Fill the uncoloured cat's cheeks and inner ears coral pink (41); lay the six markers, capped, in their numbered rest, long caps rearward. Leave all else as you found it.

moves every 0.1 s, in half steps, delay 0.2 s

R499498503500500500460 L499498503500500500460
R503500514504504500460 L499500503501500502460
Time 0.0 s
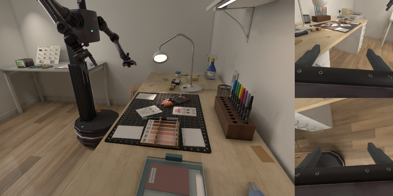C524 R403562522542590509477521405110e331439541 L452586663526507404403503475110e397522769

R508502533511512500460 L500500506503498508460
R514506550518518502500 L504500511504496516500
R517508564522522502460 L506502515505494524460
R519508570525524504460 L506502517507492530460
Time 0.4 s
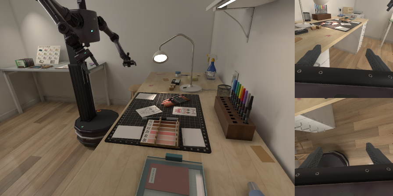C524 R405563528542590513469528409089e331441540 L453587664526511404404498473091e396521770

R521508569525524504460 L505502519510492533460
R522508571525524506466 L506502521510492533460
R520508572525524506500 L508502523507490531468
R521508569524524506500 L508502521507488531500
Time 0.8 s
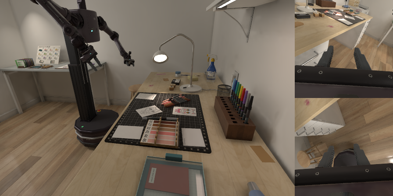C524 R410565543543588522452543424031e330447537 L454587668528523407409477466034e396516773

R519508570524524508500 L506502521507486531500
R521508569526524507500 L506502521509486531500
R519508570526524507500 L505502519509486531500
R519508570525524510500 L508502521507484531500
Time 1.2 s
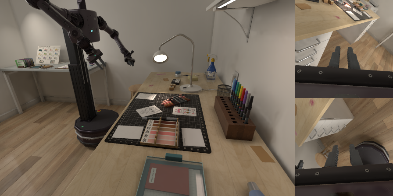C524 R415567558543585531437553444026e331455533 L456588672530536412421458456016e396511776

R521508569525522510500 L508502521507484530500
R519508570526522512500 L506502521507484530500
R519508570526522512500 L506502521508482529500
R519508570524522513500 L506502521508480527500
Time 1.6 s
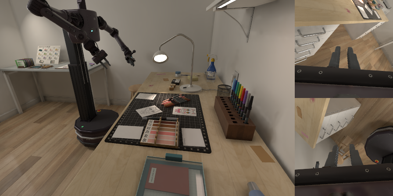C524 R420569574542581540424556467026e333466529 L458589677531548418439444444016e396507777

R519508570524522513500 L506502521508480527500
R519508570524520513500 L506502521508480527500
R521508569524520514500 L506500521508478527500
R520508567525520516500 L506500521507478525500
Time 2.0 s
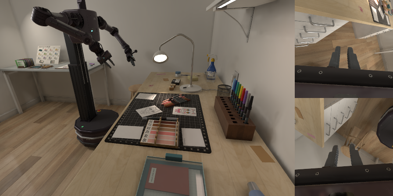C524 R424571587542578547416553488026e335477527 L459589681532558425458438434016e396505778

R519508568525520516500 L506502521507478525500
R519508568525520516500 L506502523507476525500
R519506570525520516500 L506500523506474523500
R521506569523518517500 L506500521508474523500
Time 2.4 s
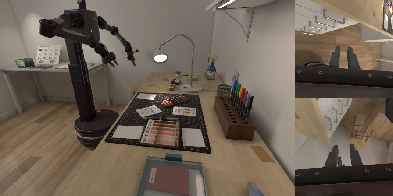C524 R430574604540572556409540514026e341498529 L461590686531570436487436424016e396502779

R519508568523518517500 L506500521508474523500
R519508568524518519500 L505502519508474521500
R519508568524518519500 L505502519508474521500
R520506567524516519500 L506500521508472521500
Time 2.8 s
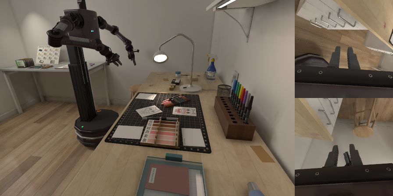C524 R435576619539567563408523533026e347513534 L463591691531579446514441421016e397501779

R519508568523516521500 L506500523509472518500
R516506560520514520500 L504500522508472516500
R514504550519512516500 L504500522508470516500
R509504531519520523500 L505498519510470516500
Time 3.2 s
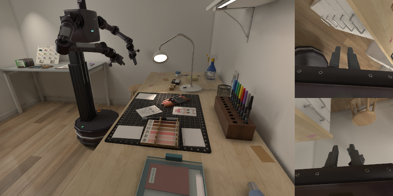C524 R440577634537561570411501546026e353526542 L465591696529586458539449423016e399502778

R502500512523532539500 L505498519509472514500
R497500499523536545500 L502500516507478512500
R497498499522534541500 L502500510505484507500
R497498499515524529500 L500498506503492503500
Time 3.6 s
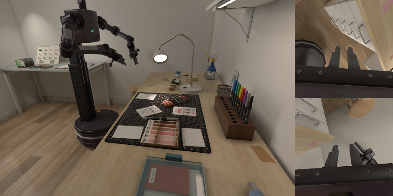C524 R441578638537559572427471561026e354531546 L466591700527591469559459431016e401504776

L498498501501498502500
hold
hold
R497498499500500500500
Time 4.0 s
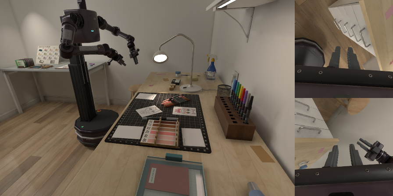C524 R441578638537559572438458566026e353532547 L466591701527592471563461433016e401505776

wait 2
L496498500
hold
L496498500
hold
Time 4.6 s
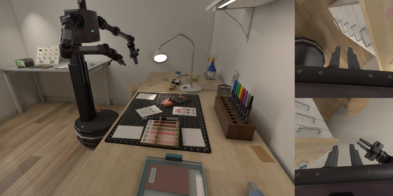C524 R441578638537559572438458566026e353531546 L466591701527592471563461433016e401505776

hold
R498500501
B501497500
B504491500
B506485500
B508480500
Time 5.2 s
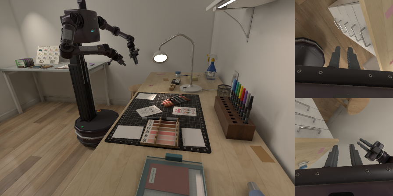C524 R441578638537559571438458567026e353532545 L466591700527592471563460433016e402504774

B510475500
B513469500
R497498499 B515464500
B517460500
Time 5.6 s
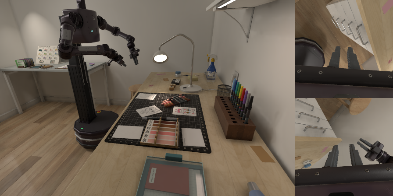C524 R443578629537559572438458567026e355531537 L468591691527592471563461433016e403505766

B518456499
B520451499
B521448500
B523444500
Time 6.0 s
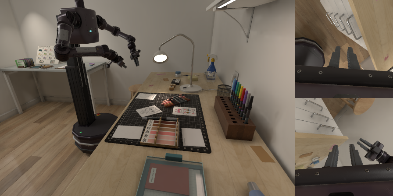C524 R447578607537559572438458567026e359531512 L472591670527592471562461433016e408505742

B524441500
B525439500
B526438500
B526436499
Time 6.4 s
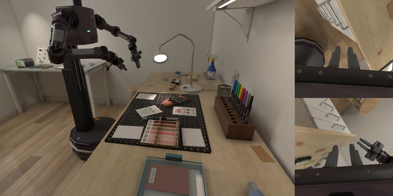C524 R451578580537559572438458567026e364531485 L476591643527592471562461433016e412505714

B527434499
B527433500
B528433500
B527434500
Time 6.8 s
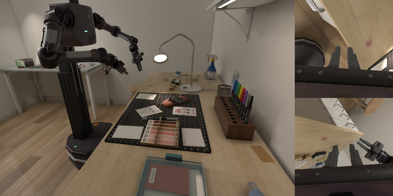C524 R457578550537559571438458567026e369532454 L482591612526592471562461432016e418504683

B527436500
B526437500
B525438499
B524440499
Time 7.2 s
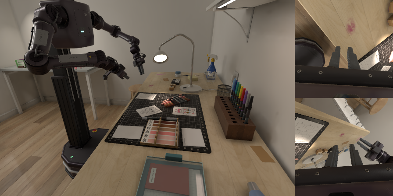C524 R462578518537559572438458567026e375532423 L487591580526592471562461432016e424504652

B523443500
B522446500
B521450500
B519454500
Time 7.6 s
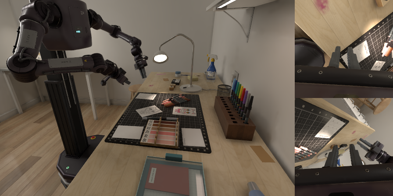C524 R467578490537559572438458567026e379532396 L492591552526592471562461432016e428504625

B517458500
B515462500
B514467500
B512473500
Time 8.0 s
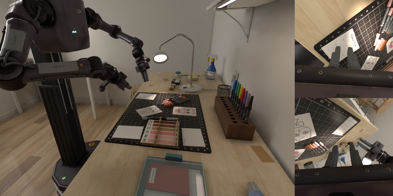C524 R471578469537559572438458567026e383531375 L496591531526592471562461432016e432504605

B509478500
B507483500
B505489500
B502495500
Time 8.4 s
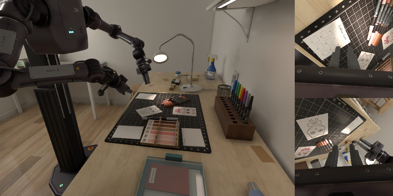C524 R473578456537559572438458567026e385531364 L498591518526592471562461432016e434504594

hold
hold
hold
hold
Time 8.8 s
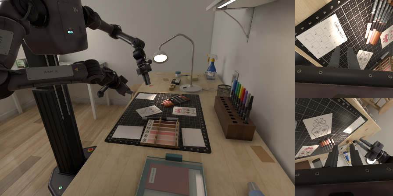C524 R473578454537559572438458567026e385531363 L498591516526592471562461432016e434504592

hold
hold
hold
hold
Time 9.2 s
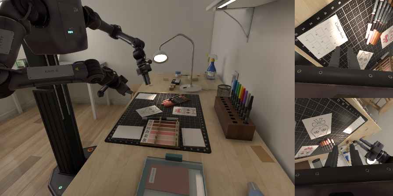C524 R473578454537559571438458567026e385532363 L498591517526592471562461432016e434504592

B501499500
B506494501
B516485502
B527476503
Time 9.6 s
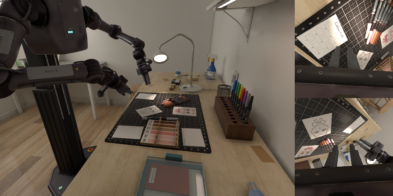C524 R473578454537559571438458567026e385532363 L499591517527592471562460432016e434504592

B535469503
B540463504
B543461504
B543462504
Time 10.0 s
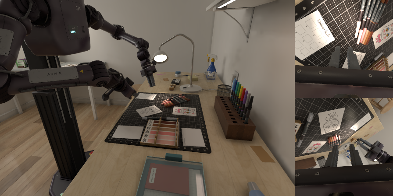C524 R484578441537559572438458566026e394531351 L508591504527592471563461433016e442505581

B539465504
B532470504
B523478503
B514487501
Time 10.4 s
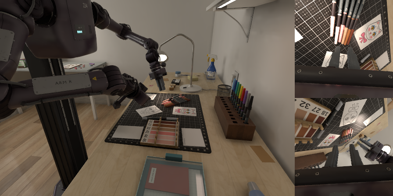C524 R500578420535559573437458565026e413531327 L524591483527592472564461434016e457504558

hold
hold
hold
hold
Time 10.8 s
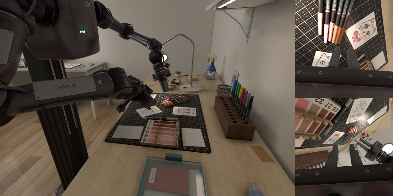C524 R502578417536559573437458565026e416531323 L526591480527592472564461434016e460504554

hold
hold
hold
hold
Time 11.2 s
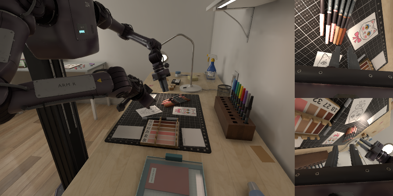C524 R502578417536559572437458565026e416532324 L526591480527592472564461434016e460505554

hold
hold
hold
R499502498 L499502498
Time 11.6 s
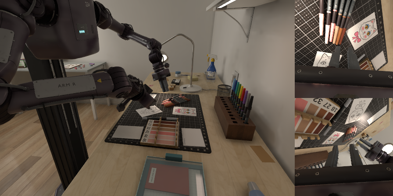C524 R502578417536559572437458565026e416532324 L526591480527592472564461434016e460504554

R497504499 L499504498
Re503506501 Le502508499
R498500501
hold
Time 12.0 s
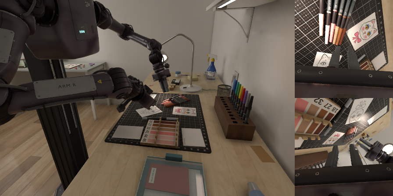C524 R502579417535559572437458565026e416532324 L526592480527592472564461434016e460505554

hold
hold
L503502508500502500500
L511508517500504500500
L524514532499506498500
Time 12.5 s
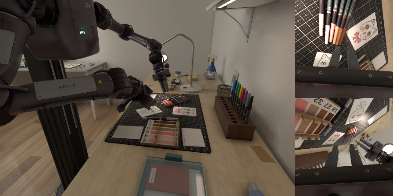C524 R502579417536559572437458565026e416532324 L526592480527592471564461434016e460505554

L537520544499510498500
L543524552499512498500
L543526552497512499500
L537526542497510499500
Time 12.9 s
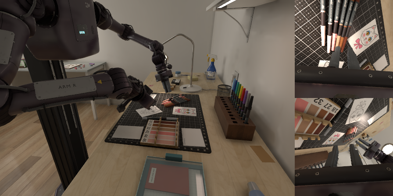C524 R502579417536559572437458565026e416532324 L532595487526592470560460431016e460505554

L530526529499508498500
L517520513
L508514504
L501506497
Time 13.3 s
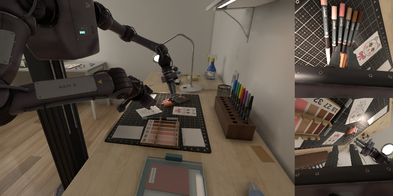C524 R502579417536559572437458565026e416532324 L540601496524591466554459427016e463508552

hold
L497498499
hold
L495500498
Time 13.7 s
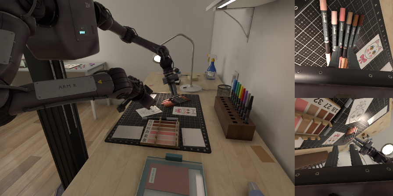C524 R502579417536559572437458565026e416532324 L542603497524591466554459427016e463510550

L488508490499504498500
L480514480497506497500
L477518472494506496500
L478518474497506497500
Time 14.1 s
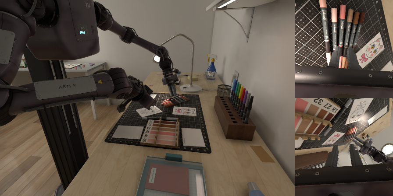C524 R502579417536559572437458565026e416532324 L540605494524590465552457426016e463510551

L487516481
L498512490499500498500
L500508496
L497504499
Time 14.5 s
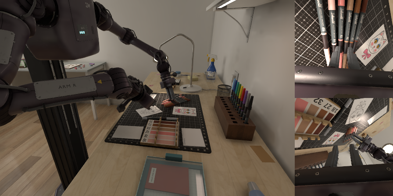C524 R502579417536559572437458565026e416532324 L537609491525589463549455425016e462512550

L495504504
L494506507
L493506509
L492508512
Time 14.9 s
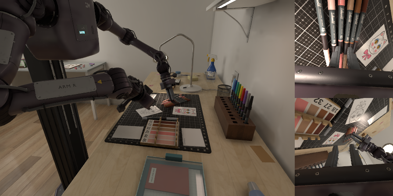C524 R502579417536559572437458565026e416532324 L537610491526589462549454426015e462513550

L490512512
L489514510503500503500
L491516510514500510500
L492520507523500517500
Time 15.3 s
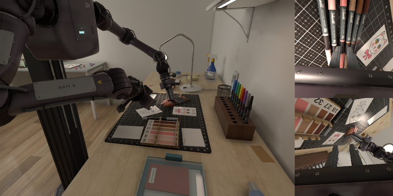C524 R502579417536559572437458565026e416532324 L537610492526589462549454426015e461512550

L493520505517500513500
L491520505511500507500
L488522509514500510500
L487522511518500515500
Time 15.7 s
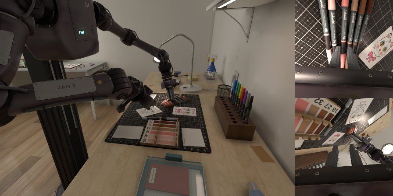C524 R502579417536559572437458565026e417532324 L537610492519594472552466421015e466514547

L487522511517500511500
L487522511512500508485
hold
hold
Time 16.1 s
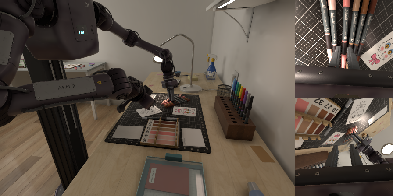C524 R502579417536559572437458565026e417532324 L537611492513597481554477419015e469516544

hold
hold
hold
hold
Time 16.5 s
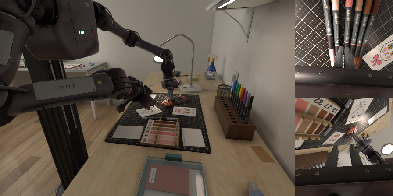C524 R502579417536559572437458565026e417532324 L536612493512598482554479419000e470516543

hold
L495504504503500501500
L495496504501500502516
L498482507497500499500
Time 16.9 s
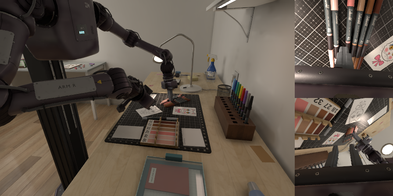C524 R502579417536559572437458565026e417532324 L536612493512598483554479418000e470516543

L503466509492500495500
L510458516483500489500
L517458517477500485500
L521468511477500485500
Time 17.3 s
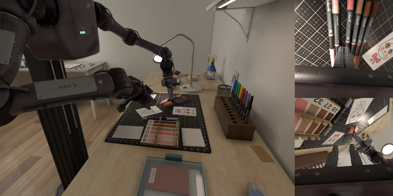C524 R502579417536559572437458565026e416532324 L537606496516596476553471420015e466512548

L520482508480500486500
L513496501488500492500
L508504497
L502504495499500498500
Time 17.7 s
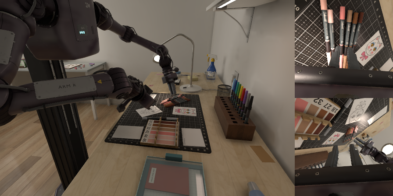C524 R502579417536559572437458565026e416532324 L541602498524590463550456425016e462508552

hold
hold
hold
L488512490503496501500
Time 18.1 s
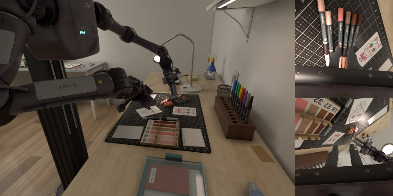C524 R502579417536559572437458565026e416532324 L542603497525589463549455425016e462509551

L477526479503494503500
L473532474506492504500
L476530477506492504500
L485524482503496503500
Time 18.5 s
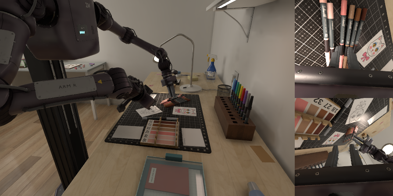C524 R502579417536559572437458565026e416532324 L538608494525591466553458426016e462512550

L497516491
L500510496
L498504501502500499500
L496502506508500504500
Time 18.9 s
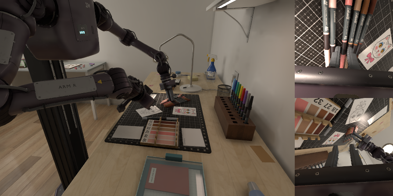C524 R502579417536559572437458565026e416532324 L537612491524592468555460427016e463514549

L492502507512500510500
L491502505517500513500
L491504505520500514500
L491504505515500512500
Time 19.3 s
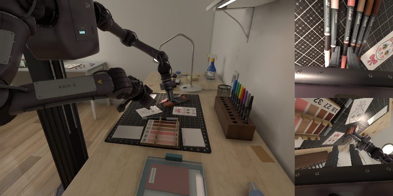C524 R502579417536559572437458565026e416532324 L536613492518595476557470424016e466516546

L493506505509500507500
L493506505
hold
L493506505501500502484
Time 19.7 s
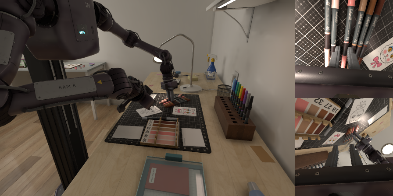C524 R502579417536559572437458565026e416532324 L536613492514598483558478422016e469517544

hold
hold
hold
hold
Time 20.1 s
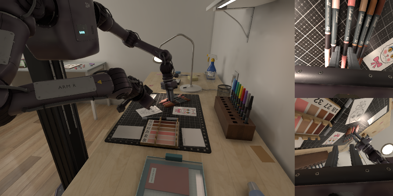C524 R502579417536559572437458565026e416532324 L536613493514598482558478422012e469517543

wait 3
L495498504
R499500503 L493492505
R498500505 L494478500499504498500
R498498505 L492468495497510497500
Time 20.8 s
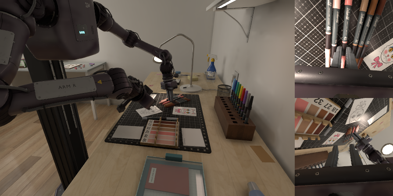C524 R502579417536559572437458565026e417533324 L535613493513598483559479422009e468516544

R498498505 L489470487494520496500
R498500507 L488474479491528493500
R500502506 L487478475490530489500
R500500506 L487478475490530489500
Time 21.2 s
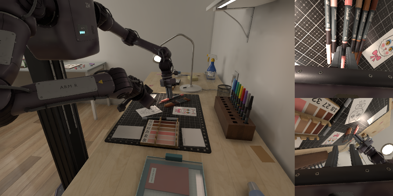C524 R502579419536559572437458565026e417533325 L533607492513597479549475416009e467513547

R498500507 L487478475491532488500
R499500509 L486480473491532486500
R502500510 L486482473490530484500
R501500515 L487480475490530484500
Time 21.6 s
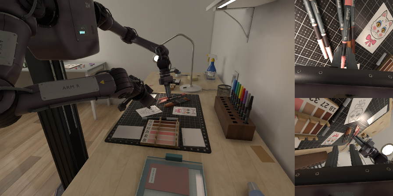C524 R503579420535559572437458565026e418534325 L531603487515594469528466410009e465510549

R502502516 L487480475490530484500
R502502518 L487482475490530484500
R501502519 L487484475492530484500
R501502519 L487482475491530482500
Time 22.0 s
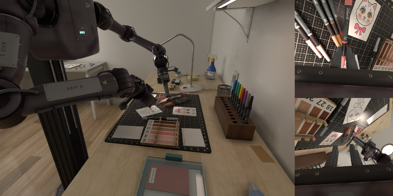C524 R504579424536559572437458565026e420536328 L528599481517589458499457410009e461507553

R502500518 L486482473491528480500
R502500516 L484484474491528480500
R501502519 L485484476491528480500
R501502519500502500500 L487484475491526480500
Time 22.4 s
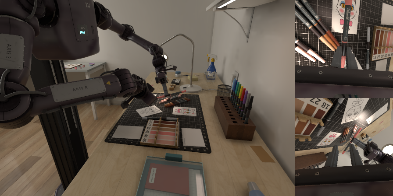C524 R505580429536559572437458565026e422538331 L525595475519583448473453416009e459505554

R501502519 L486486473492526479500
R501502519 L487486475492526477500
R502500516 L487486475491526476500
R502500518 L487486475491524476500
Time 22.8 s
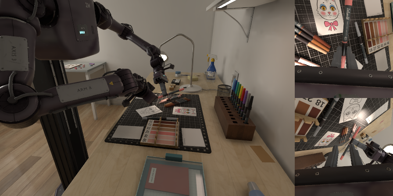C524 R505581433536559572437458566026e423540333 L523592470519577440452454426009e458504555

R502502518 L485486476491524476500
R502502518 L485486476493524475500
R502500516 L486488473493522475500
R501500515 L486490473492522473500
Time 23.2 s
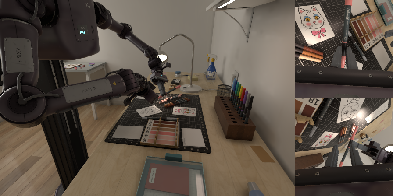C524 R506581437536559572437458566026e425542337 L520589465520568430428462442009e456503556

R500500511 L487490475492522473500
R499500509 L487488475492520473500
R498500507 L484490474492520473500
R498500507 L485490476492518471500
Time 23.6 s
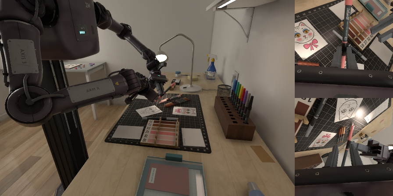C524 R507582441536559572437458566026e426543339 L518587459521560423413475457009e456504556

R498500505 L487490477492518471500
R500498504 L488492479493516475500
R500498506 L489494483495512481500
R500500506 L491496488497506486500
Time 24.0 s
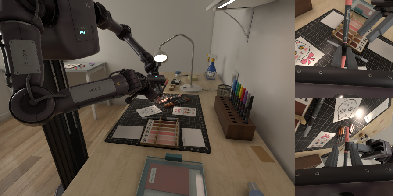C524 R507582442536559572437458566026e427544340 L515585454521550416404493472009e455505556

R499500503 L493498494498504494500
R498498501
hold
hold
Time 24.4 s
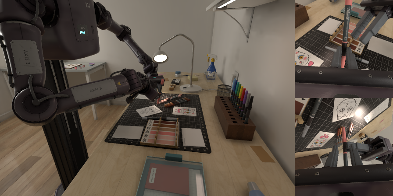C524 R508582444536559572437458566026e428544341 L514585452521546414403500477009e455506555

hold
hold
hold
R495498498
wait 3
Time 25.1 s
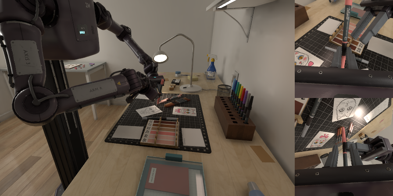C524 R507582444536559572437458566026e427544341 L514585452520547414403500477009e455506555

R503498501
R508496505
R516494513
R521492518
R525490521
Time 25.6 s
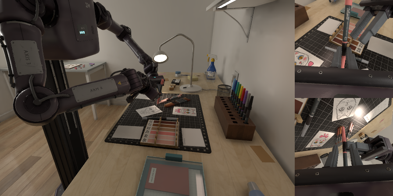C524 R509581445536559572437458566026e429545343 L514585452521547414403500477009e455506555

R522492520
R517492513
R509496507
R503496503
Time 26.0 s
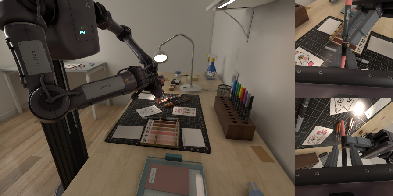C524 R514580449536559572437458566026e435545347 L514585452521547414403500477009e455506555

hold
hold
R497498499502500499474
hold
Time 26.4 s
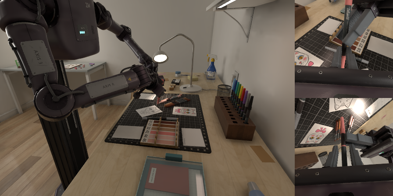C524 R516580450536559572437458566026e436545348 L514585452520547414403500477009e455506555

hold
hold
hold
hold
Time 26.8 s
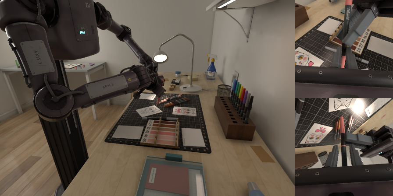C524 R516580450536559573437458565020e435545348 L514585452520547414403500477009e455506555

hold
hold
R497500499500500500500 L497498499500500500513
hold
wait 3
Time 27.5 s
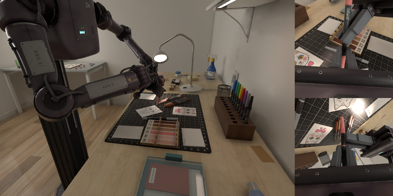C524 R516580450536559572437458565010e435545348 L514585452521547414403500476011e455506555

hold
L498502501
L498510501
L496524501502500499500
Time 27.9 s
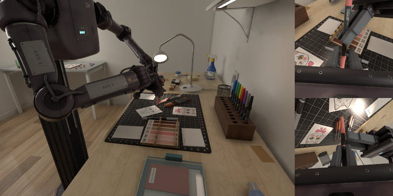C524 R516580450536559572437458566010e435545348 L514585452521547414403500477022e455506555

L496540506
L496548508
L496550506
L496542506
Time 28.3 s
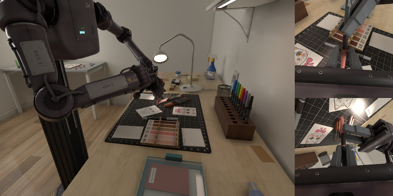C524 R516580450536559572437458566010e435545348 L513592453521547414403500477022e456509554

L495530504
L496516501
hold
hold
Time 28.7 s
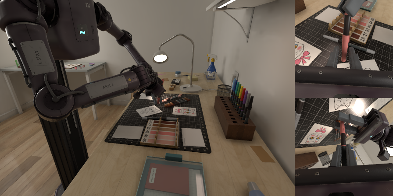C524 R516580450536559572437458566010e435545348 L513600455521547414403500477022e456514551

L497498499500500500477
hold
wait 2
R497498499
hold
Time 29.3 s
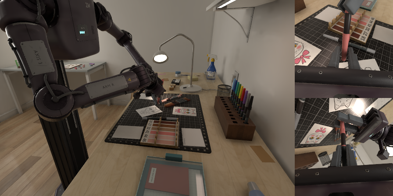C524 R516580450536559572437458566010e435545348 L513601455521547414403500477010e456514551

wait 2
R497496497
R498492494 L499500498
R500482489
R501470485
R501460478
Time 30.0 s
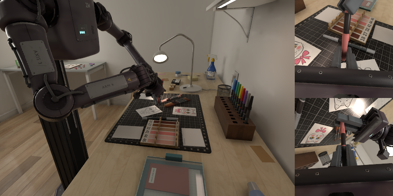C524 R516579450536559572437458566010e435545348 L513600454521547414403500477009e456515551

R504456477
R503460480
R503470484 L496496501
R499486492 L494492513
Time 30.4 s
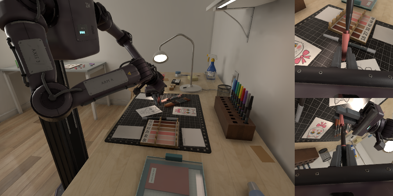C524 R517572446536559572437458566010e436543345 L513601455521547414403500477009e456515551

R497496497498500501500 L489490528
R491506503494500500500 L472490540503500501500
R486514509487498499500 L453494547504502500500
R480524514477496500500 L428510535509506501500
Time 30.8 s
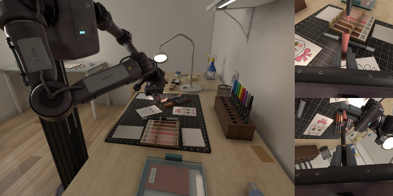C524 R517568444536559572438458566010e438542344 L512600458521547414403500477009e455512553

R474532516468496501500 L412526515511508500500
R473536519467496502500 L408534504511508500500
R475538524467494502500 L413536500510508503500
R476538532467494502500 L440536499507506502500
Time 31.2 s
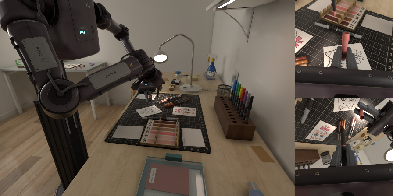C524 R513573447534570562436469570010e442542347 L498602465517552417402501480009e451505557

R477540541468496501500 L468534499504504500500
R480542544468496501500 L485528499
R481542541470494500500e538492569 L493518498
R484540532477496500500 L497510499
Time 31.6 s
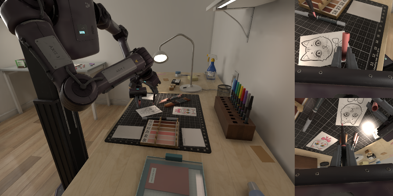C524 R508584456531585542433489573010e452541362 L484611466513557419401500485009e449508557

R489534521485498501500 L497504499502500499500
R493524509494500500500 L497504499
R496514501
R499506498500500500500
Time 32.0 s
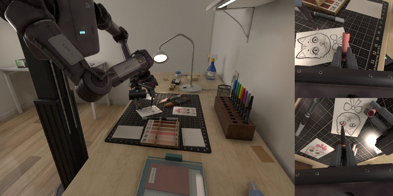C524 R505592463529591529431499573010e456540371 L484612466513557419401501485009e449508556

R499500498
hold
hold
R499504496
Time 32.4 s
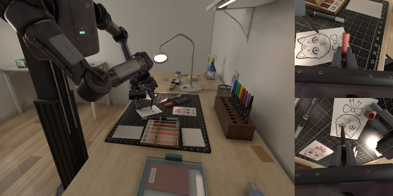C524 R505594463530591528431500573010e456540371 L484612466513557419401501485009e449508556

R498510494500498500500
R499510496
R499508498
R499506498
R499504498
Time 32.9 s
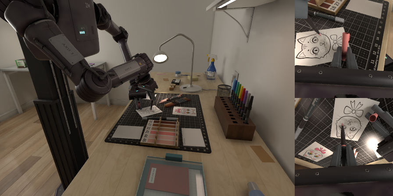C524 R505596462529591528431500572010e456540370 L484612466513557419401501485009e449508556

hold
R498500501
R497500503
R496498506
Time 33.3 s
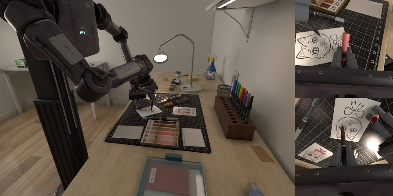C524 R505597462529591528431500572010e456540370 L484612466513557419401501485009e449508556

R495498504
R494500502
R496500500
R498498494
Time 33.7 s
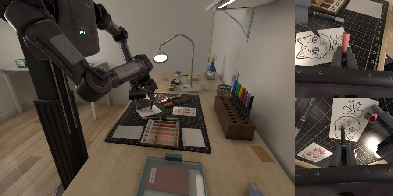C524 R505597463529591528431500572010e456540371 L484612466513557419401501485009e449508556

R499498492
R502500493
R502500493
R504498492
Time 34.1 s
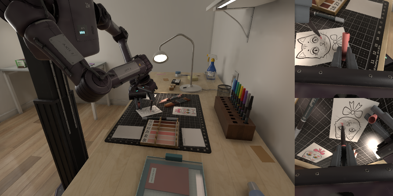C524 R505597463529591528431500572010e456540370 L484612466513557419401501485009e449508556

R503498497
R501498502
R500498504
R500498504
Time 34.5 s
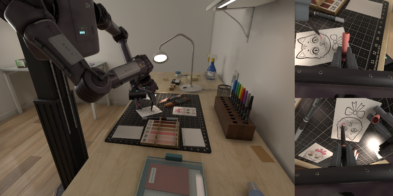C524 R506597462529591528431500572010e456540370 L484612466513557419401501485009e449508556

R497498503
R495500504
R493500505
R492498503
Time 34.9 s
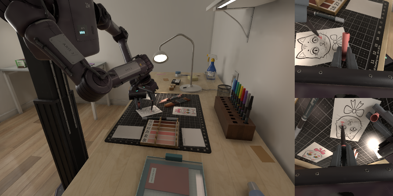C524 R506597463529591528431500572010e456540371 L484612466513557419401501485009e449508556

hold
R496500500
R495500498
R494498496
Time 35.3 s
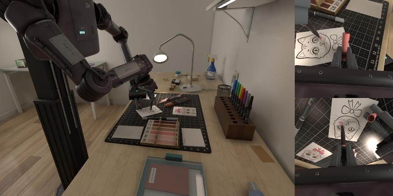C524 R505596464529591528431500572010e456541371 L484612466513557419401501485009e449508556

R495498493
R499500492
R500500494
R502498493
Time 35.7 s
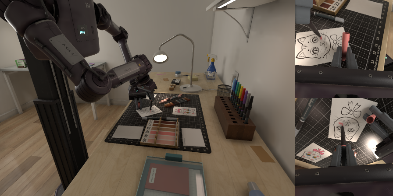C524 R504596463529591528431500572010e455541371 L484612466513557419401501485009e449508556

R502498493
R502498495
R503498497
hold
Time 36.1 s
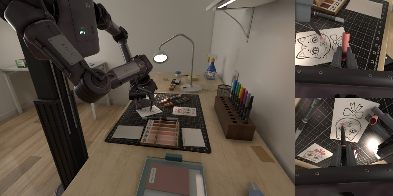C524 R505597462529591528431500572010e455541370 L484612466513557419401501485009e449508556

R500500500
hold
R499498498
R499498498
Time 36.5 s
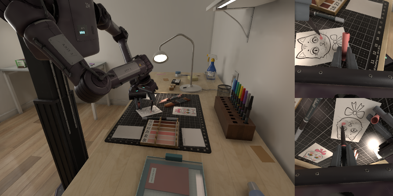C524 R505597462529591528431500572010e455541370 L484612466513557419401501485009e449508556

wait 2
R499498498
R502498499
R503500501
R501500502
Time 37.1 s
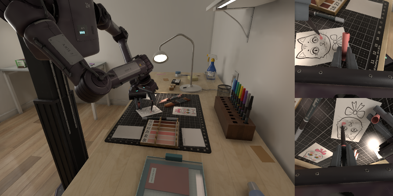C524 R506597462529591528431500572010e456540370 L484612466513557419401501485009e449508556

R499498503
R500498504
R498500505
R495500504
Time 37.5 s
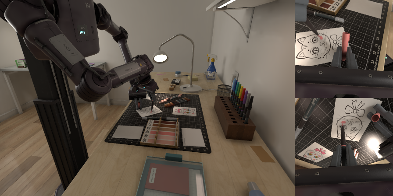C524 R506597463529591528431500572010e456540371 L484612466513557419401501485009e449508556

R493498505
R493498505
R494498502
R494498500
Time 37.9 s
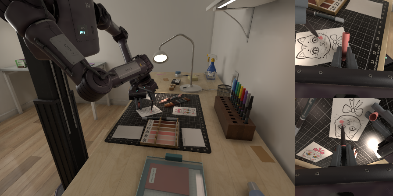C524 R505597464529591528431500572010e456540372 L484612466513557419401501485009e449508556

R494500500
R493500498
hold
R494500496
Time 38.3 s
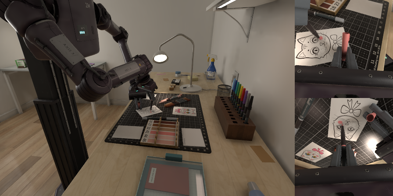C524 R504597464529591528431500572010e456541371 L484612466513557419401501485009e449508556

R495500493
R495498493
R497498492
R499500492
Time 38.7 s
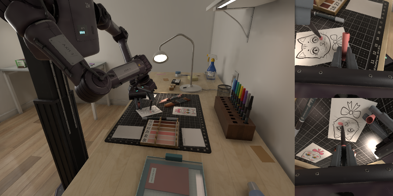C524 R504597463529591528431500572010e455541371 L484612466513557419401501485009e449508556

R500500494
R502498493
R502498493
R502498495
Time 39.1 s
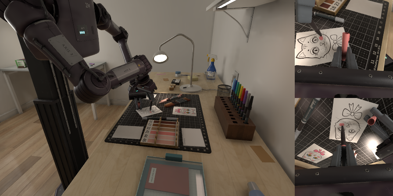C524 R504597462529591528431500572010e455541370 L484612466513557419401501485009e449508556

R502498495
R505500496
hold
R502498499
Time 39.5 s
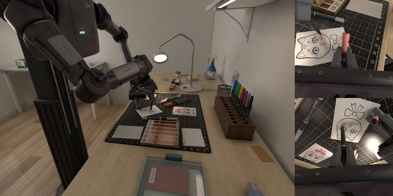C524 R505597461529591528431500572010e455541369 L484612466513557419401501485009e449508556

R503498501
hold
R501498502
R501498504
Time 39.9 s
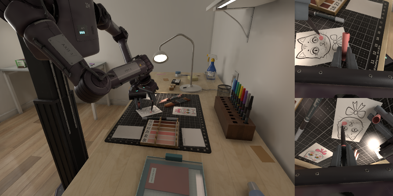C524 R506597461529591528431500572010e455541370 L484612466513557419401501485009e449508556

R499494503
R501492502
R511492507e514490510
R523494511
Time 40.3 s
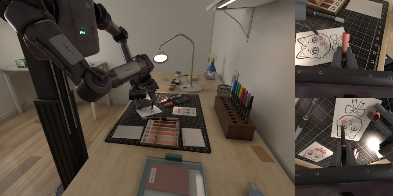C524 R506596462529591528431500572010e456540370 L484612466513557419401501485009e449508556

R534494517
R535498519
R526500514
R513504506
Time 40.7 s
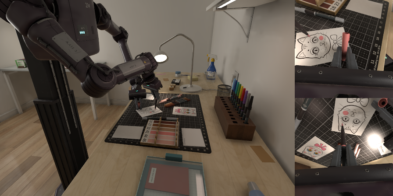C524 R513595466529591528431500572010e460537376 L484612466513557419401501485009e449508556

R504506500
R499506498
hold
hold
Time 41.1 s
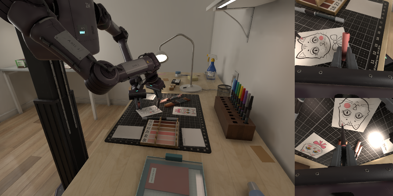C524 R515596467529591528431500572010e461537377 L484612466513557419401501485009e449508556

R497498503
R496498508
R499500503
R502500495
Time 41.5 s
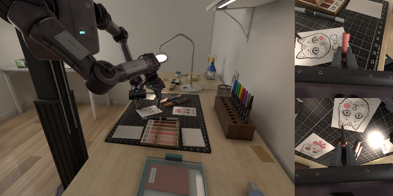C524 R515597468529591528431500572010e461537378 L484612466513557419401501485009e449508556

R504498494
R506498498
R504498500
R503498501
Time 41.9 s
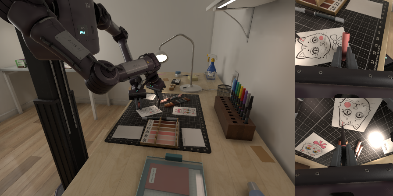C524 R516597467529591528431500572010e461536378 L484612466513557419401501485009e449508556

R496498501
R490500502
R486500503
R488498502
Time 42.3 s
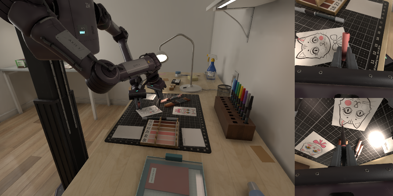C524 R517597468529591528431500572010e462536378 L484612466513557419401501485009e449508556

R492498501
hold
R500500494
R502498489
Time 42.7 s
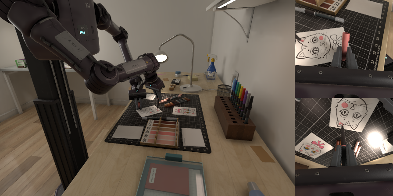C524 R515597468529591528431500572010e461537378 L484612466513557419401501485009e449508556

R499498485
R497500486
R497500491
hold
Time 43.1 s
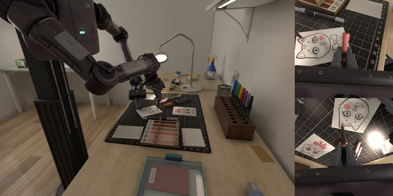C524 R515597466529591528431500572010e460537376 L484612466513557419401501485009e449508556

R501498504
R507498508
R511498507
R510500505
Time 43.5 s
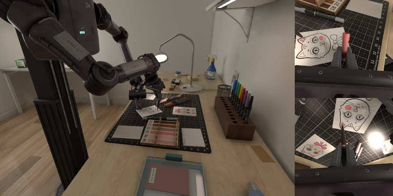C524 R516597467529591528431500572010e461537377 L484612466513557419401501485009e449508556

hold
R500498500
hold
hold
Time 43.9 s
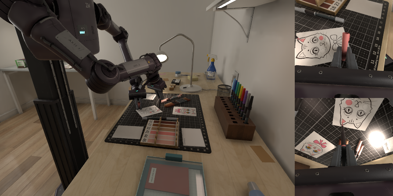C524 R517597468529591528431500572010e461536378 L484612466513557419401501485009e449508556

R497494499
R496490501
R488490513
R478492527
R472496534
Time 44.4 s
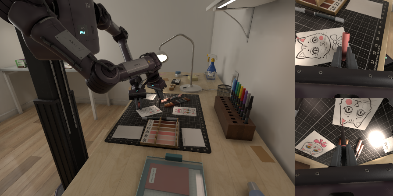C524 R517596468529591528431500572010e462536378 L484612466513557419401501485009e449508556

R473498536
R480502527
R487506516
R491506505
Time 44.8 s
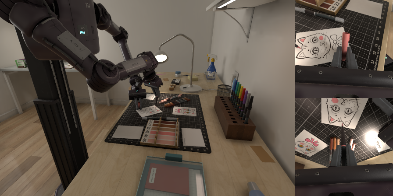C524 R512595476529591528431500572010e460537384 L484612466513557419401501485009e449509556

R496504501
R497502499
R497500497
R500500494
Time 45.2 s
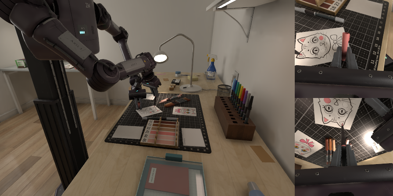C524 R511597477529591528431500572010e460537384 L484612466513557419401501485009e449508556

R504500492
R503498497
R499498503
R498498505
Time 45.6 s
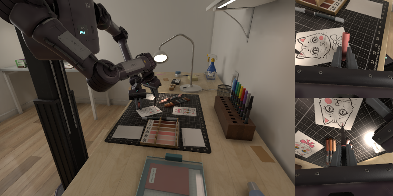C524 R511597476529591528431500572010e460537384 L484612466513557419401501485009e449508556

R501500504
R504498505
R503498503
R501498497
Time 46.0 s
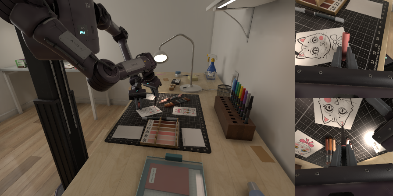C524 R511597477529591528431500572010e460537385 L484612466513557419401501485009e449508556

R497498491
R495498487
R493500488e503498490
R495500491
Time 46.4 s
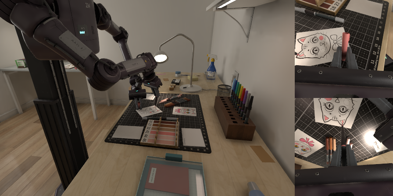C524 R512596477529591528431500572010e460537384 L484612466513557419401501485009e449508556

hold
R495498504
R492498507
R489498506
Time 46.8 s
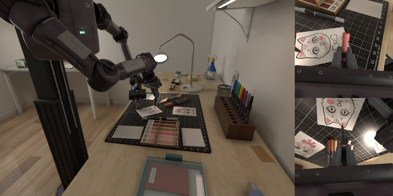C524 R511597476529591528431500572010e461536383 L484612466513557419401501485009e449508556

R487500505
R490500502
hold
R504500499
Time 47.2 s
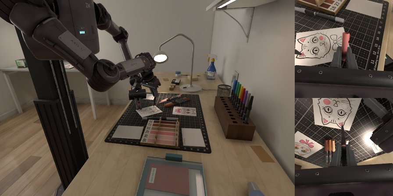C524 R510597477529591528431500572010e460537384 L484612466513557419401501485009e449508556

R511498500
R514498503
R510498505
R505498502
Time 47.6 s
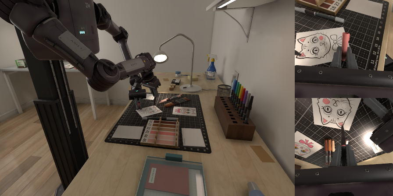C524 R511597478529591528431500572010e461536385 L484612466513557419401501485009e449508556

hold
R499494496
R494488496
R481490488
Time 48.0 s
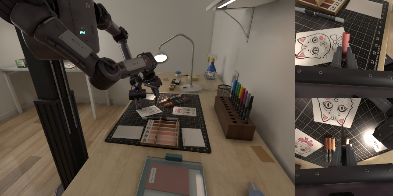C524 R512597478529591528431500572010e461536386 L484612466513557419401501485009e449508556

R467494480
R458498473
R457500471
R466502478
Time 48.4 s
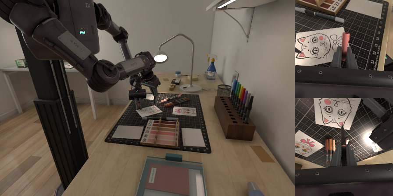C524 R507595475529591528431500572010e458539381 L484612466513557419401501485009e449508556

R477504485
R486508492
R495508498
R498504501
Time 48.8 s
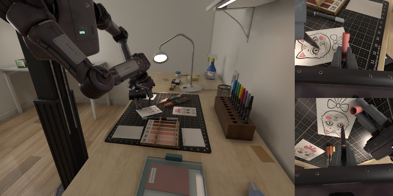C524 R501596471529591528431500572010e456541377 L484612466513557419401501485009e449508556

R499500503
R498498505
R496498506
hold
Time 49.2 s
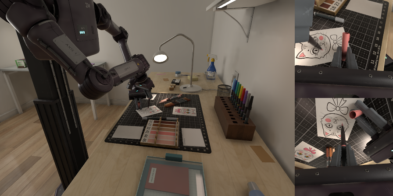C524 R501597472529591528431500572010e456541377 L484612466513557419401501485009e449508556

R496500500
hold
R497498497
R500498494
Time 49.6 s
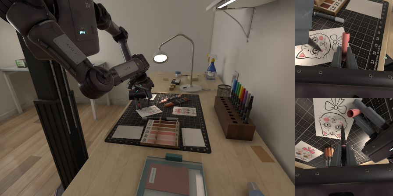C524 R500597472529591528431500572010e456541378 L484612466513557419401501485009e449508556

R501498491
R502498493
R502500495
R503500497
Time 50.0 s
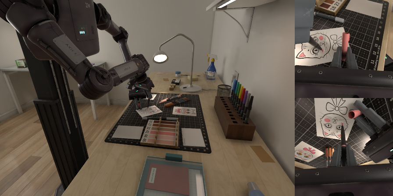C524 R501597471529591528431500572010e455541377 L484612466513557419401501485009e449508556

R502498499
R499498503
R498498505
R498498505
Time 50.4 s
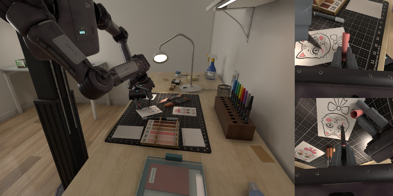C524 R501597471529591528431500572010e456541377 L484612466513557419401501485009e449508556

R495500504
R495500504
R494500502
R494498500
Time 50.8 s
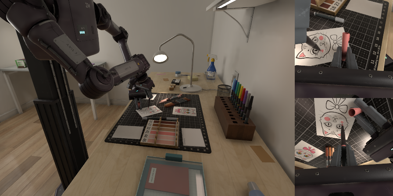C524 R501597472529591528431500572010e456541378 L484612466513557419401501485009e449508556

R493498498
R495500498
R496500495
R496498495
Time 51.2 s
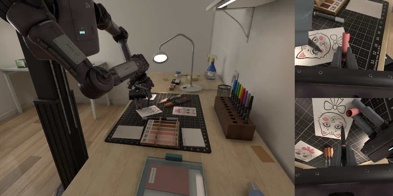C524 R500597473529591528431500572010e455541378 L484612466513557419401501485009e449509556

R498498494e505496496
R500498494e507494495
R502498493
R502500493
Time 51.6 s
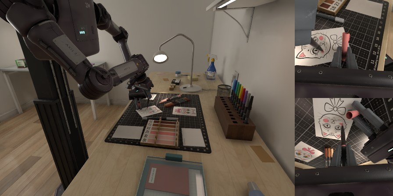C524 R500597472529591528431500572010e456541377 L484612466513557419401501485009e449508556

R502500495
R503498497
R503498497
hold
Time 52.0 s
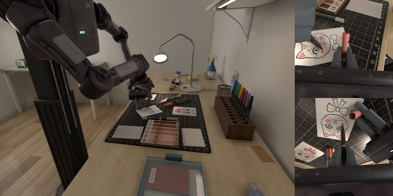C524 R501597471529591528431500572010e456540376 L484612466513557419401501485009e449508556

hold
hold
R501500497
hold
R503498501
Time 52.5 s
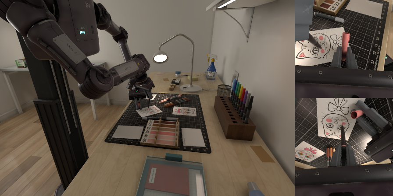C524 R501597471529591528431500572010e456540376 L484612466513557419401501485009e449508556

R501498504
R498498505
R498498505
R496500506
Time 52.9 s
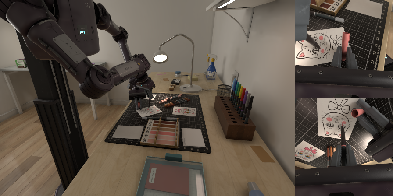C524 R502597471529591528431500572010e456540377 L484612466513557419401501485009e449508556

R495500504
R494500502
R494498502
R494498502
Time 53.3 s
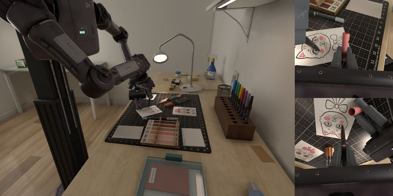C524 R501597473529591528431500572010e456540378 L484612466513557419401501485009e449508556

R492498503
R492500501
R493500498
R494498496
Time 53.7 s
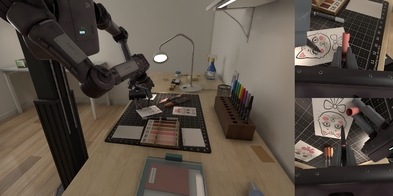C524 R500597473529591528431500572010e456540378 L484612466513557419401501485009e449508556

R496498495
R496500495
R495500493
R497498492
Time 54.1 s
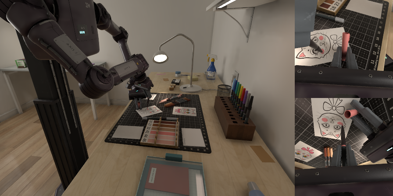C524 R500597473529591528431500572010e456541378 L484612466513557419401501485009e449508556

R499498492
R502500493
R502500493
R502498493
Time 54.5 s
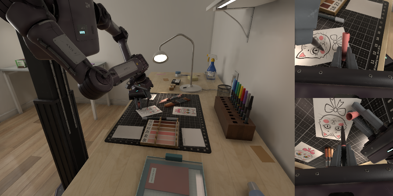C524 R499597471529591528431500572010e455541376 L484612466513557419401501485009e449508556

R502498495
R502498495
R503500497
R503500497
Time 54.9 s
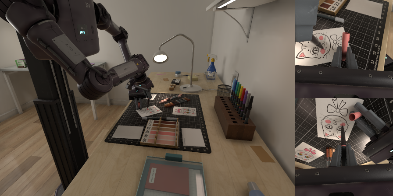C524 R500597471529591528431500572010e455541376 L484612466513557419401501485009e449508556

R504498499
R503498501
R501500502
R501500502
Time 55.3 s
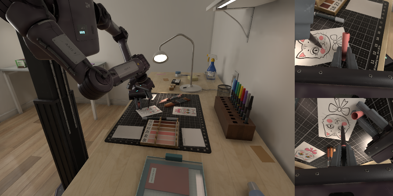C524 R501597470529591528431500572010e456541376 L484612466513557419401501485009e449508556

R501498504
R499494503
R497492499
R495488493
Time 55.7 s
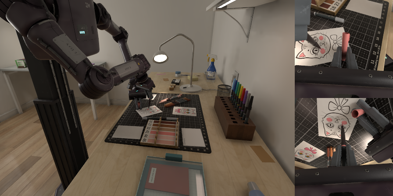C524 R502597471529591528431500572010e456540377 L484612466513557419401501485009e449508556

R493482488
R488480479
R484480474
R487482475
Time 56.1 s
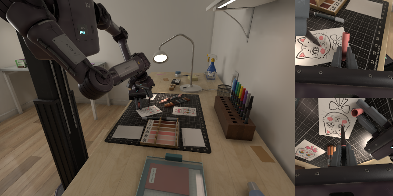C524 R501594469529591528431500572010e455541375 L484612466513557419401501485009e449508556

R490488484
R495494491
hold
R499500498
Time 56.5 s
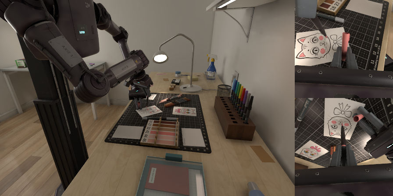C524 R499591465529591528431500572010e453543373 L484612466513557419401501485009e449508556

hold
R499498498
R501490491504502499500 L498500501
R506480483510502498500 L500496500
R512470470516502498500 L506486498
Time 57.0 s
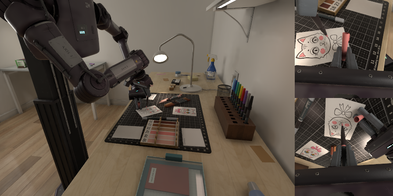C524 R499590465529591529431500572010e453543372 L484612466513557419401501485009e449508556

R519458459523504498500e491494435 L516474496498498501500
R524454455527506499500 L532470495496496500500
R526454456529506498500 L547472493493496498500
R528458460531504497500 L556472494493496498500
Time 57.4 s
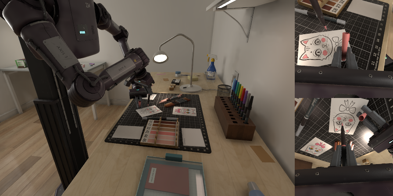C524 R503583458532586540433491574010e450542359 L487609466513557419401500484009e450506557

R529462464531504497500 L559472493491494499500
R529466470530504500500 L562472494490494497500
R529470474530504500500 L559472493492494496500
R530476478530504500500 L553478487495494498500
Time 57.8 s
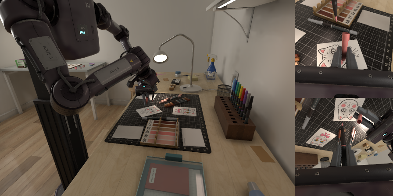C524 R509574449535574557435475572010e443541347 L500603464517552416402500480009e452507556

R527482481525502499500 L543486478496496500500
R519488487519502499500 L531496467497498499500
R510492492513502500500 L518504461
R502496495506500500500 L508506469e516518486
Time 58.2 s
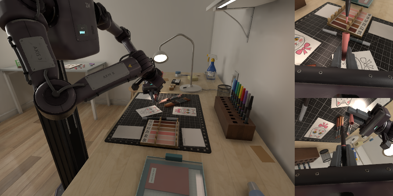C524 R516569445536561570437461567010e438541343 L511599461521548415403500477009e454511554

R499498498 L502504482
L501500491
L499500496
hold
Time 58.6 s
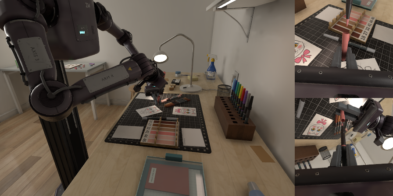C524 R517569444536558573437458565010e438542343 L513600455521547414403500476009e456514552

hold
R496504501
R497512503
R495518508502500499500 L497498499
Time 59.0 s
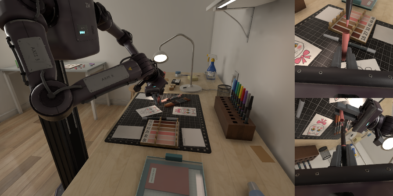C524 R517569445536558573437458565010e438542343 L513600455521548415403500476009e457514552

R493522511
R494526513
R494526513
R495520510
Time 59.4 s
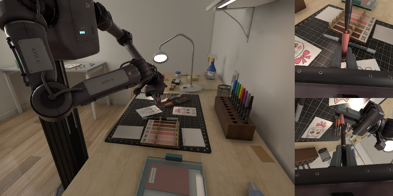C524 R516574447536558573437457565010e436543345 L513600455521548415403500476009e456514552

R496516506
R496514506
R496514506
R496512506
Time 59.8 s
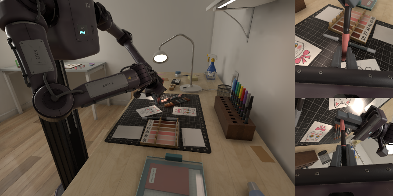C524 R516579450536558573437458565010e436544347 L513600455521548415403500476009e456514552

R496510506
R496512506
R495512504 L498494494497500499500
hold
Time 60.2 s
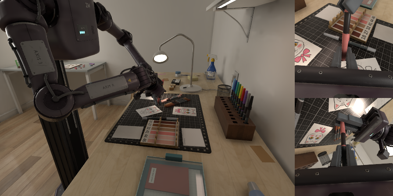C524 R516580451536558573437457565010e435545348 L513601456521548415403500476009e456514552

hold
R497502499
R499496496
R498492494 L499490492
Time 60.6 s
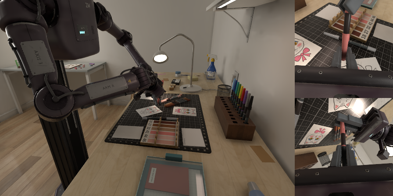C524 R516581451536558573437457565010e435545348 L513601456521548415403500476009e456514552

R498490494
R498492494
hold
hold
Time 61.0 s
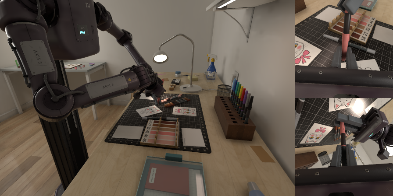C524 R516579450536558573437458565010e435545347 L513600455521547414403500476009e456514552

L498502501500500500513
hold
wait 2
L496496500
L495492508
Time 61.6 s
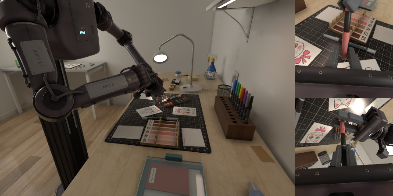C524 R516579450536558573437458565010e435545347 L513601455521547414403500476022e456514552

L494488517
L490480531501500502500
R497500499499500498500 L491476544501498504493
R499498496496500495500 L497478544502492510500
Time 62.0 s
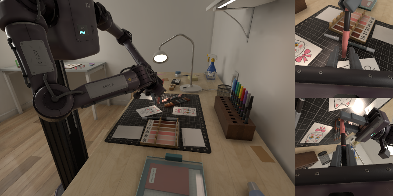C524 R516579450536558573437457565010e435545347 L512599458521547414403500476022e455510554

R499498492493498492500 L503482537504486516500
R500500487487492483500 L509486531506482521500
R502500482483490476500 L515490529505480526500
R502498478482490475500 L516492526503478526500
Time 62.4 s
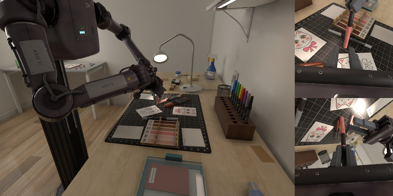C524 R516579449538559571434463566010e435544346 L513594467523551417405492469015e453502557

R501500478480488473500 L517494528505478526500
R502500478477488472500 L515496529505478526500
R502500478478488474500 L515496529505476524500
R500500477478488474500 L514496527505476524500
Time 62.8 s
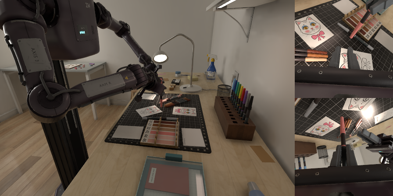C524 R517580445544562565423488563010e435542341 L517593474525559423416474453015e453498559

R501502478476488475500 L514498527505476524500
R502502478476488477500 L516498526506474521500
R502502478476488477500 L517500528506474521500
R500504477475488477500 L514502527504474522500
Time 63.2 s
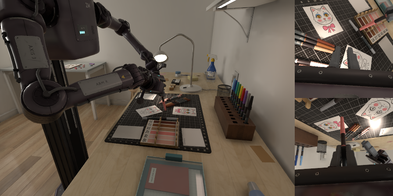C524 R517580440550564559418511556010e435540338 L520593479527565429430463439015e452496559

R501504478475488477500e511482483 L514502527504472522500
R501502478475486477500e512482485 L517502528503472520500
R502504476473486480500 L517504528505472519500
R502506478473488480500 L515506529504472518500
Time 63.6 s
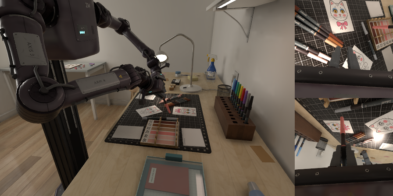C524 R518581435556565551418538542010e437535334 L524594486529573438454454424015e453495560

R501506478473488480500 L515506529502470518500
R501504478472486481500 L513506529502470518500
R501506478472486483500 L514506527504470516500
R502508476472488483500 L514510527504470516500
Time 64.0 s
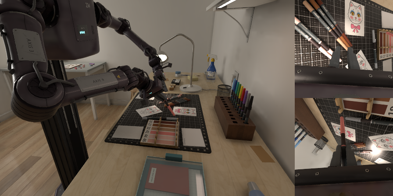C524 R519582431561566543421557523010e438533331 L528595493531579447479451415015e453495559

R502508476470486483500 L515510529504470516500
R501508478470486483500 L517510528503468514500
R501508478470488483500 L517510528503468514500
R500508477469488486500 L514512527503468514500
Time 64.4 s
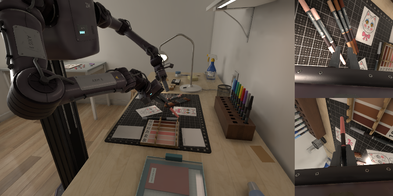C524 R520584426566567535429570500010e440530329 L532598500532584457506452412015e454497559

R500508477469486486500 L513514529502468512500
R502510478469486486500 L513516529504468511500
R502510476468486488500 L514516527503468509500
R500510477469486490500 L514518520503472508500
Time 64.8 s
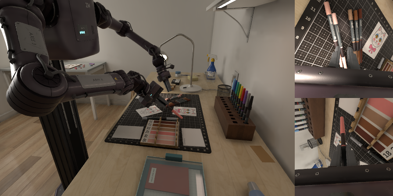C524 R520586422569567528437575479010e442528328 L535601505533588465529455415015e455499558

R500512477468488488500 L514522516503478508500
R501512478468488488500 L511518507501486504500
R501510478469486490500 L506514500
R501512478468486493500 L499508498500498500500
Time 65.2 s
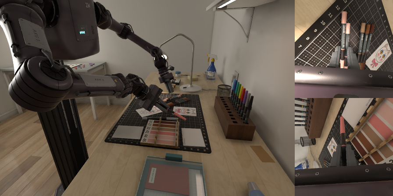C524 R521589417573566518447571454010e445525328 L539605511533591474549460423015e457503556

R501512478468488493500
R500512477468488493500
R498514477468488493500
R501514478468488493500
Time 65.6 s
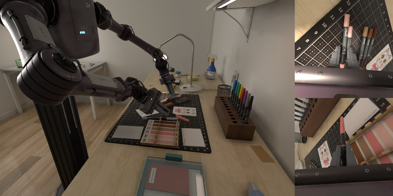C524 R522592411576565509458558430010e452521330 L540608511534591475552460425015e458505555

R500514477466488495500e532482516
R500516477465488498500
R501516478465488498500
R499516479467488497500
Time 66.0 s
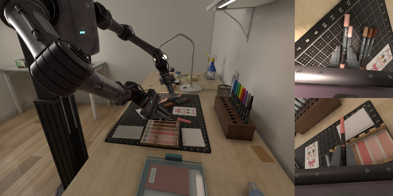C524 R522596407578563499468539414010e458517333 L540608511534591475552460424015e458505555

R498516477467488497500
R499520479470490498500
R499522485477492500500
R498520490485496501500
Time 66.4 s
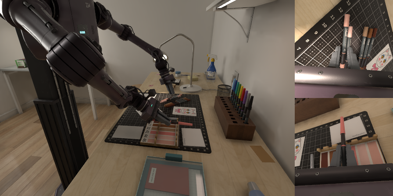C524 R523600402580560491477516404010e464514337 L540608511534591475552460424015e458505555

R498516494494498500500
R497508497
R497502499
hold
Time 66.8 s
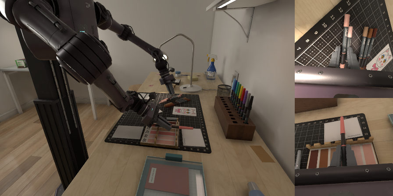C524 R523604400580559488480506402010e465515340 L540608511534591475552460424015e458505555

hold
R497502499 L502508495499500498500
R497508499 L505518490497502497500
R497512499 L502520489
R496514500 L502514493
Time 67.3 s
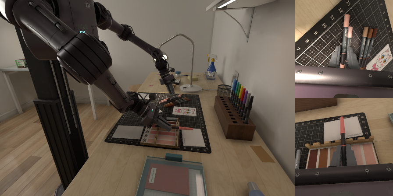C524 R523605400580559488480506402010e465515340 L540608510534590475551459425015e458506555

R496512500 L500506496
R497510499499500498500 L497502499
R497508499 L495502504508500505500
R497504499 L492502507517500511500
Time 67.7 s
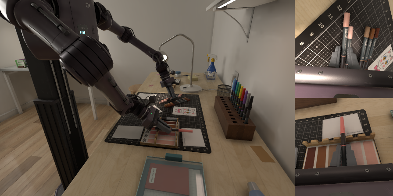C524 R523608400580559488480506402010e465517342 L541612509535590473550458425015e458509553

R499502498 L492502507522500513500
L492502507523498515500
L493502505517500511500
L495500504509500507500
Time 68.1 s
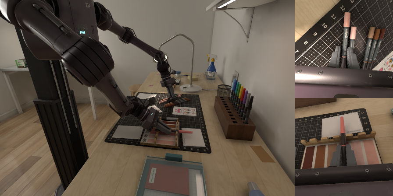C524 R523609400580559487480506402010e465517342 L540613510527595485554472420015e463511550

hold
hold
hold
R497498499500500500512 L497498499500500500484
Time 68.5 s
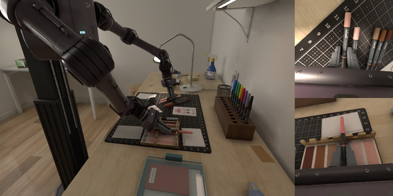C524 R523609400580559487480506402010e465517342 L540613511523597491555479419015e464512549

hold
hold
hold
hold
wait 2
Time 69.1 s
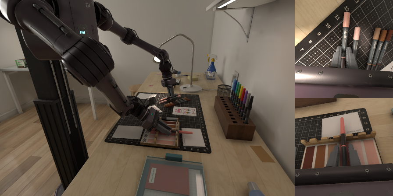C524 R523609400580559487480506402022e465517342 L540613511522597491555479419009e464512549

hold
R496492500 L497492499
R493482498 L495484498
R490468495 L492474490500496500500
R484458491501500502538 L488470479497488503500
R476456475504502505500 L485472461494480507500
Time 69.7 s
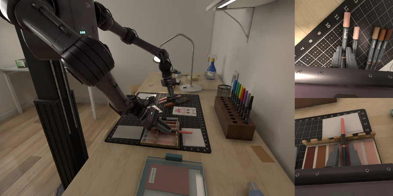C524 R522606400580559487480506402022e466515341 L539611511522597491555479419009e464511550

R470458453505504507500 L486474445492472507500
R463462435507506508500 L488478434491468510500
R459466423509508512500 L488480432491468510500
R460470419509508512500 L488480432491468510500
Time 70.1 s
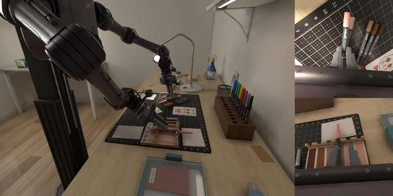C524 R516597393577563488478508403033e459508328 L537606502520597489570479432009e465513548

R456472416507508512500 L486482433492466512500
R456474416507508514500 L487484435492466512500
R456476414509510514500 L486484433492468512500
R455478412509510512500 L486486433493468511500
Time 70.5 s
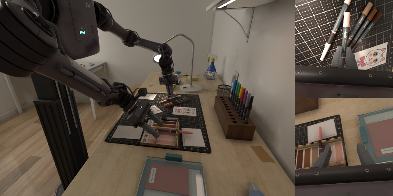C524 R508590375570570487471511405060e438500311 L534602486514598487586481453009e469518542

R455482412507510512500 L486488433493466511500
R455486412507510514500 L487488435493466511500e530514461
R455486412507510514500 L487488435494466513500e536500465
R455488412507512514500 L487490435494466513500e540494464
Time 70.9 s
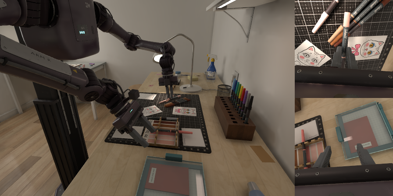C524 R499586358563577487464514408060e421493305 L532599473510598485596486474009e473522536

R454492415506512515500 L487492435494468513500e540492464
R457496418505510513500 L487492436494468513500e539490462
R460498425505510513500 L487492436494466513500e537488461
R471498445503508509500 L487492436496466512500e538486458
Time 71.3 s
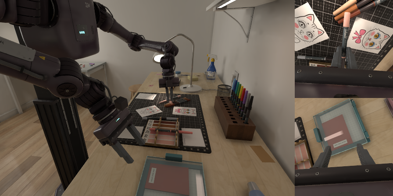C524 R488584336551585487453514413060e398484304 L529597457504598482600496503009e483521527

R482498464502504506500 L487494435497466514500e537486456
R490500484 L487496436497466514500e534486453
L487496436497466514500e531486452
L487498436497468514500e524496449
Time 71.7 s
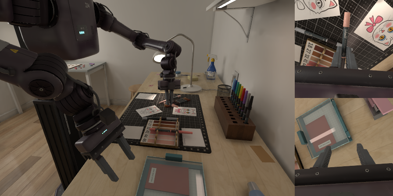C524 R482584325545588487449514415060e392482305 L526596442499598480595507529009e491517518

L487498436499468513500e520500446
L485498437499466513500e520496446
L485500435499466513500
L487502436499468513500
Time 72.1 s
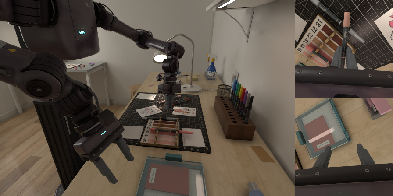C524 R482584325545588487449514415060e392482305 L524596427494597478583517552009e496516506

L487502436499468515500
L485502437501466515500
L485502437501466515500
L487504436501468515500
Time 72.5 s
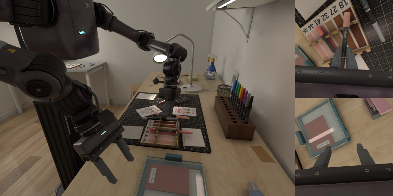C524 R482584325545588487449514415060e392482305 L521597413489596476565525572009e496519493

L487506436501468515500
L487506436501468515500
L488508438501468515500
L488512445502472512500
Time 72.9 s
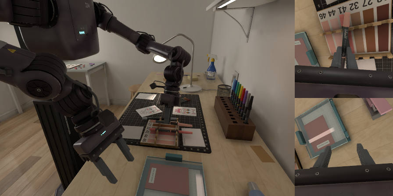C524 R482584325545588487449514415060e392482305 L518598398484595474541530586009e495520479

L490516455502478510500
L492516473500486506500
L497514491499494503500
L498508501500498500500
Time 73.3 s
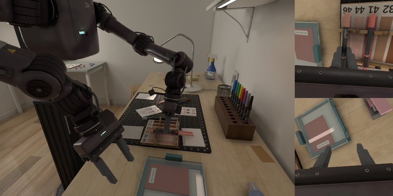C524 R482584325545588487449514415060e392482305 L516601387481594472522532592009e493520468

hold
hold
hold
hold
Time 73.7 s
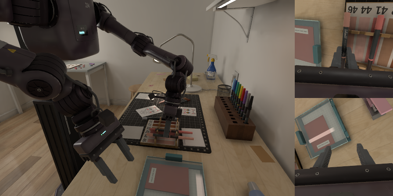C524 R482584325545588487449514415060e392482305 L516603385481594472519532593009e492520466

hold
R500498504 L498496505
hold
L500498504
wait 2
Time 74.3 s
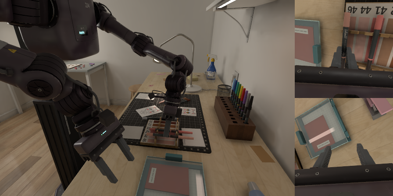C524 R482584325545588487449514415060e392482305 L516603386481594472519532593009e492520466

L497500503498498501500
L500506504
L500510504
L497512503500498500500
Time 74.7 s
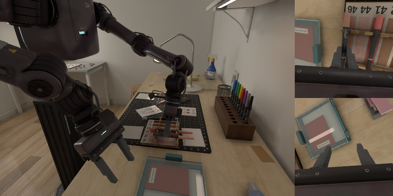C524 R482584325545588487449514415060e392482305 L516603386481594471519532593009e492520467

L497512503
L499510503
L499506503
L497504503500500500510
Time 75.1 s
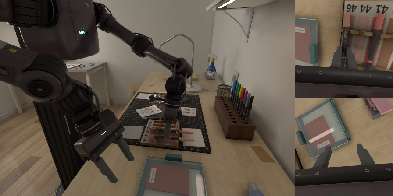C524 R482584325545588487449514415060e392482305 L517607386481594471518532593009e491521466

L497502503500500500507
hold
hold
hold
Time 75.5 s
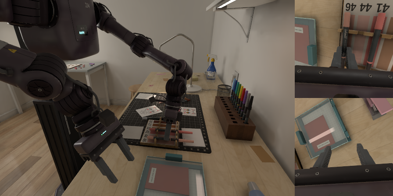C524 R482584325545588487449514415060e392482305 L517608386481594471517532593015e491521465

hold
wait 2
L498490505
L502482510499502498500
L504474522499506496500
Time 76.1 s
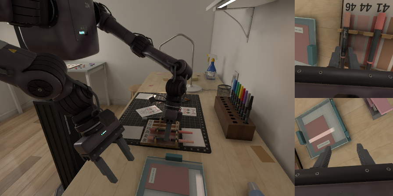C524 R482584325545588487449514415060e392482305 L517608386481594471517532593016e491521466

L506472534498512494500
L507478548496522489500
L508484557493528486500e516496562
L506490562494530485500
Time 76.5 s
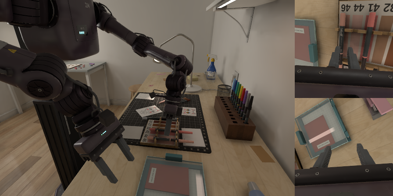C524 R482584325545588487449514415060e392482305 L518602391482594471525533591016e493522475

L508492563494532485500
L506494564494532485500
L506494564496532484500
L506494564496532484500
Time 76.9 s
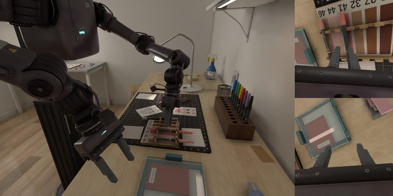C524 R482584326545588487449514415060e392482305 L520600405487595471550532580016e495521491

L508494563496532484500
L508496563496532484500
L508496561496532484500
L506496564498532484500
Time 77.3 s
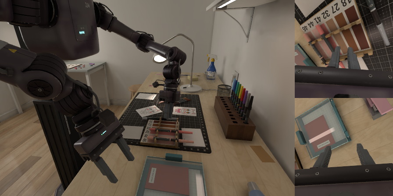C524 R482584326545588487449514415060e392482305 L522599418491595471572526564016e494519505

L508496563498532484500
L508498563499532485500
L508498563499532485500
L508498563498532484500
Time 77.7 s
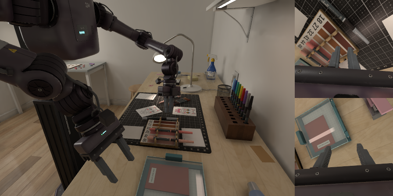C524 R482584326545588487449514415060e392482305 L524599432496596471588517544016e492516517

L508500563500532483500
L508502563501532485500e485476542
L508500563501532485500
L508500561500532483500
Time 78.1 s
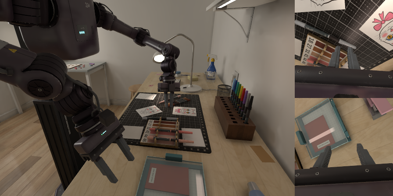C524 R482584326545588487449514415060e392482305 L526599446500596471598506520016e488511528

L508502563500534483500
L506502564501534485500
L508502561503532484500
L508504561503532484500
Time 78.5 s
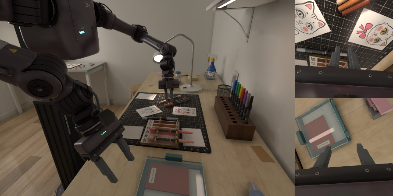C524 R482584325545588487449514415060e392482305 L528599458504596471600495498016e484508535

R498498501 L508504563503532484500
L508504563503532484500
L508506561503532484500
L506506564505532483500
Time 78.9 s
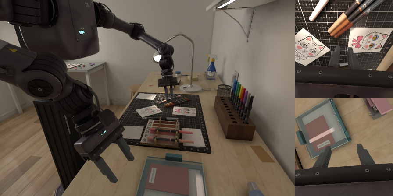C524 R482584326545588487449514415060e392482305 L531600473509595471594482470016e478503544

L506506564505532483500
L508508561505532483500
L508508561505532483500
L508508561505532485500
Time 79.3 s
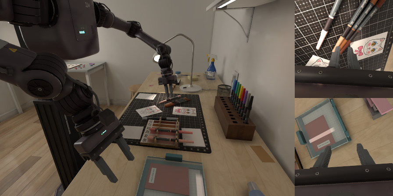C524 R482584326545588487449514415060e392482305 L533602487513595471580473447016e472500549

L508510561505530485500
L508514550505526485500
L507518538504522488500
L506518521504514492500
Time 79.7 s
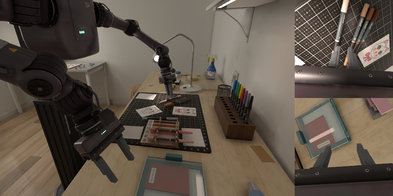C524 R482584326545588487449514415060e392482305 L535605500517594471562467429016e468498552

L503514508
L500506500
L497502499500500500500
hold
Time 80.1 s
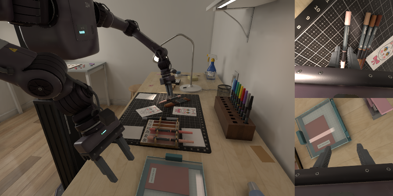C524 R482584326545588487449514415060e392482305 L536608504519594472554466423016e469498552

L498498501
L500500500502500499500
L507508495508500504500e524502485
L509516490514502510500e542512470
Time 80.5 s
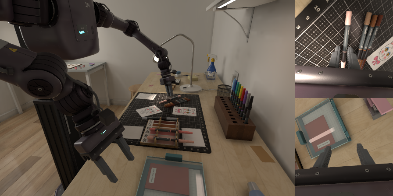C524 R482584326545588487449514415060e392482305 L536608504519594472554466423016e469499552

L509518490516502509500
L502518495514500508500
L499510498
L500504500503500501500
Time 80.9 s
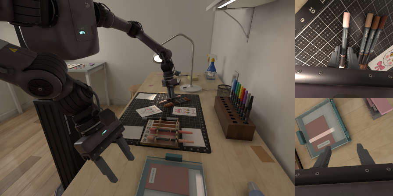C524 R483584326545588487449514415060e392482305 L538613502513598482555478420016e476501546

hold
L498500501
L498500501500500500483
hold
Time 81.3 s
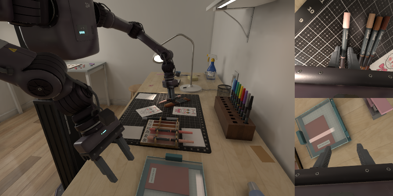C524 R482584326545588487449514415060e392482305 L538614502512598483555479419016e477502545

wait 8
L499500498
hold
hold
hold
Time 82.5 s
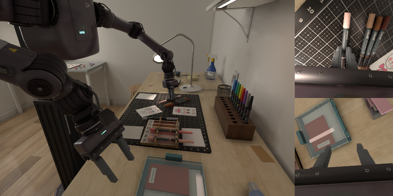C524 R482584326545588487449514415060e392482305 L538614502512598483555479419009e477502545

L496494501
L496486501500498500500
L496476495498494501500
L493470486497490503500
L489470470498480505500
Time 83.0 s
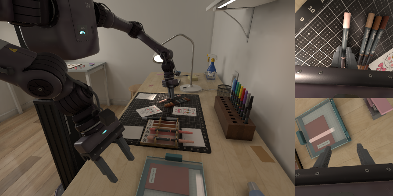C524 R483584326545588487449514415060e392482305 L538611502512598483557479421009e476501546

L488476455496472508500
L489480447495468508500
L487480443495468508500
L487482443493466509500
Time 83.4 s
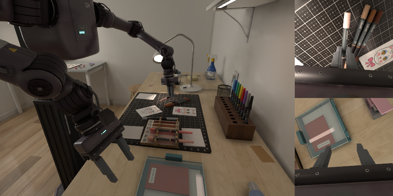C524 R482584326545588487449514415060e392482305 L536605493511598482572480434009e477501545

L487484443493466511500
L487484443495466510500
L487484443495466510500
L488486445495466510500
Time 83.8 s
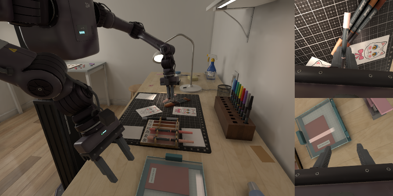C524 R482584326545588487449514415060e392482305 L533602480508598480588484456009e480503542

L487486443495466510500
L487488443495466510500e522508473
L488488445495466510500
L490488444495466510500
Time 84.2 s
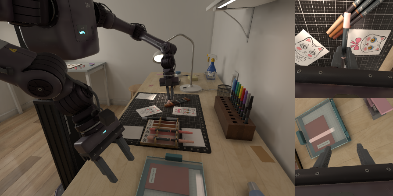C524 R482584326545588487449514415060e392482305 L531599468506598479597489478009e483506538

L487492443497466510500
L487492443497466510500
L488492445495468510500
L488494445496466512500
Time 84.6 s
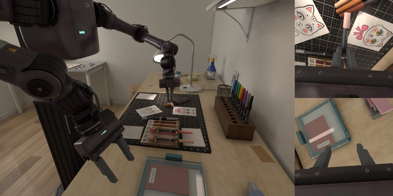C524 R482584325545588487449514415060e392482305 L529597454504597477600498508009e488509530

L488496445498466511500
L488496445497466510500
L488496445497466510500
L487496443496466512500
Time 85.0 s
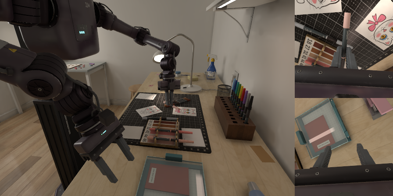C524 R482584325545588487449514415060e392482305 L527596443502597476595505531009e490512524

L490498444496466512500
L488500445498468511500
L488500445498468511500
L488500445498466511500e510510452
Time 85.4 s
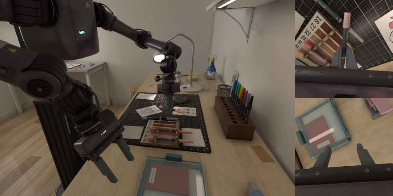C524 R482584325545588487449514415060e392482305 L524596428500597474581515557009e493518512

L488502445498466511500
L488502445498466511500
L488504445498466511500
L488504445498468511500
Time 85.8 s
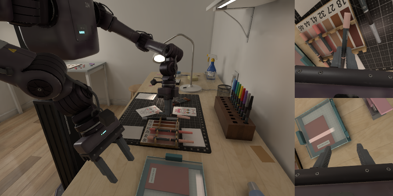C524 R482584325545588487449514415060e392482305 L522597415498596473562523575009e494520501

L488506445499468513500
L486508445500466513500
L487508447500466511500
L490512455500472511500
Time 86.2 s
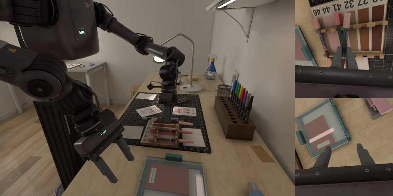C524 R482584325545588487449514415060e392482305 L520598404495596471541528587009e494523493

L493516464499478509500
L494518479500486504500
L497514491499494503500
L497506499498498501500
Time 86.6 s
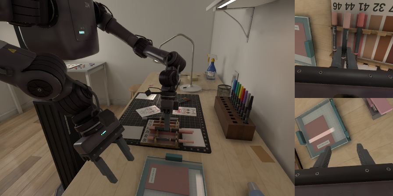C524 R482584325545588487449514415060e392482305 L518602394494595471520530593009e492525481

hold
hold
hold
L499500503
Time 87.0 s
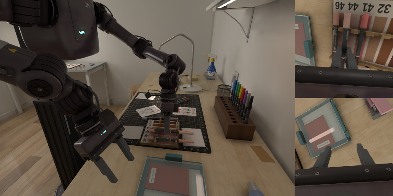C524 R482584325545588487449514415060e392482305 L518603393494595470519531593009e491526481

hold
L499500503
L499504503
L500508504
L500512504500498500500
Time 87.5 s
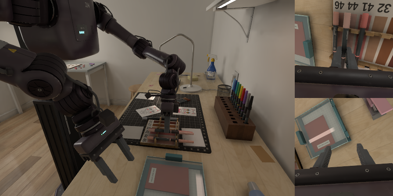C524 R482584325545588487449514415060e392482305 L518604393494595470519531593009e491526481

L499512503
L499510503
L499508503
L499506503
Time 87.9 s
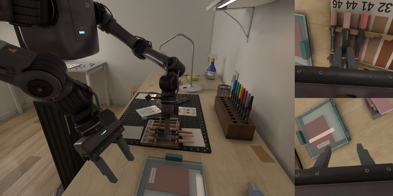C524 R482584325545588487449514415060e392482305 L518607394494595470518530594009e491527481

L497504503500500500510
L497500503500500500507
hold
hold
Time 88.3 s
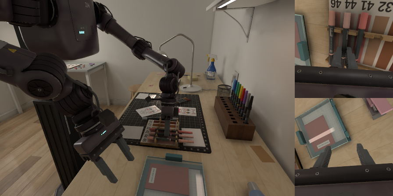C524 R482584325545588487449514415060e392482305 L518608394494595470518530593009e490527480

hold
L498498501
hold
hold
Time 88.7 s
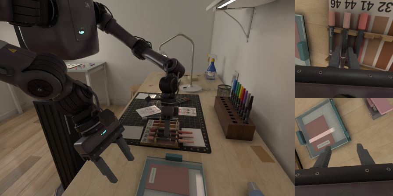C524 R482584325545588487449514415060e392482305 L518608394494595470518530594016e490527480

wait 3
L500490504
L500482511500502500500
L503476520499506498500
L505472530500512494500
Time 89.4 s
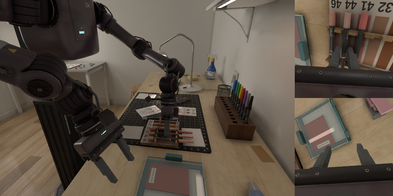C524 R482584325545588487449514415060e392482305 L518608394494595470518530594016e490527481

L507476542498522490500e515484539
L510484550497530486500
L511490553497532486500
L511492553499532485500
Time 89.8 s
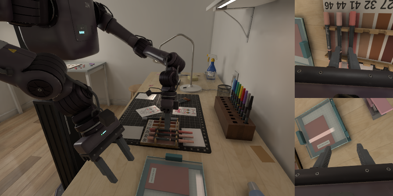C524 R482584325545588487449514415060e392482305 L519602400495595470529530591016e493525488

L513492553499534485500
L511492553499534485500
L511494553499534485500
L511494553499532485500
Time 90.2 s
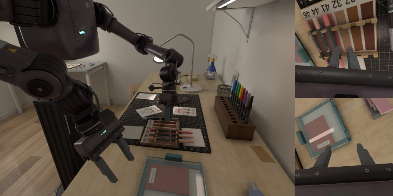C524 R482584325545588487449514415060e392482305 L523600413499595470557526578016e493522502

L512494555501532485500
L512494555501534485500
L511496553501534485500
L511498553501532485500
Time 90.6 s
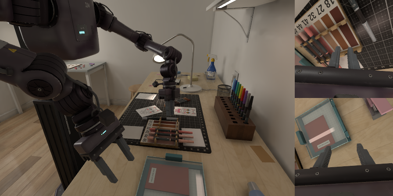C524 R482584325545588487449514415060e392482305 L526599424502595470577518561016e492518513

L511496553501532485500
L511496553501532485500
L512498555501532485500
L512500555501534485500e492476535
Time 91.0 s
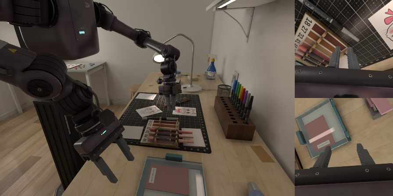C524 R482584325545588487449514415060e392482305 L529599436505595469592507539016e490514522

L511500553503534484500
L511500553503532484500
L511500553503532484500
L512500555503532484500
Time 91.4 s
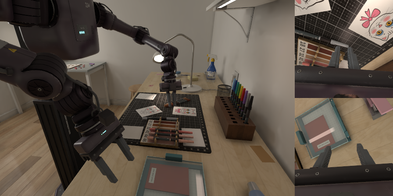C524 R482584325545588487449514415060e392482305 L532599448509595469599496514016e487510530

L511502553503532486500
L511504553503532486500
L512504555505532483500
L511502553505532483500
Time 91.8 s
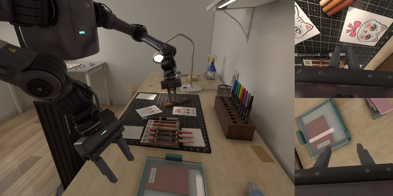C524 R482584326545588487449514415060e392482305 L535599459512594468598484489016e483506537

L511504553505534483500
L513504553505534483500
L513504553505532485500
L511506553505532485500
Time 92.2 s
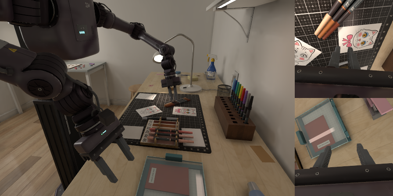C524 R482584326545588487449514415060e392482305 L538600471515594468589473464016e479503543

L511506553505532483500
L511508553505532485500
L511508553507532485500
L512508549506530483500
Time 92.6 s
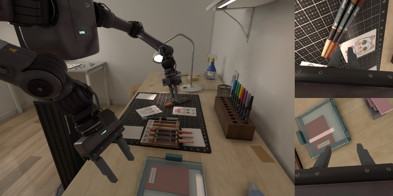C524 R482584326545588487449514415060e392482305 L541602483518593468574465442016e476500546

L510512543505528485500
L510518533505522490500
L508518516502512493500e512502491
L504514505501506497500
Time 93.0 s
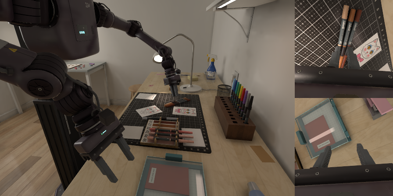C524 R482584326545588487449514415060e392482305 L543604492521592468557462427016e474500548

L502506499
hold
hold
hold
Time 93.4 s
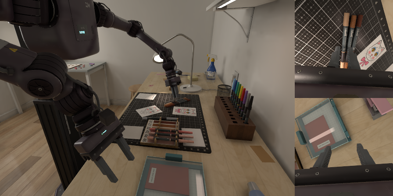C524 R483584326545588487449514415060e392482305 L545608494521592467551461423016e476500547

L501510497499498498500
L504522492
L501522491
L502514493
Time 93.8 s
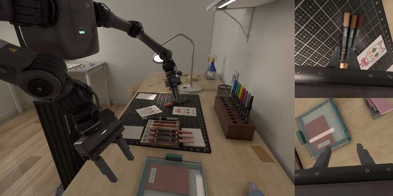C524 R482584326545588487449514415060e392482305 L545610493522592467551461424016e476501546

L499508498
L498506501
L496504506508500504500
L494502507514500510500
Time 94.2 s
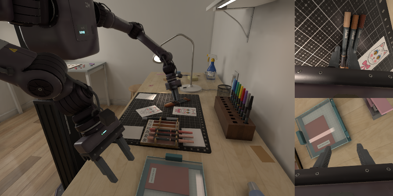C524 R482584326545588487449514415060e392482305 L545613493522592467551461424016e477503544

L494502507517500513500
L495502508519498512500
L494502507514500510500
L497502503507500506500
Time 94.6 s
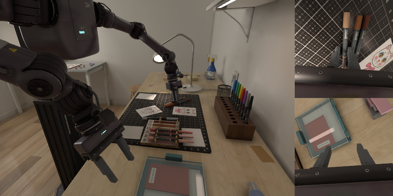C524 R482584326545588487449514415060e392482305 L545613494514597480554475420016e482503540

L497500503
L497500503502500499500
L498500501502500499483
L498500501500500500500
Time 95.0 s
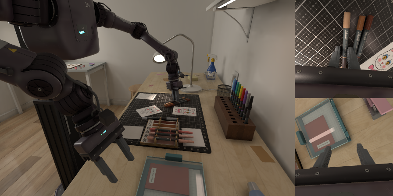C524 R482584326545588487449514415060e392482305 L544614494512598483555479419016e483503539

hold
hold
hold
hold
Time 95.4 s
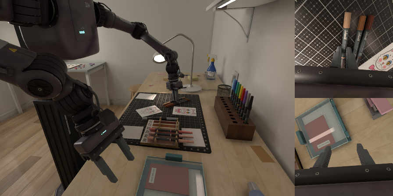C524 R482584326545588487449514415060e392482305 L544614495512598483555479419009e483503539

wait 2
L498492501
L496484501
L495476498498494501500
L492470490499488503500
L489470476498480505500
L487476464495472508500
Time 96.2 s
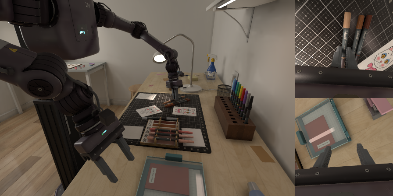C524 R482584326545588487449514415060e392482305 L544610494512598483557479421009e482501541

L487480458495468508500
L487482454495466508500
L485482454495466510500
L486482456495466510500
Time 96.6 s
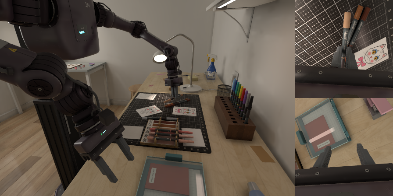C524 R482584326545588487449514415060e392482305 L541605486511598482574480436009e483502540

L486484456495466510500
L488486455495466510500
L487486454495466508500
L486486456497466510500
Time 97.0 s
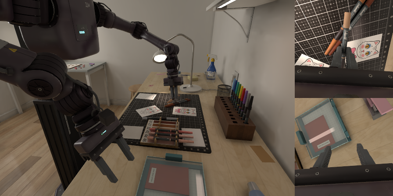C524 R482584326545588487449514415060e392482305 L538601476508598481590485459009e485504537

L486488456497466510500e518504479
L486490456497466510500
L488490455495466510500
L488490455495466510500
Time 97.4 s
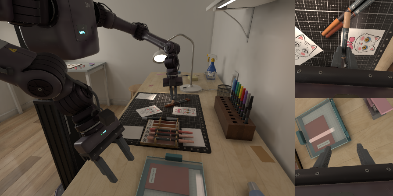C524 R482584326545588487449514415060e392482305 L536599467506598480598490481009e487505534

L486492456497466510500
L486492456497466510500
L486494456497466510500
L488494455497466510500
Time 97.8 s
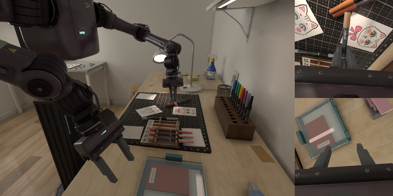C524 R482584326545588487449514415060e392482305 L533597455504598479599498511009e490508528

L487496458498466511500
L487496458498466511500
L487498458497466510500
L488498455497466510500
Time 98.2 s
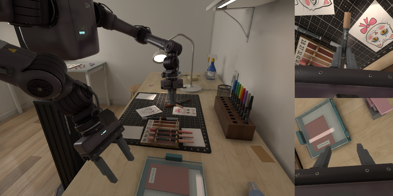C524 R482584325545588487449514415060e392482305 L531596445502598478593507537009e492512521

L486500456498466511500
L486500456500466511500
L487502458499466509500
L487502458497466510500
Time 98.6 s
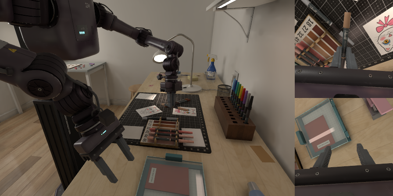C524 R482584325545588487449514415060e392482305 L528596436500597477581514557009e493514516

L487504458498466511500
L488502455498466511500
L486504456500466511500
L486506456500466511500
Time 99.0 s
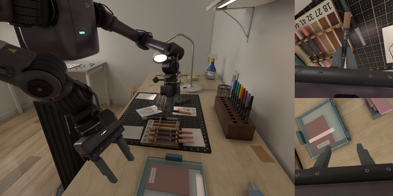C524 R482584325545588487449514415060e392482305 L525597425498597476559521578009e494519506

L488508455500466511500e502508459
L487508460500468511500
L489512464499472509500
L491518469498476507500
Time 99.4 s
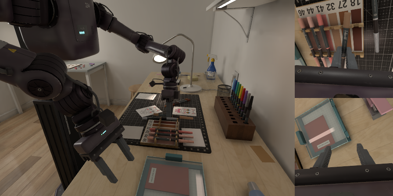C524 R482584325545588487449514415060e392482305 L523599416496597475538524589009e494521499

L493518481500484504500
L495514493501492502500
hold
L499502503
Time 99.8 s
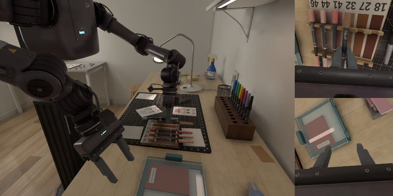C524 R482584325545588487449514415060e392482305 L521603409495597474519526595009e493524493

hold
hold
L499502503
L499506503498502501500
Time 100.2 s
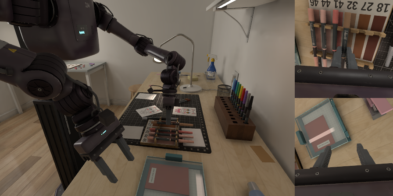C524 R482584325545588487449514415060e392482305 L521604409495597474518526595009e493524493

L497510503
L497512503
L497512503
L499510503500500500500
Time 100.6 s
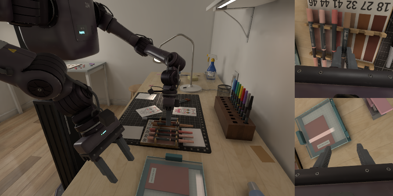C524 R482584325545588487449514415060e392482305 L521606409495596474519527594009e493525492

L499506503
L499504503500500500510
L499502503500500500508
hold
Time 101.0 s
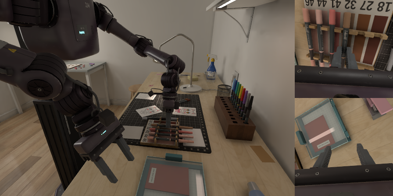C524 R482584325545588487449514415060e392482305 L521608409495596474519527595009e492525492

hold
hold
hold
hold
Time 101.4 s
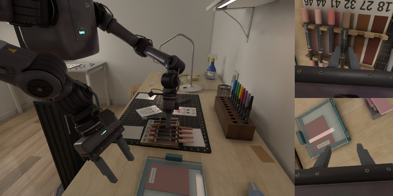C524 R482584325545588487449514415060e392482305 L521608409494596474519526595017e492525492

hold
L499490503
L500480506
L502474518499506498500
L506472528498514494500
L506478534497522492500
L508486540498530488500
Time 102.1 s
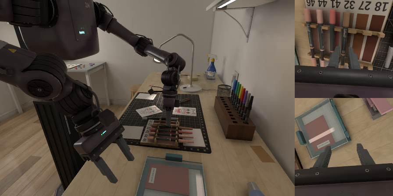C524 R482584325545588487449514415060e392482305 L522604411495596474523526594017e493524496

L511490543497534486500
L512490545497534486500
L510492545499534485500
L510494545499534485500
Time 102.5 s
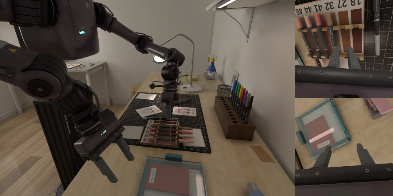C524 R482584325545588487449514415060e392482305 L524601420497596473546525585017e493521505

L510494545498534488500e500478536
L510494545498534488500
L512494545499534485500
L510496543499534485500
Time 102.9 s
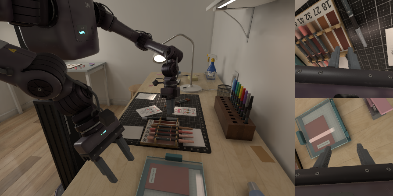C524 R482584325545588487449514415060e392482305 L527600429500596472569520570017e493517514

L511496543499534485500
L510496545501534485500
L512496545501532485500
L512498545499534485500
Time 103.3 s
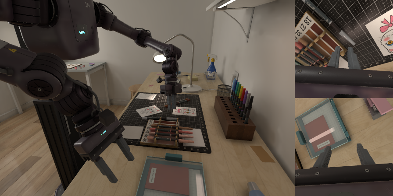C524 R482584325545588487449514415060e392482305 L530599439503596471587512549017e491513522

L510500545499534485500
L510498543501534487500
L511498543501534485500
L512500545501534485500
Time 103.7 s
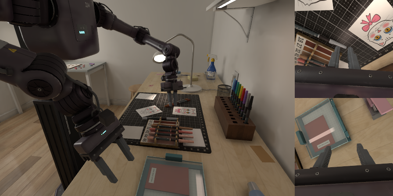C524 R482584325545588487449514415060e392482305 L533599448506595470597501524017e488510529

L510502545503532484500
L510502543503532484500
L510502543503534484500
L512502545503534484500
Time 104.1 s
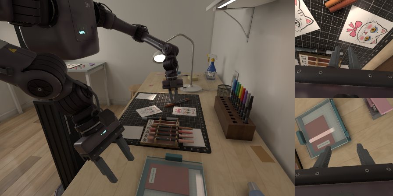C524 R482584325545588487449514415060e392482305 L535599456509595469600491502017e486508533

L511502543503534484500
L510504543503532486500
L511504543503532486500e491484516
L512504545503534484500e494486513
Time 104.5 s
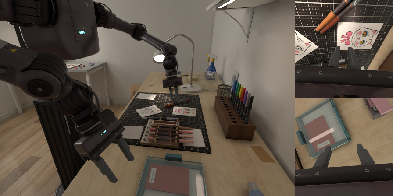C524 R482584326545588487449514415060e392482305 L538600467512594469594479472017e482504539

L510506545503534484500e490488514
L510506543505532483500
L511506543505532483500
L511508543505534483500
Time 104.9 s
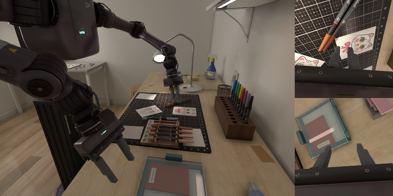C524 R482584326545588487449514415060e392482305 L541601477515593467580469449017e480501543

L510508543505532483500
L509510541505532485500
L511514534504528488500
L512516526504522488500
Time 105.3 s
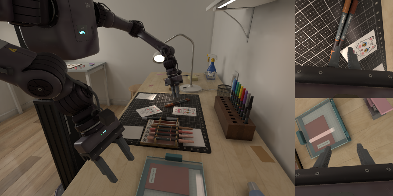C524 R482584326545588487449514415060e392482305 L544603486518593467561463430017e478500545

L505518513504514492500
L503514503
hold
hold
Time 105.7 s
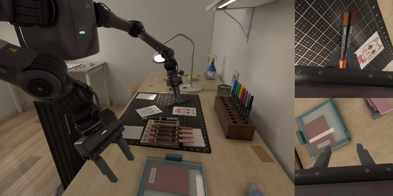C524 R482584326545588487449514415060e392482305 L546607491519592466547461421017e478501544

L497500499
hold
hold
hold
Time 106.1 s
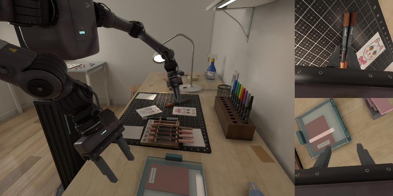C524 R482584326545588487449514415060e392482305 L546608490520592466547461421017e478501544

L500508496499500498500
L504518492499498498500
L504520492
L502514495
L499508498
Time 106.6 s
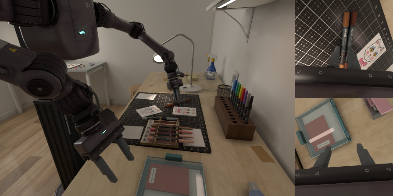C524 R482584326545588487449514415060e392482305 L547611489520592466548461421017e479502543

L496504501
L495504504506500504500
L495502508514500508500
L493502509519500510500
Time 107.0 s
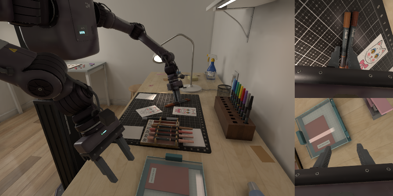C524 R482584326545588487449514415060e392482305 L547613489519593468548462421017e480504541

L495502508519500512500
L496502506516500509500
L497502503510500505500
L497500503
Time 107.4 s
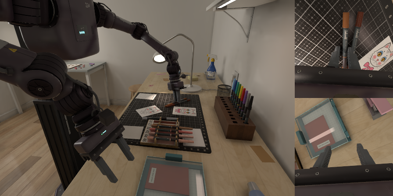C524 R483584325545588487449514415060e392482305 L546613490512597480551477417017e485504537

hold
L496500501500500500482
hold
hold
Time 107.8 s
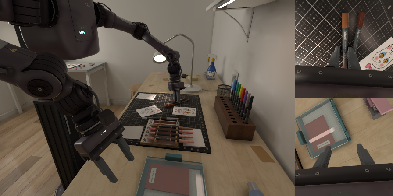C524 R482584326545588487449514415060e392482305 L546614491511598483551479416017e485504536

hold
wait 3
L498500501
hold
hold
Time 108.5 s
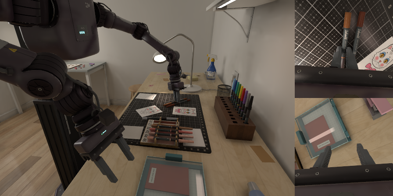C524 R482584326545588487449514415060e392482305 L546614491511598482551479416009e485504536

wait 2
L499492503
L497484503
L495474498498494501500
L493470492497488503500
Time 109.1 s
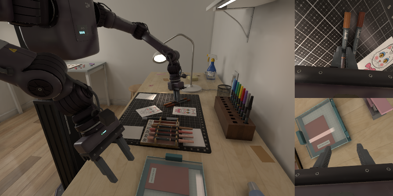C524 R483584326545588487449514415060e392482305 L546612491511598482551479416009e485503537

L490470478496480506500
L486474469496472508500
L487480464497466510500
L488482462497464510500e510500488
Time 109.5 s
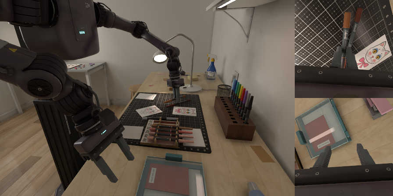C524 R482584326545588487449514415060e392482305 L544606487510598481564479426009e484502538

L487482460495466508500e512500487
L485482461495466508500
L484484461497466510500
L486486462497466510500
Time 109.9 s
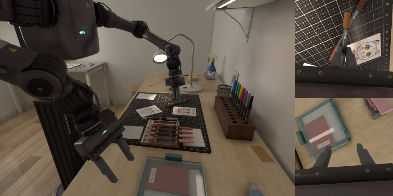C524 R483584326545588487449514415060e392482305 L541602478508598481583482446009e486502536

L488486462495464510500
L485486461495464510500
L486488462497466510500
L486488462497466510500
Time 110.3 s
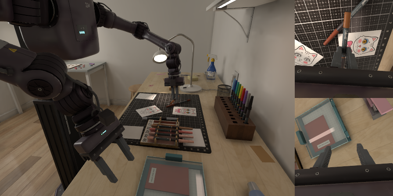C524 R482584326545588487449514415060e392482305 L538599469506598480595488471009e487504534

L486490462497466510500
L485490461497466510500
L485492461497464510500
L486492462497464510500
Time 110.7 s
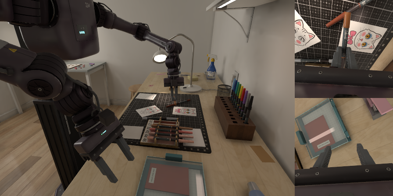C524 R482584326545588487449514415060e392482305 L536597460504598480600495498009e489506530

L486494462497466510500
L486494462497466510500
L489496464500464511500
L488496462500466511500
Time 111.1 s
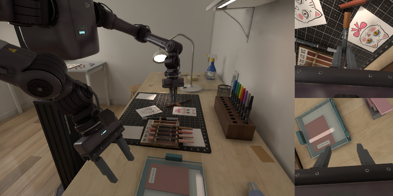C524 R482584325545588487449514415060e392482305 L533596452503598479598502521009e491508526

L486498462499466509500e511508472
L486498462497464510500e509510473
L486498462497466510500e509512471
L484502463500466511500
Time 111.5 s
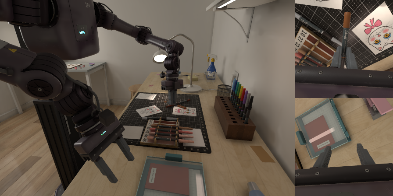C524 R482584325545588487449514415060e392482305 L531596442501598478586510550009e493512519

L486502462500464511500
L488502462499466509500
L487502464499466509500
L486504462500466511500
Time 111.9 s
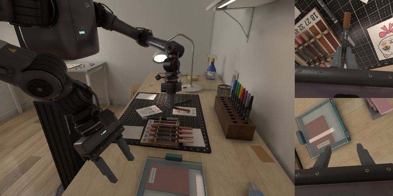C524 R482584325545588487449514415060e392482305 L528596435499598478571516569009e494514514

L486506462500466511500
L487506464500464511500
L487506464500464511500
L487508464499466509500
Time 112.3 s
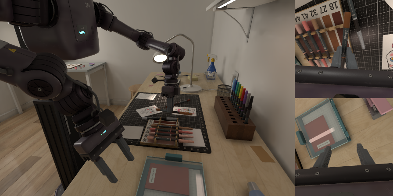C524 R482584325545588487449514415060e392482305 L525598425497597478545522587009e495519506

L488514468499470509500
L490516474500476506500
L493516486500486504500
L495514493499494503500
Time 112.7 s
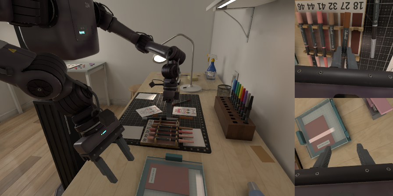C524 R482584325545588487449514415060e392482305 L523601418495597477523524595009e494522499

L497508499500498500500
hold
hold
hold
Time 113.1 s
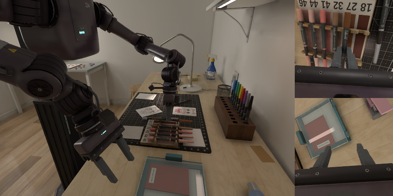C524 R482584325545588487449514415060e392482305 L522603416495597477520524595009e493523498

hold
hold
L500498504
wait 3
L500502500500498500500
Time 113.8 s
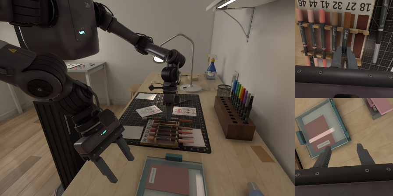C524 R482584325545588487449514415060e392482305 L522603417495597477520524595009e493523498

L500508500
L498512501
L498514501
L499514503
L499512503
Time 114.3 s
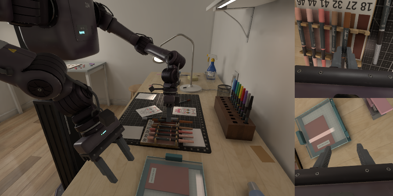C524 R482584325545588487449514415060e392482305 L523605416495597477519524595009e493524497

L499508503
L499504503500500500510
L498502501500500500507
L498500501
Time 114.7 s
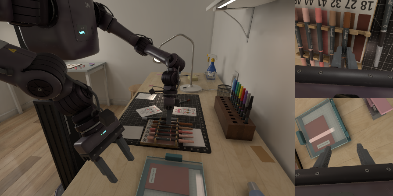C524 R482584325545588487449514415060e392482305 L523608416495597477519524595009e493524497

hold
hold
hold
hold
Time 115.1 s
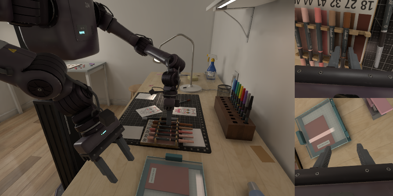C524 R482584325545588487449514415060e392482305 L523608416495597477519523595016e493524496

hold
L500490504
L499482509
L501474515499506498500
L503472520499512496500
L508478527498520494500e509480524
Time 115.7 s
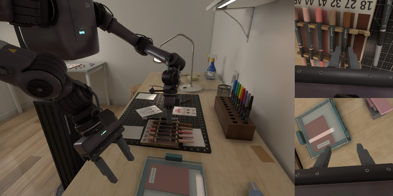C524 R482584325545588487449514415060e392482305 L523606417495597477520523595016e493523499

L511486534497528491500
L511488536498532488500
L509490537498534488500
L511492536498534488500
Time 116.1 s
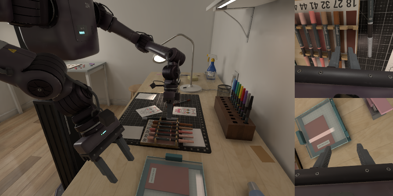C524 R482584325545588487449514415060e392482305 L525602423497597476537523590016e494520506

L511494536498534490500
L509494537498534490500
L509494537500532487500
L511494536500532487500
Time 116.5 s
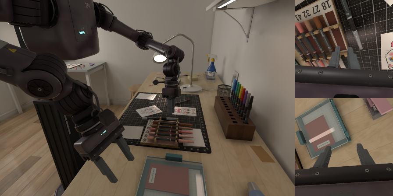C524 R482584325545588487449514415060e392482305 L528600431499597475561520576016e493517512

L512496538500532487500
L512496538498534488500
L509496537498534488500
L509498537500532487500
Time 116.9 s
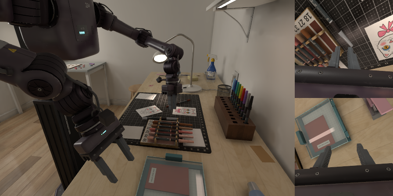C524 R482584325545588487449514415060e392482305 L530599438502597475578515561016e493514517

L511498536500532489500
L511498536500532489500
L511498536501532487500
L509498537501532487500
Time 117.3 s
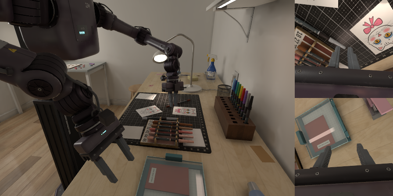C524 R482584325545588487449514415060e392482305 L533599447503596474593506536016e491511525

L509500537500532487500e496482518
L511500536500534487500
L511500536501534487500
L511502536501532487500
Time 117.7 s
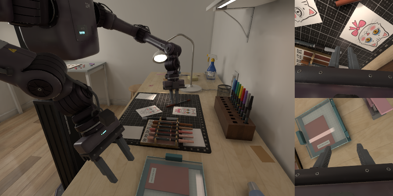C524 R482584325545588487449514415060e392482305 L536599454506596473599498514016e489508529

L511502536501532487500
L509502537502532489500
L509504537502532489500
L511504536501532487500
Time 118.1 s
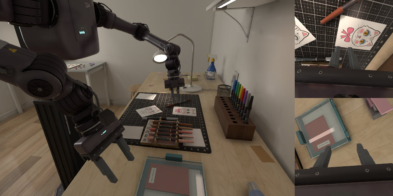C524 R482584326545588487449514415060e392482305 L539600462509596472598487485016e487505534

L511502536503532486500
L511504536503532486500
L511506536503532486500
L509506537503532486500
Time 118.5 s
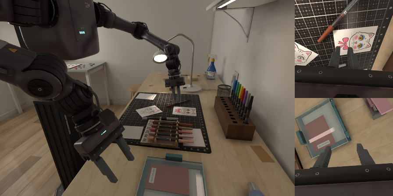C524 R482584326545588487449514415060e392482305 L542601470511595472590478461016e485503537

L509506537503532486500
L511506536503532486500
L511506534504532488500
L511508536504532488500
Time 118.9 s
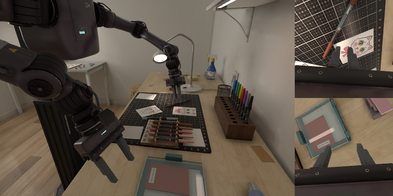C524 R482584326545588487449514415060e392482305 L544602477514595471577472442016e483501539

L511508534503532486500
L508514529504528488500
L509516520503522490500
L505518509502512495500
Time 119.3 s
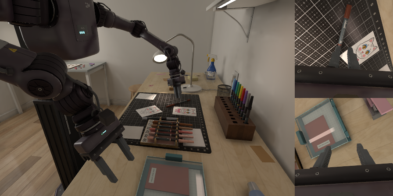C524 R482584326545588487449514415060e392482305 L547604486516594470554467423016e482500541

L503514501501504497500
L499508498499502498500
L498502501
hold
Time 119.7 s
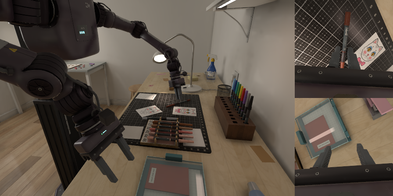C524 R482584326545588487449514415060e392482305 L549608487517594470547466418016e483501540

hold
L502508495508498505500e525500474
L505518490516498509500
L505518490518498508500
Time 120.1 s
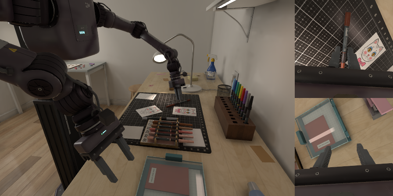C524 R482584326545588487449514415060e392482305 L549609488516594471547467418016e484502538

L500516496514500508500
R496498501 L499510498508500504500
L498506501
hold
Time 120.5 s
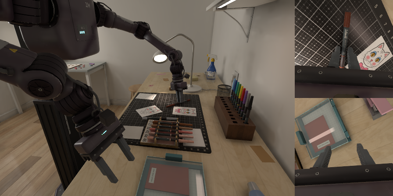C524 R483584325545588487449514415060e392482305 L550612486511598481549478415016e489503532

L498500501
L499500498500500500483
hold
hold
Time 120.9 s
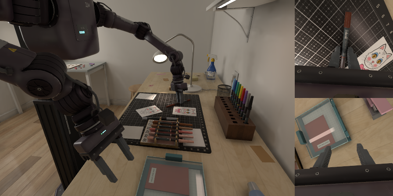C524 R482584326545588487449514415060e392482305 L550614485510598482549479415016e490503531

hold
hold
hold
hold
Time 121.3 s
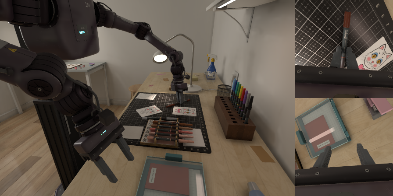C524 R482584326545588487449514415060e392482305 L550614485510598482549479415010e490503531

hold
L497492503
L495484504
L496474500498494501500
L493470494497488503500
L488472485498480507500
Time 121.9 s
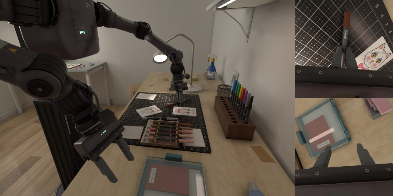C524 R482584326545588487449514415060e392482305 L549611486510598482550479416009e489502532

L487476475496470508500
L486478467496466508500
L484482468497466510500
L484484468497466510500
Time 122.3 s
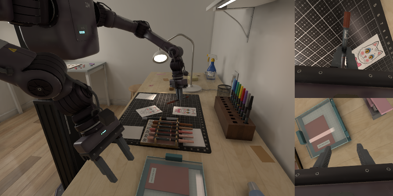C524 R482584326545588487449514415060e392482305 L547606481509598482565480427009e489501533

L485482469497464510500
L486482469497464510500
L486484467496466508500
L486486467496466508500
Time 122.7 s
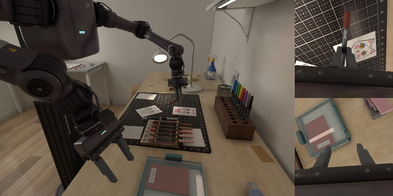C524 R482584326545588487449514415060e392482305 L545602475508598482582484445009e489502532

L485488469497464510500
L485488469497464510500
L486488469497464510500
L486490469497464510500e511504483
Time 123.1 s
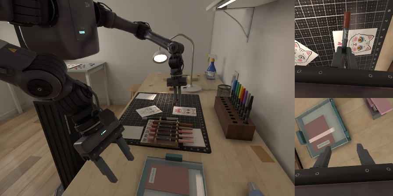C524 R482584326545588487449514415060e392482305 L541599467506598482596489473009e490504530

L486492467497466510500
L485492469497466510500
L485492469499464509500
L485494469499464509500
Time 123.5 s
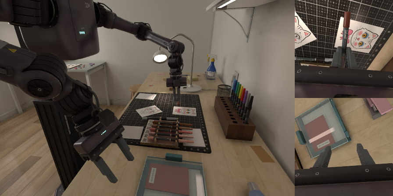C524 R482584326545588487449514415060e392482305 L539597460504598481600495497009e491505527

L486494469499466509500
L486496469499464509500
L486496467497464510500
L485498469497466510500
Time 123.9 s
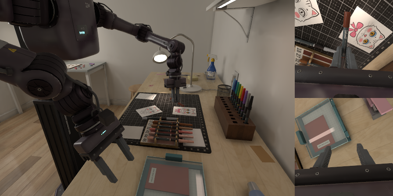C524 R482584325545588487449514415060e392482305 L536596452502598481596503528009e493509522

L485498469499464509500
L485500471499464509500
L486500469499466509500
L486502469500466511500
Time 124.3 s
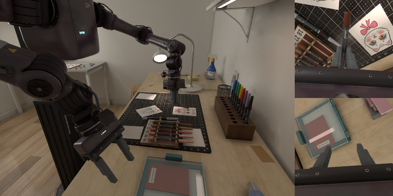C524 R482584325545588487449514415060e392482305 L533596444501598480584510553009e494512518

L485502469500464511500
L485502469499464509500
L485504471501464508500e505508473
L485506469501464508500
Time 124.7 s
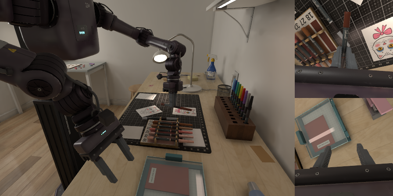C524 R482584325545588487449514415060e392482305 L530596437498598480566516574009e494515513

L486506469499466509500
L485508469500466511500
L486508469501466508500
L488512473501468508500
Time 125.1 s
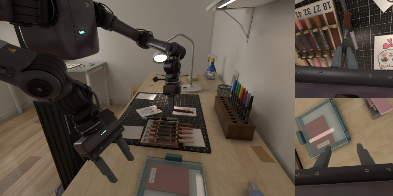C524 R482584325545588487449514415060e392482305 L527598430497598480542520589009e494518507

L489518481500474506500
L493518488499484503500
L496514495
L498506501500498500500
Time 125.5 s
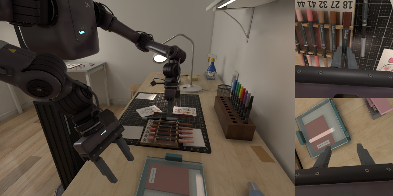C524 R482584325545588487449514415060e392482305 L525602424496598480520521596009e494521503

L499502503
hold
hold
L497502503
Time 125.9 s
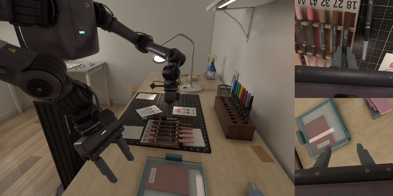C524 R482584325545588487449514415060e392482305 L525603424496598480519521596009e493521502

L497506503498502501500
L497510503
L499512503
L499512503
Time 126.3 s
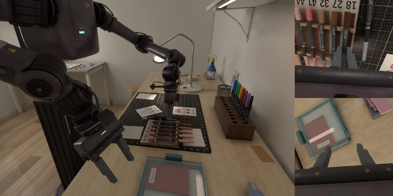C524 R482584325545588487449514415060e392482305 L524605424495598479519521596009e493522502

L499512503
L497508503
L496504501500500500510
L499502503500500500507
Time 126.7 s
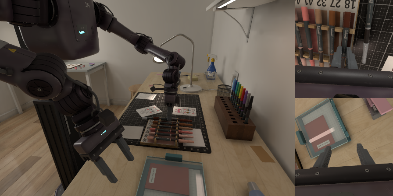C524 R482584325545588487449514415060e392482305 L524608424495598479519521596009e493523502

hold
hold
hold
hold
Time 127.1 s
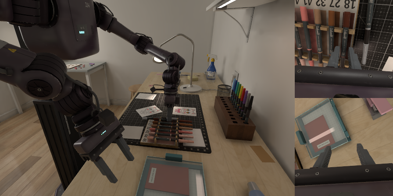C524 R482584325545588487449514415060e392482305 L524608424495598479519521596016e493523502

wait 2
L497492503
L498480507500500500540
L495464515501500497540
L489450523500500496540
L482438537499498492540e499476554
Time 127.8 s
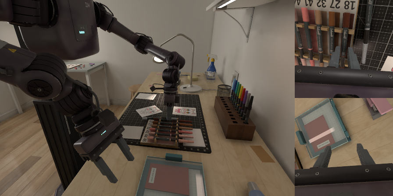C524 R482584325545588487449514415060e392482305 L524605425496598479519521596016e493522504

L473432548500496487540e500460570
L465432556499498485500e492460576
L462436559500498483500e480468573
L461444563500496483500
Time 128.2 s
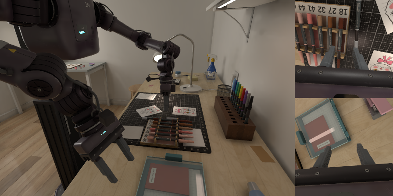C524 R482584325545588487449514415060e392482305 L520591433504598479519520596055e492515519

L458452566500496483500
L457462567499498481500
L459472562499498481500
L469484548500498487500
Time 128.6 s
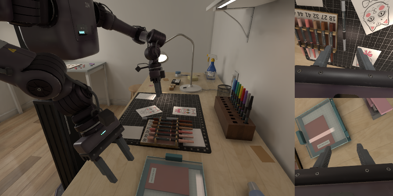C524 R482584325545588487449514415060e392482305 L512581446516597479519517597059e486510532

L481492530500498494500
L491498516
L498500505501500497500
hold
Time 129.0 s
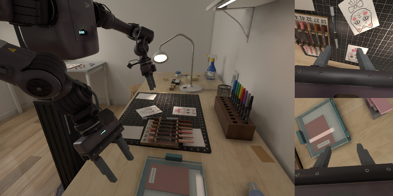C524 R482584326545588487449514415060e392482305 L505576456527594479519516597059e476505544

L498498501500500500500
hold
hold
hold
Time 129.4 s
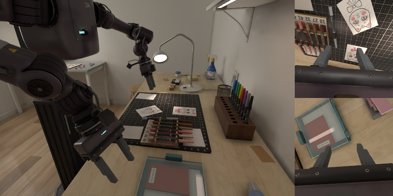C524 R482584325545588487449514415060e392482305 L505576456527594480520515597059e476505544

hold
L498500501
hold
hold
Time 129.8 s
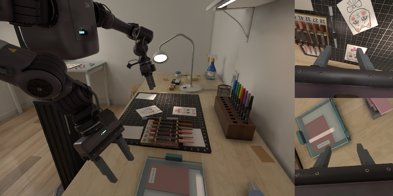C524 R482584326545588487449514415060e392482305 L505576457527594480520515597059e476505544

hold
hold
hold
hold
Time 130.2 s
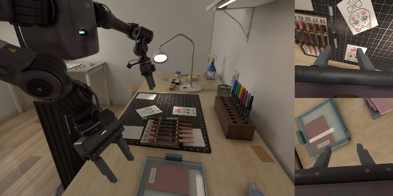C524 R482584326545588487449514415060e392482305 L505576456527594480520515597059e476505544

done
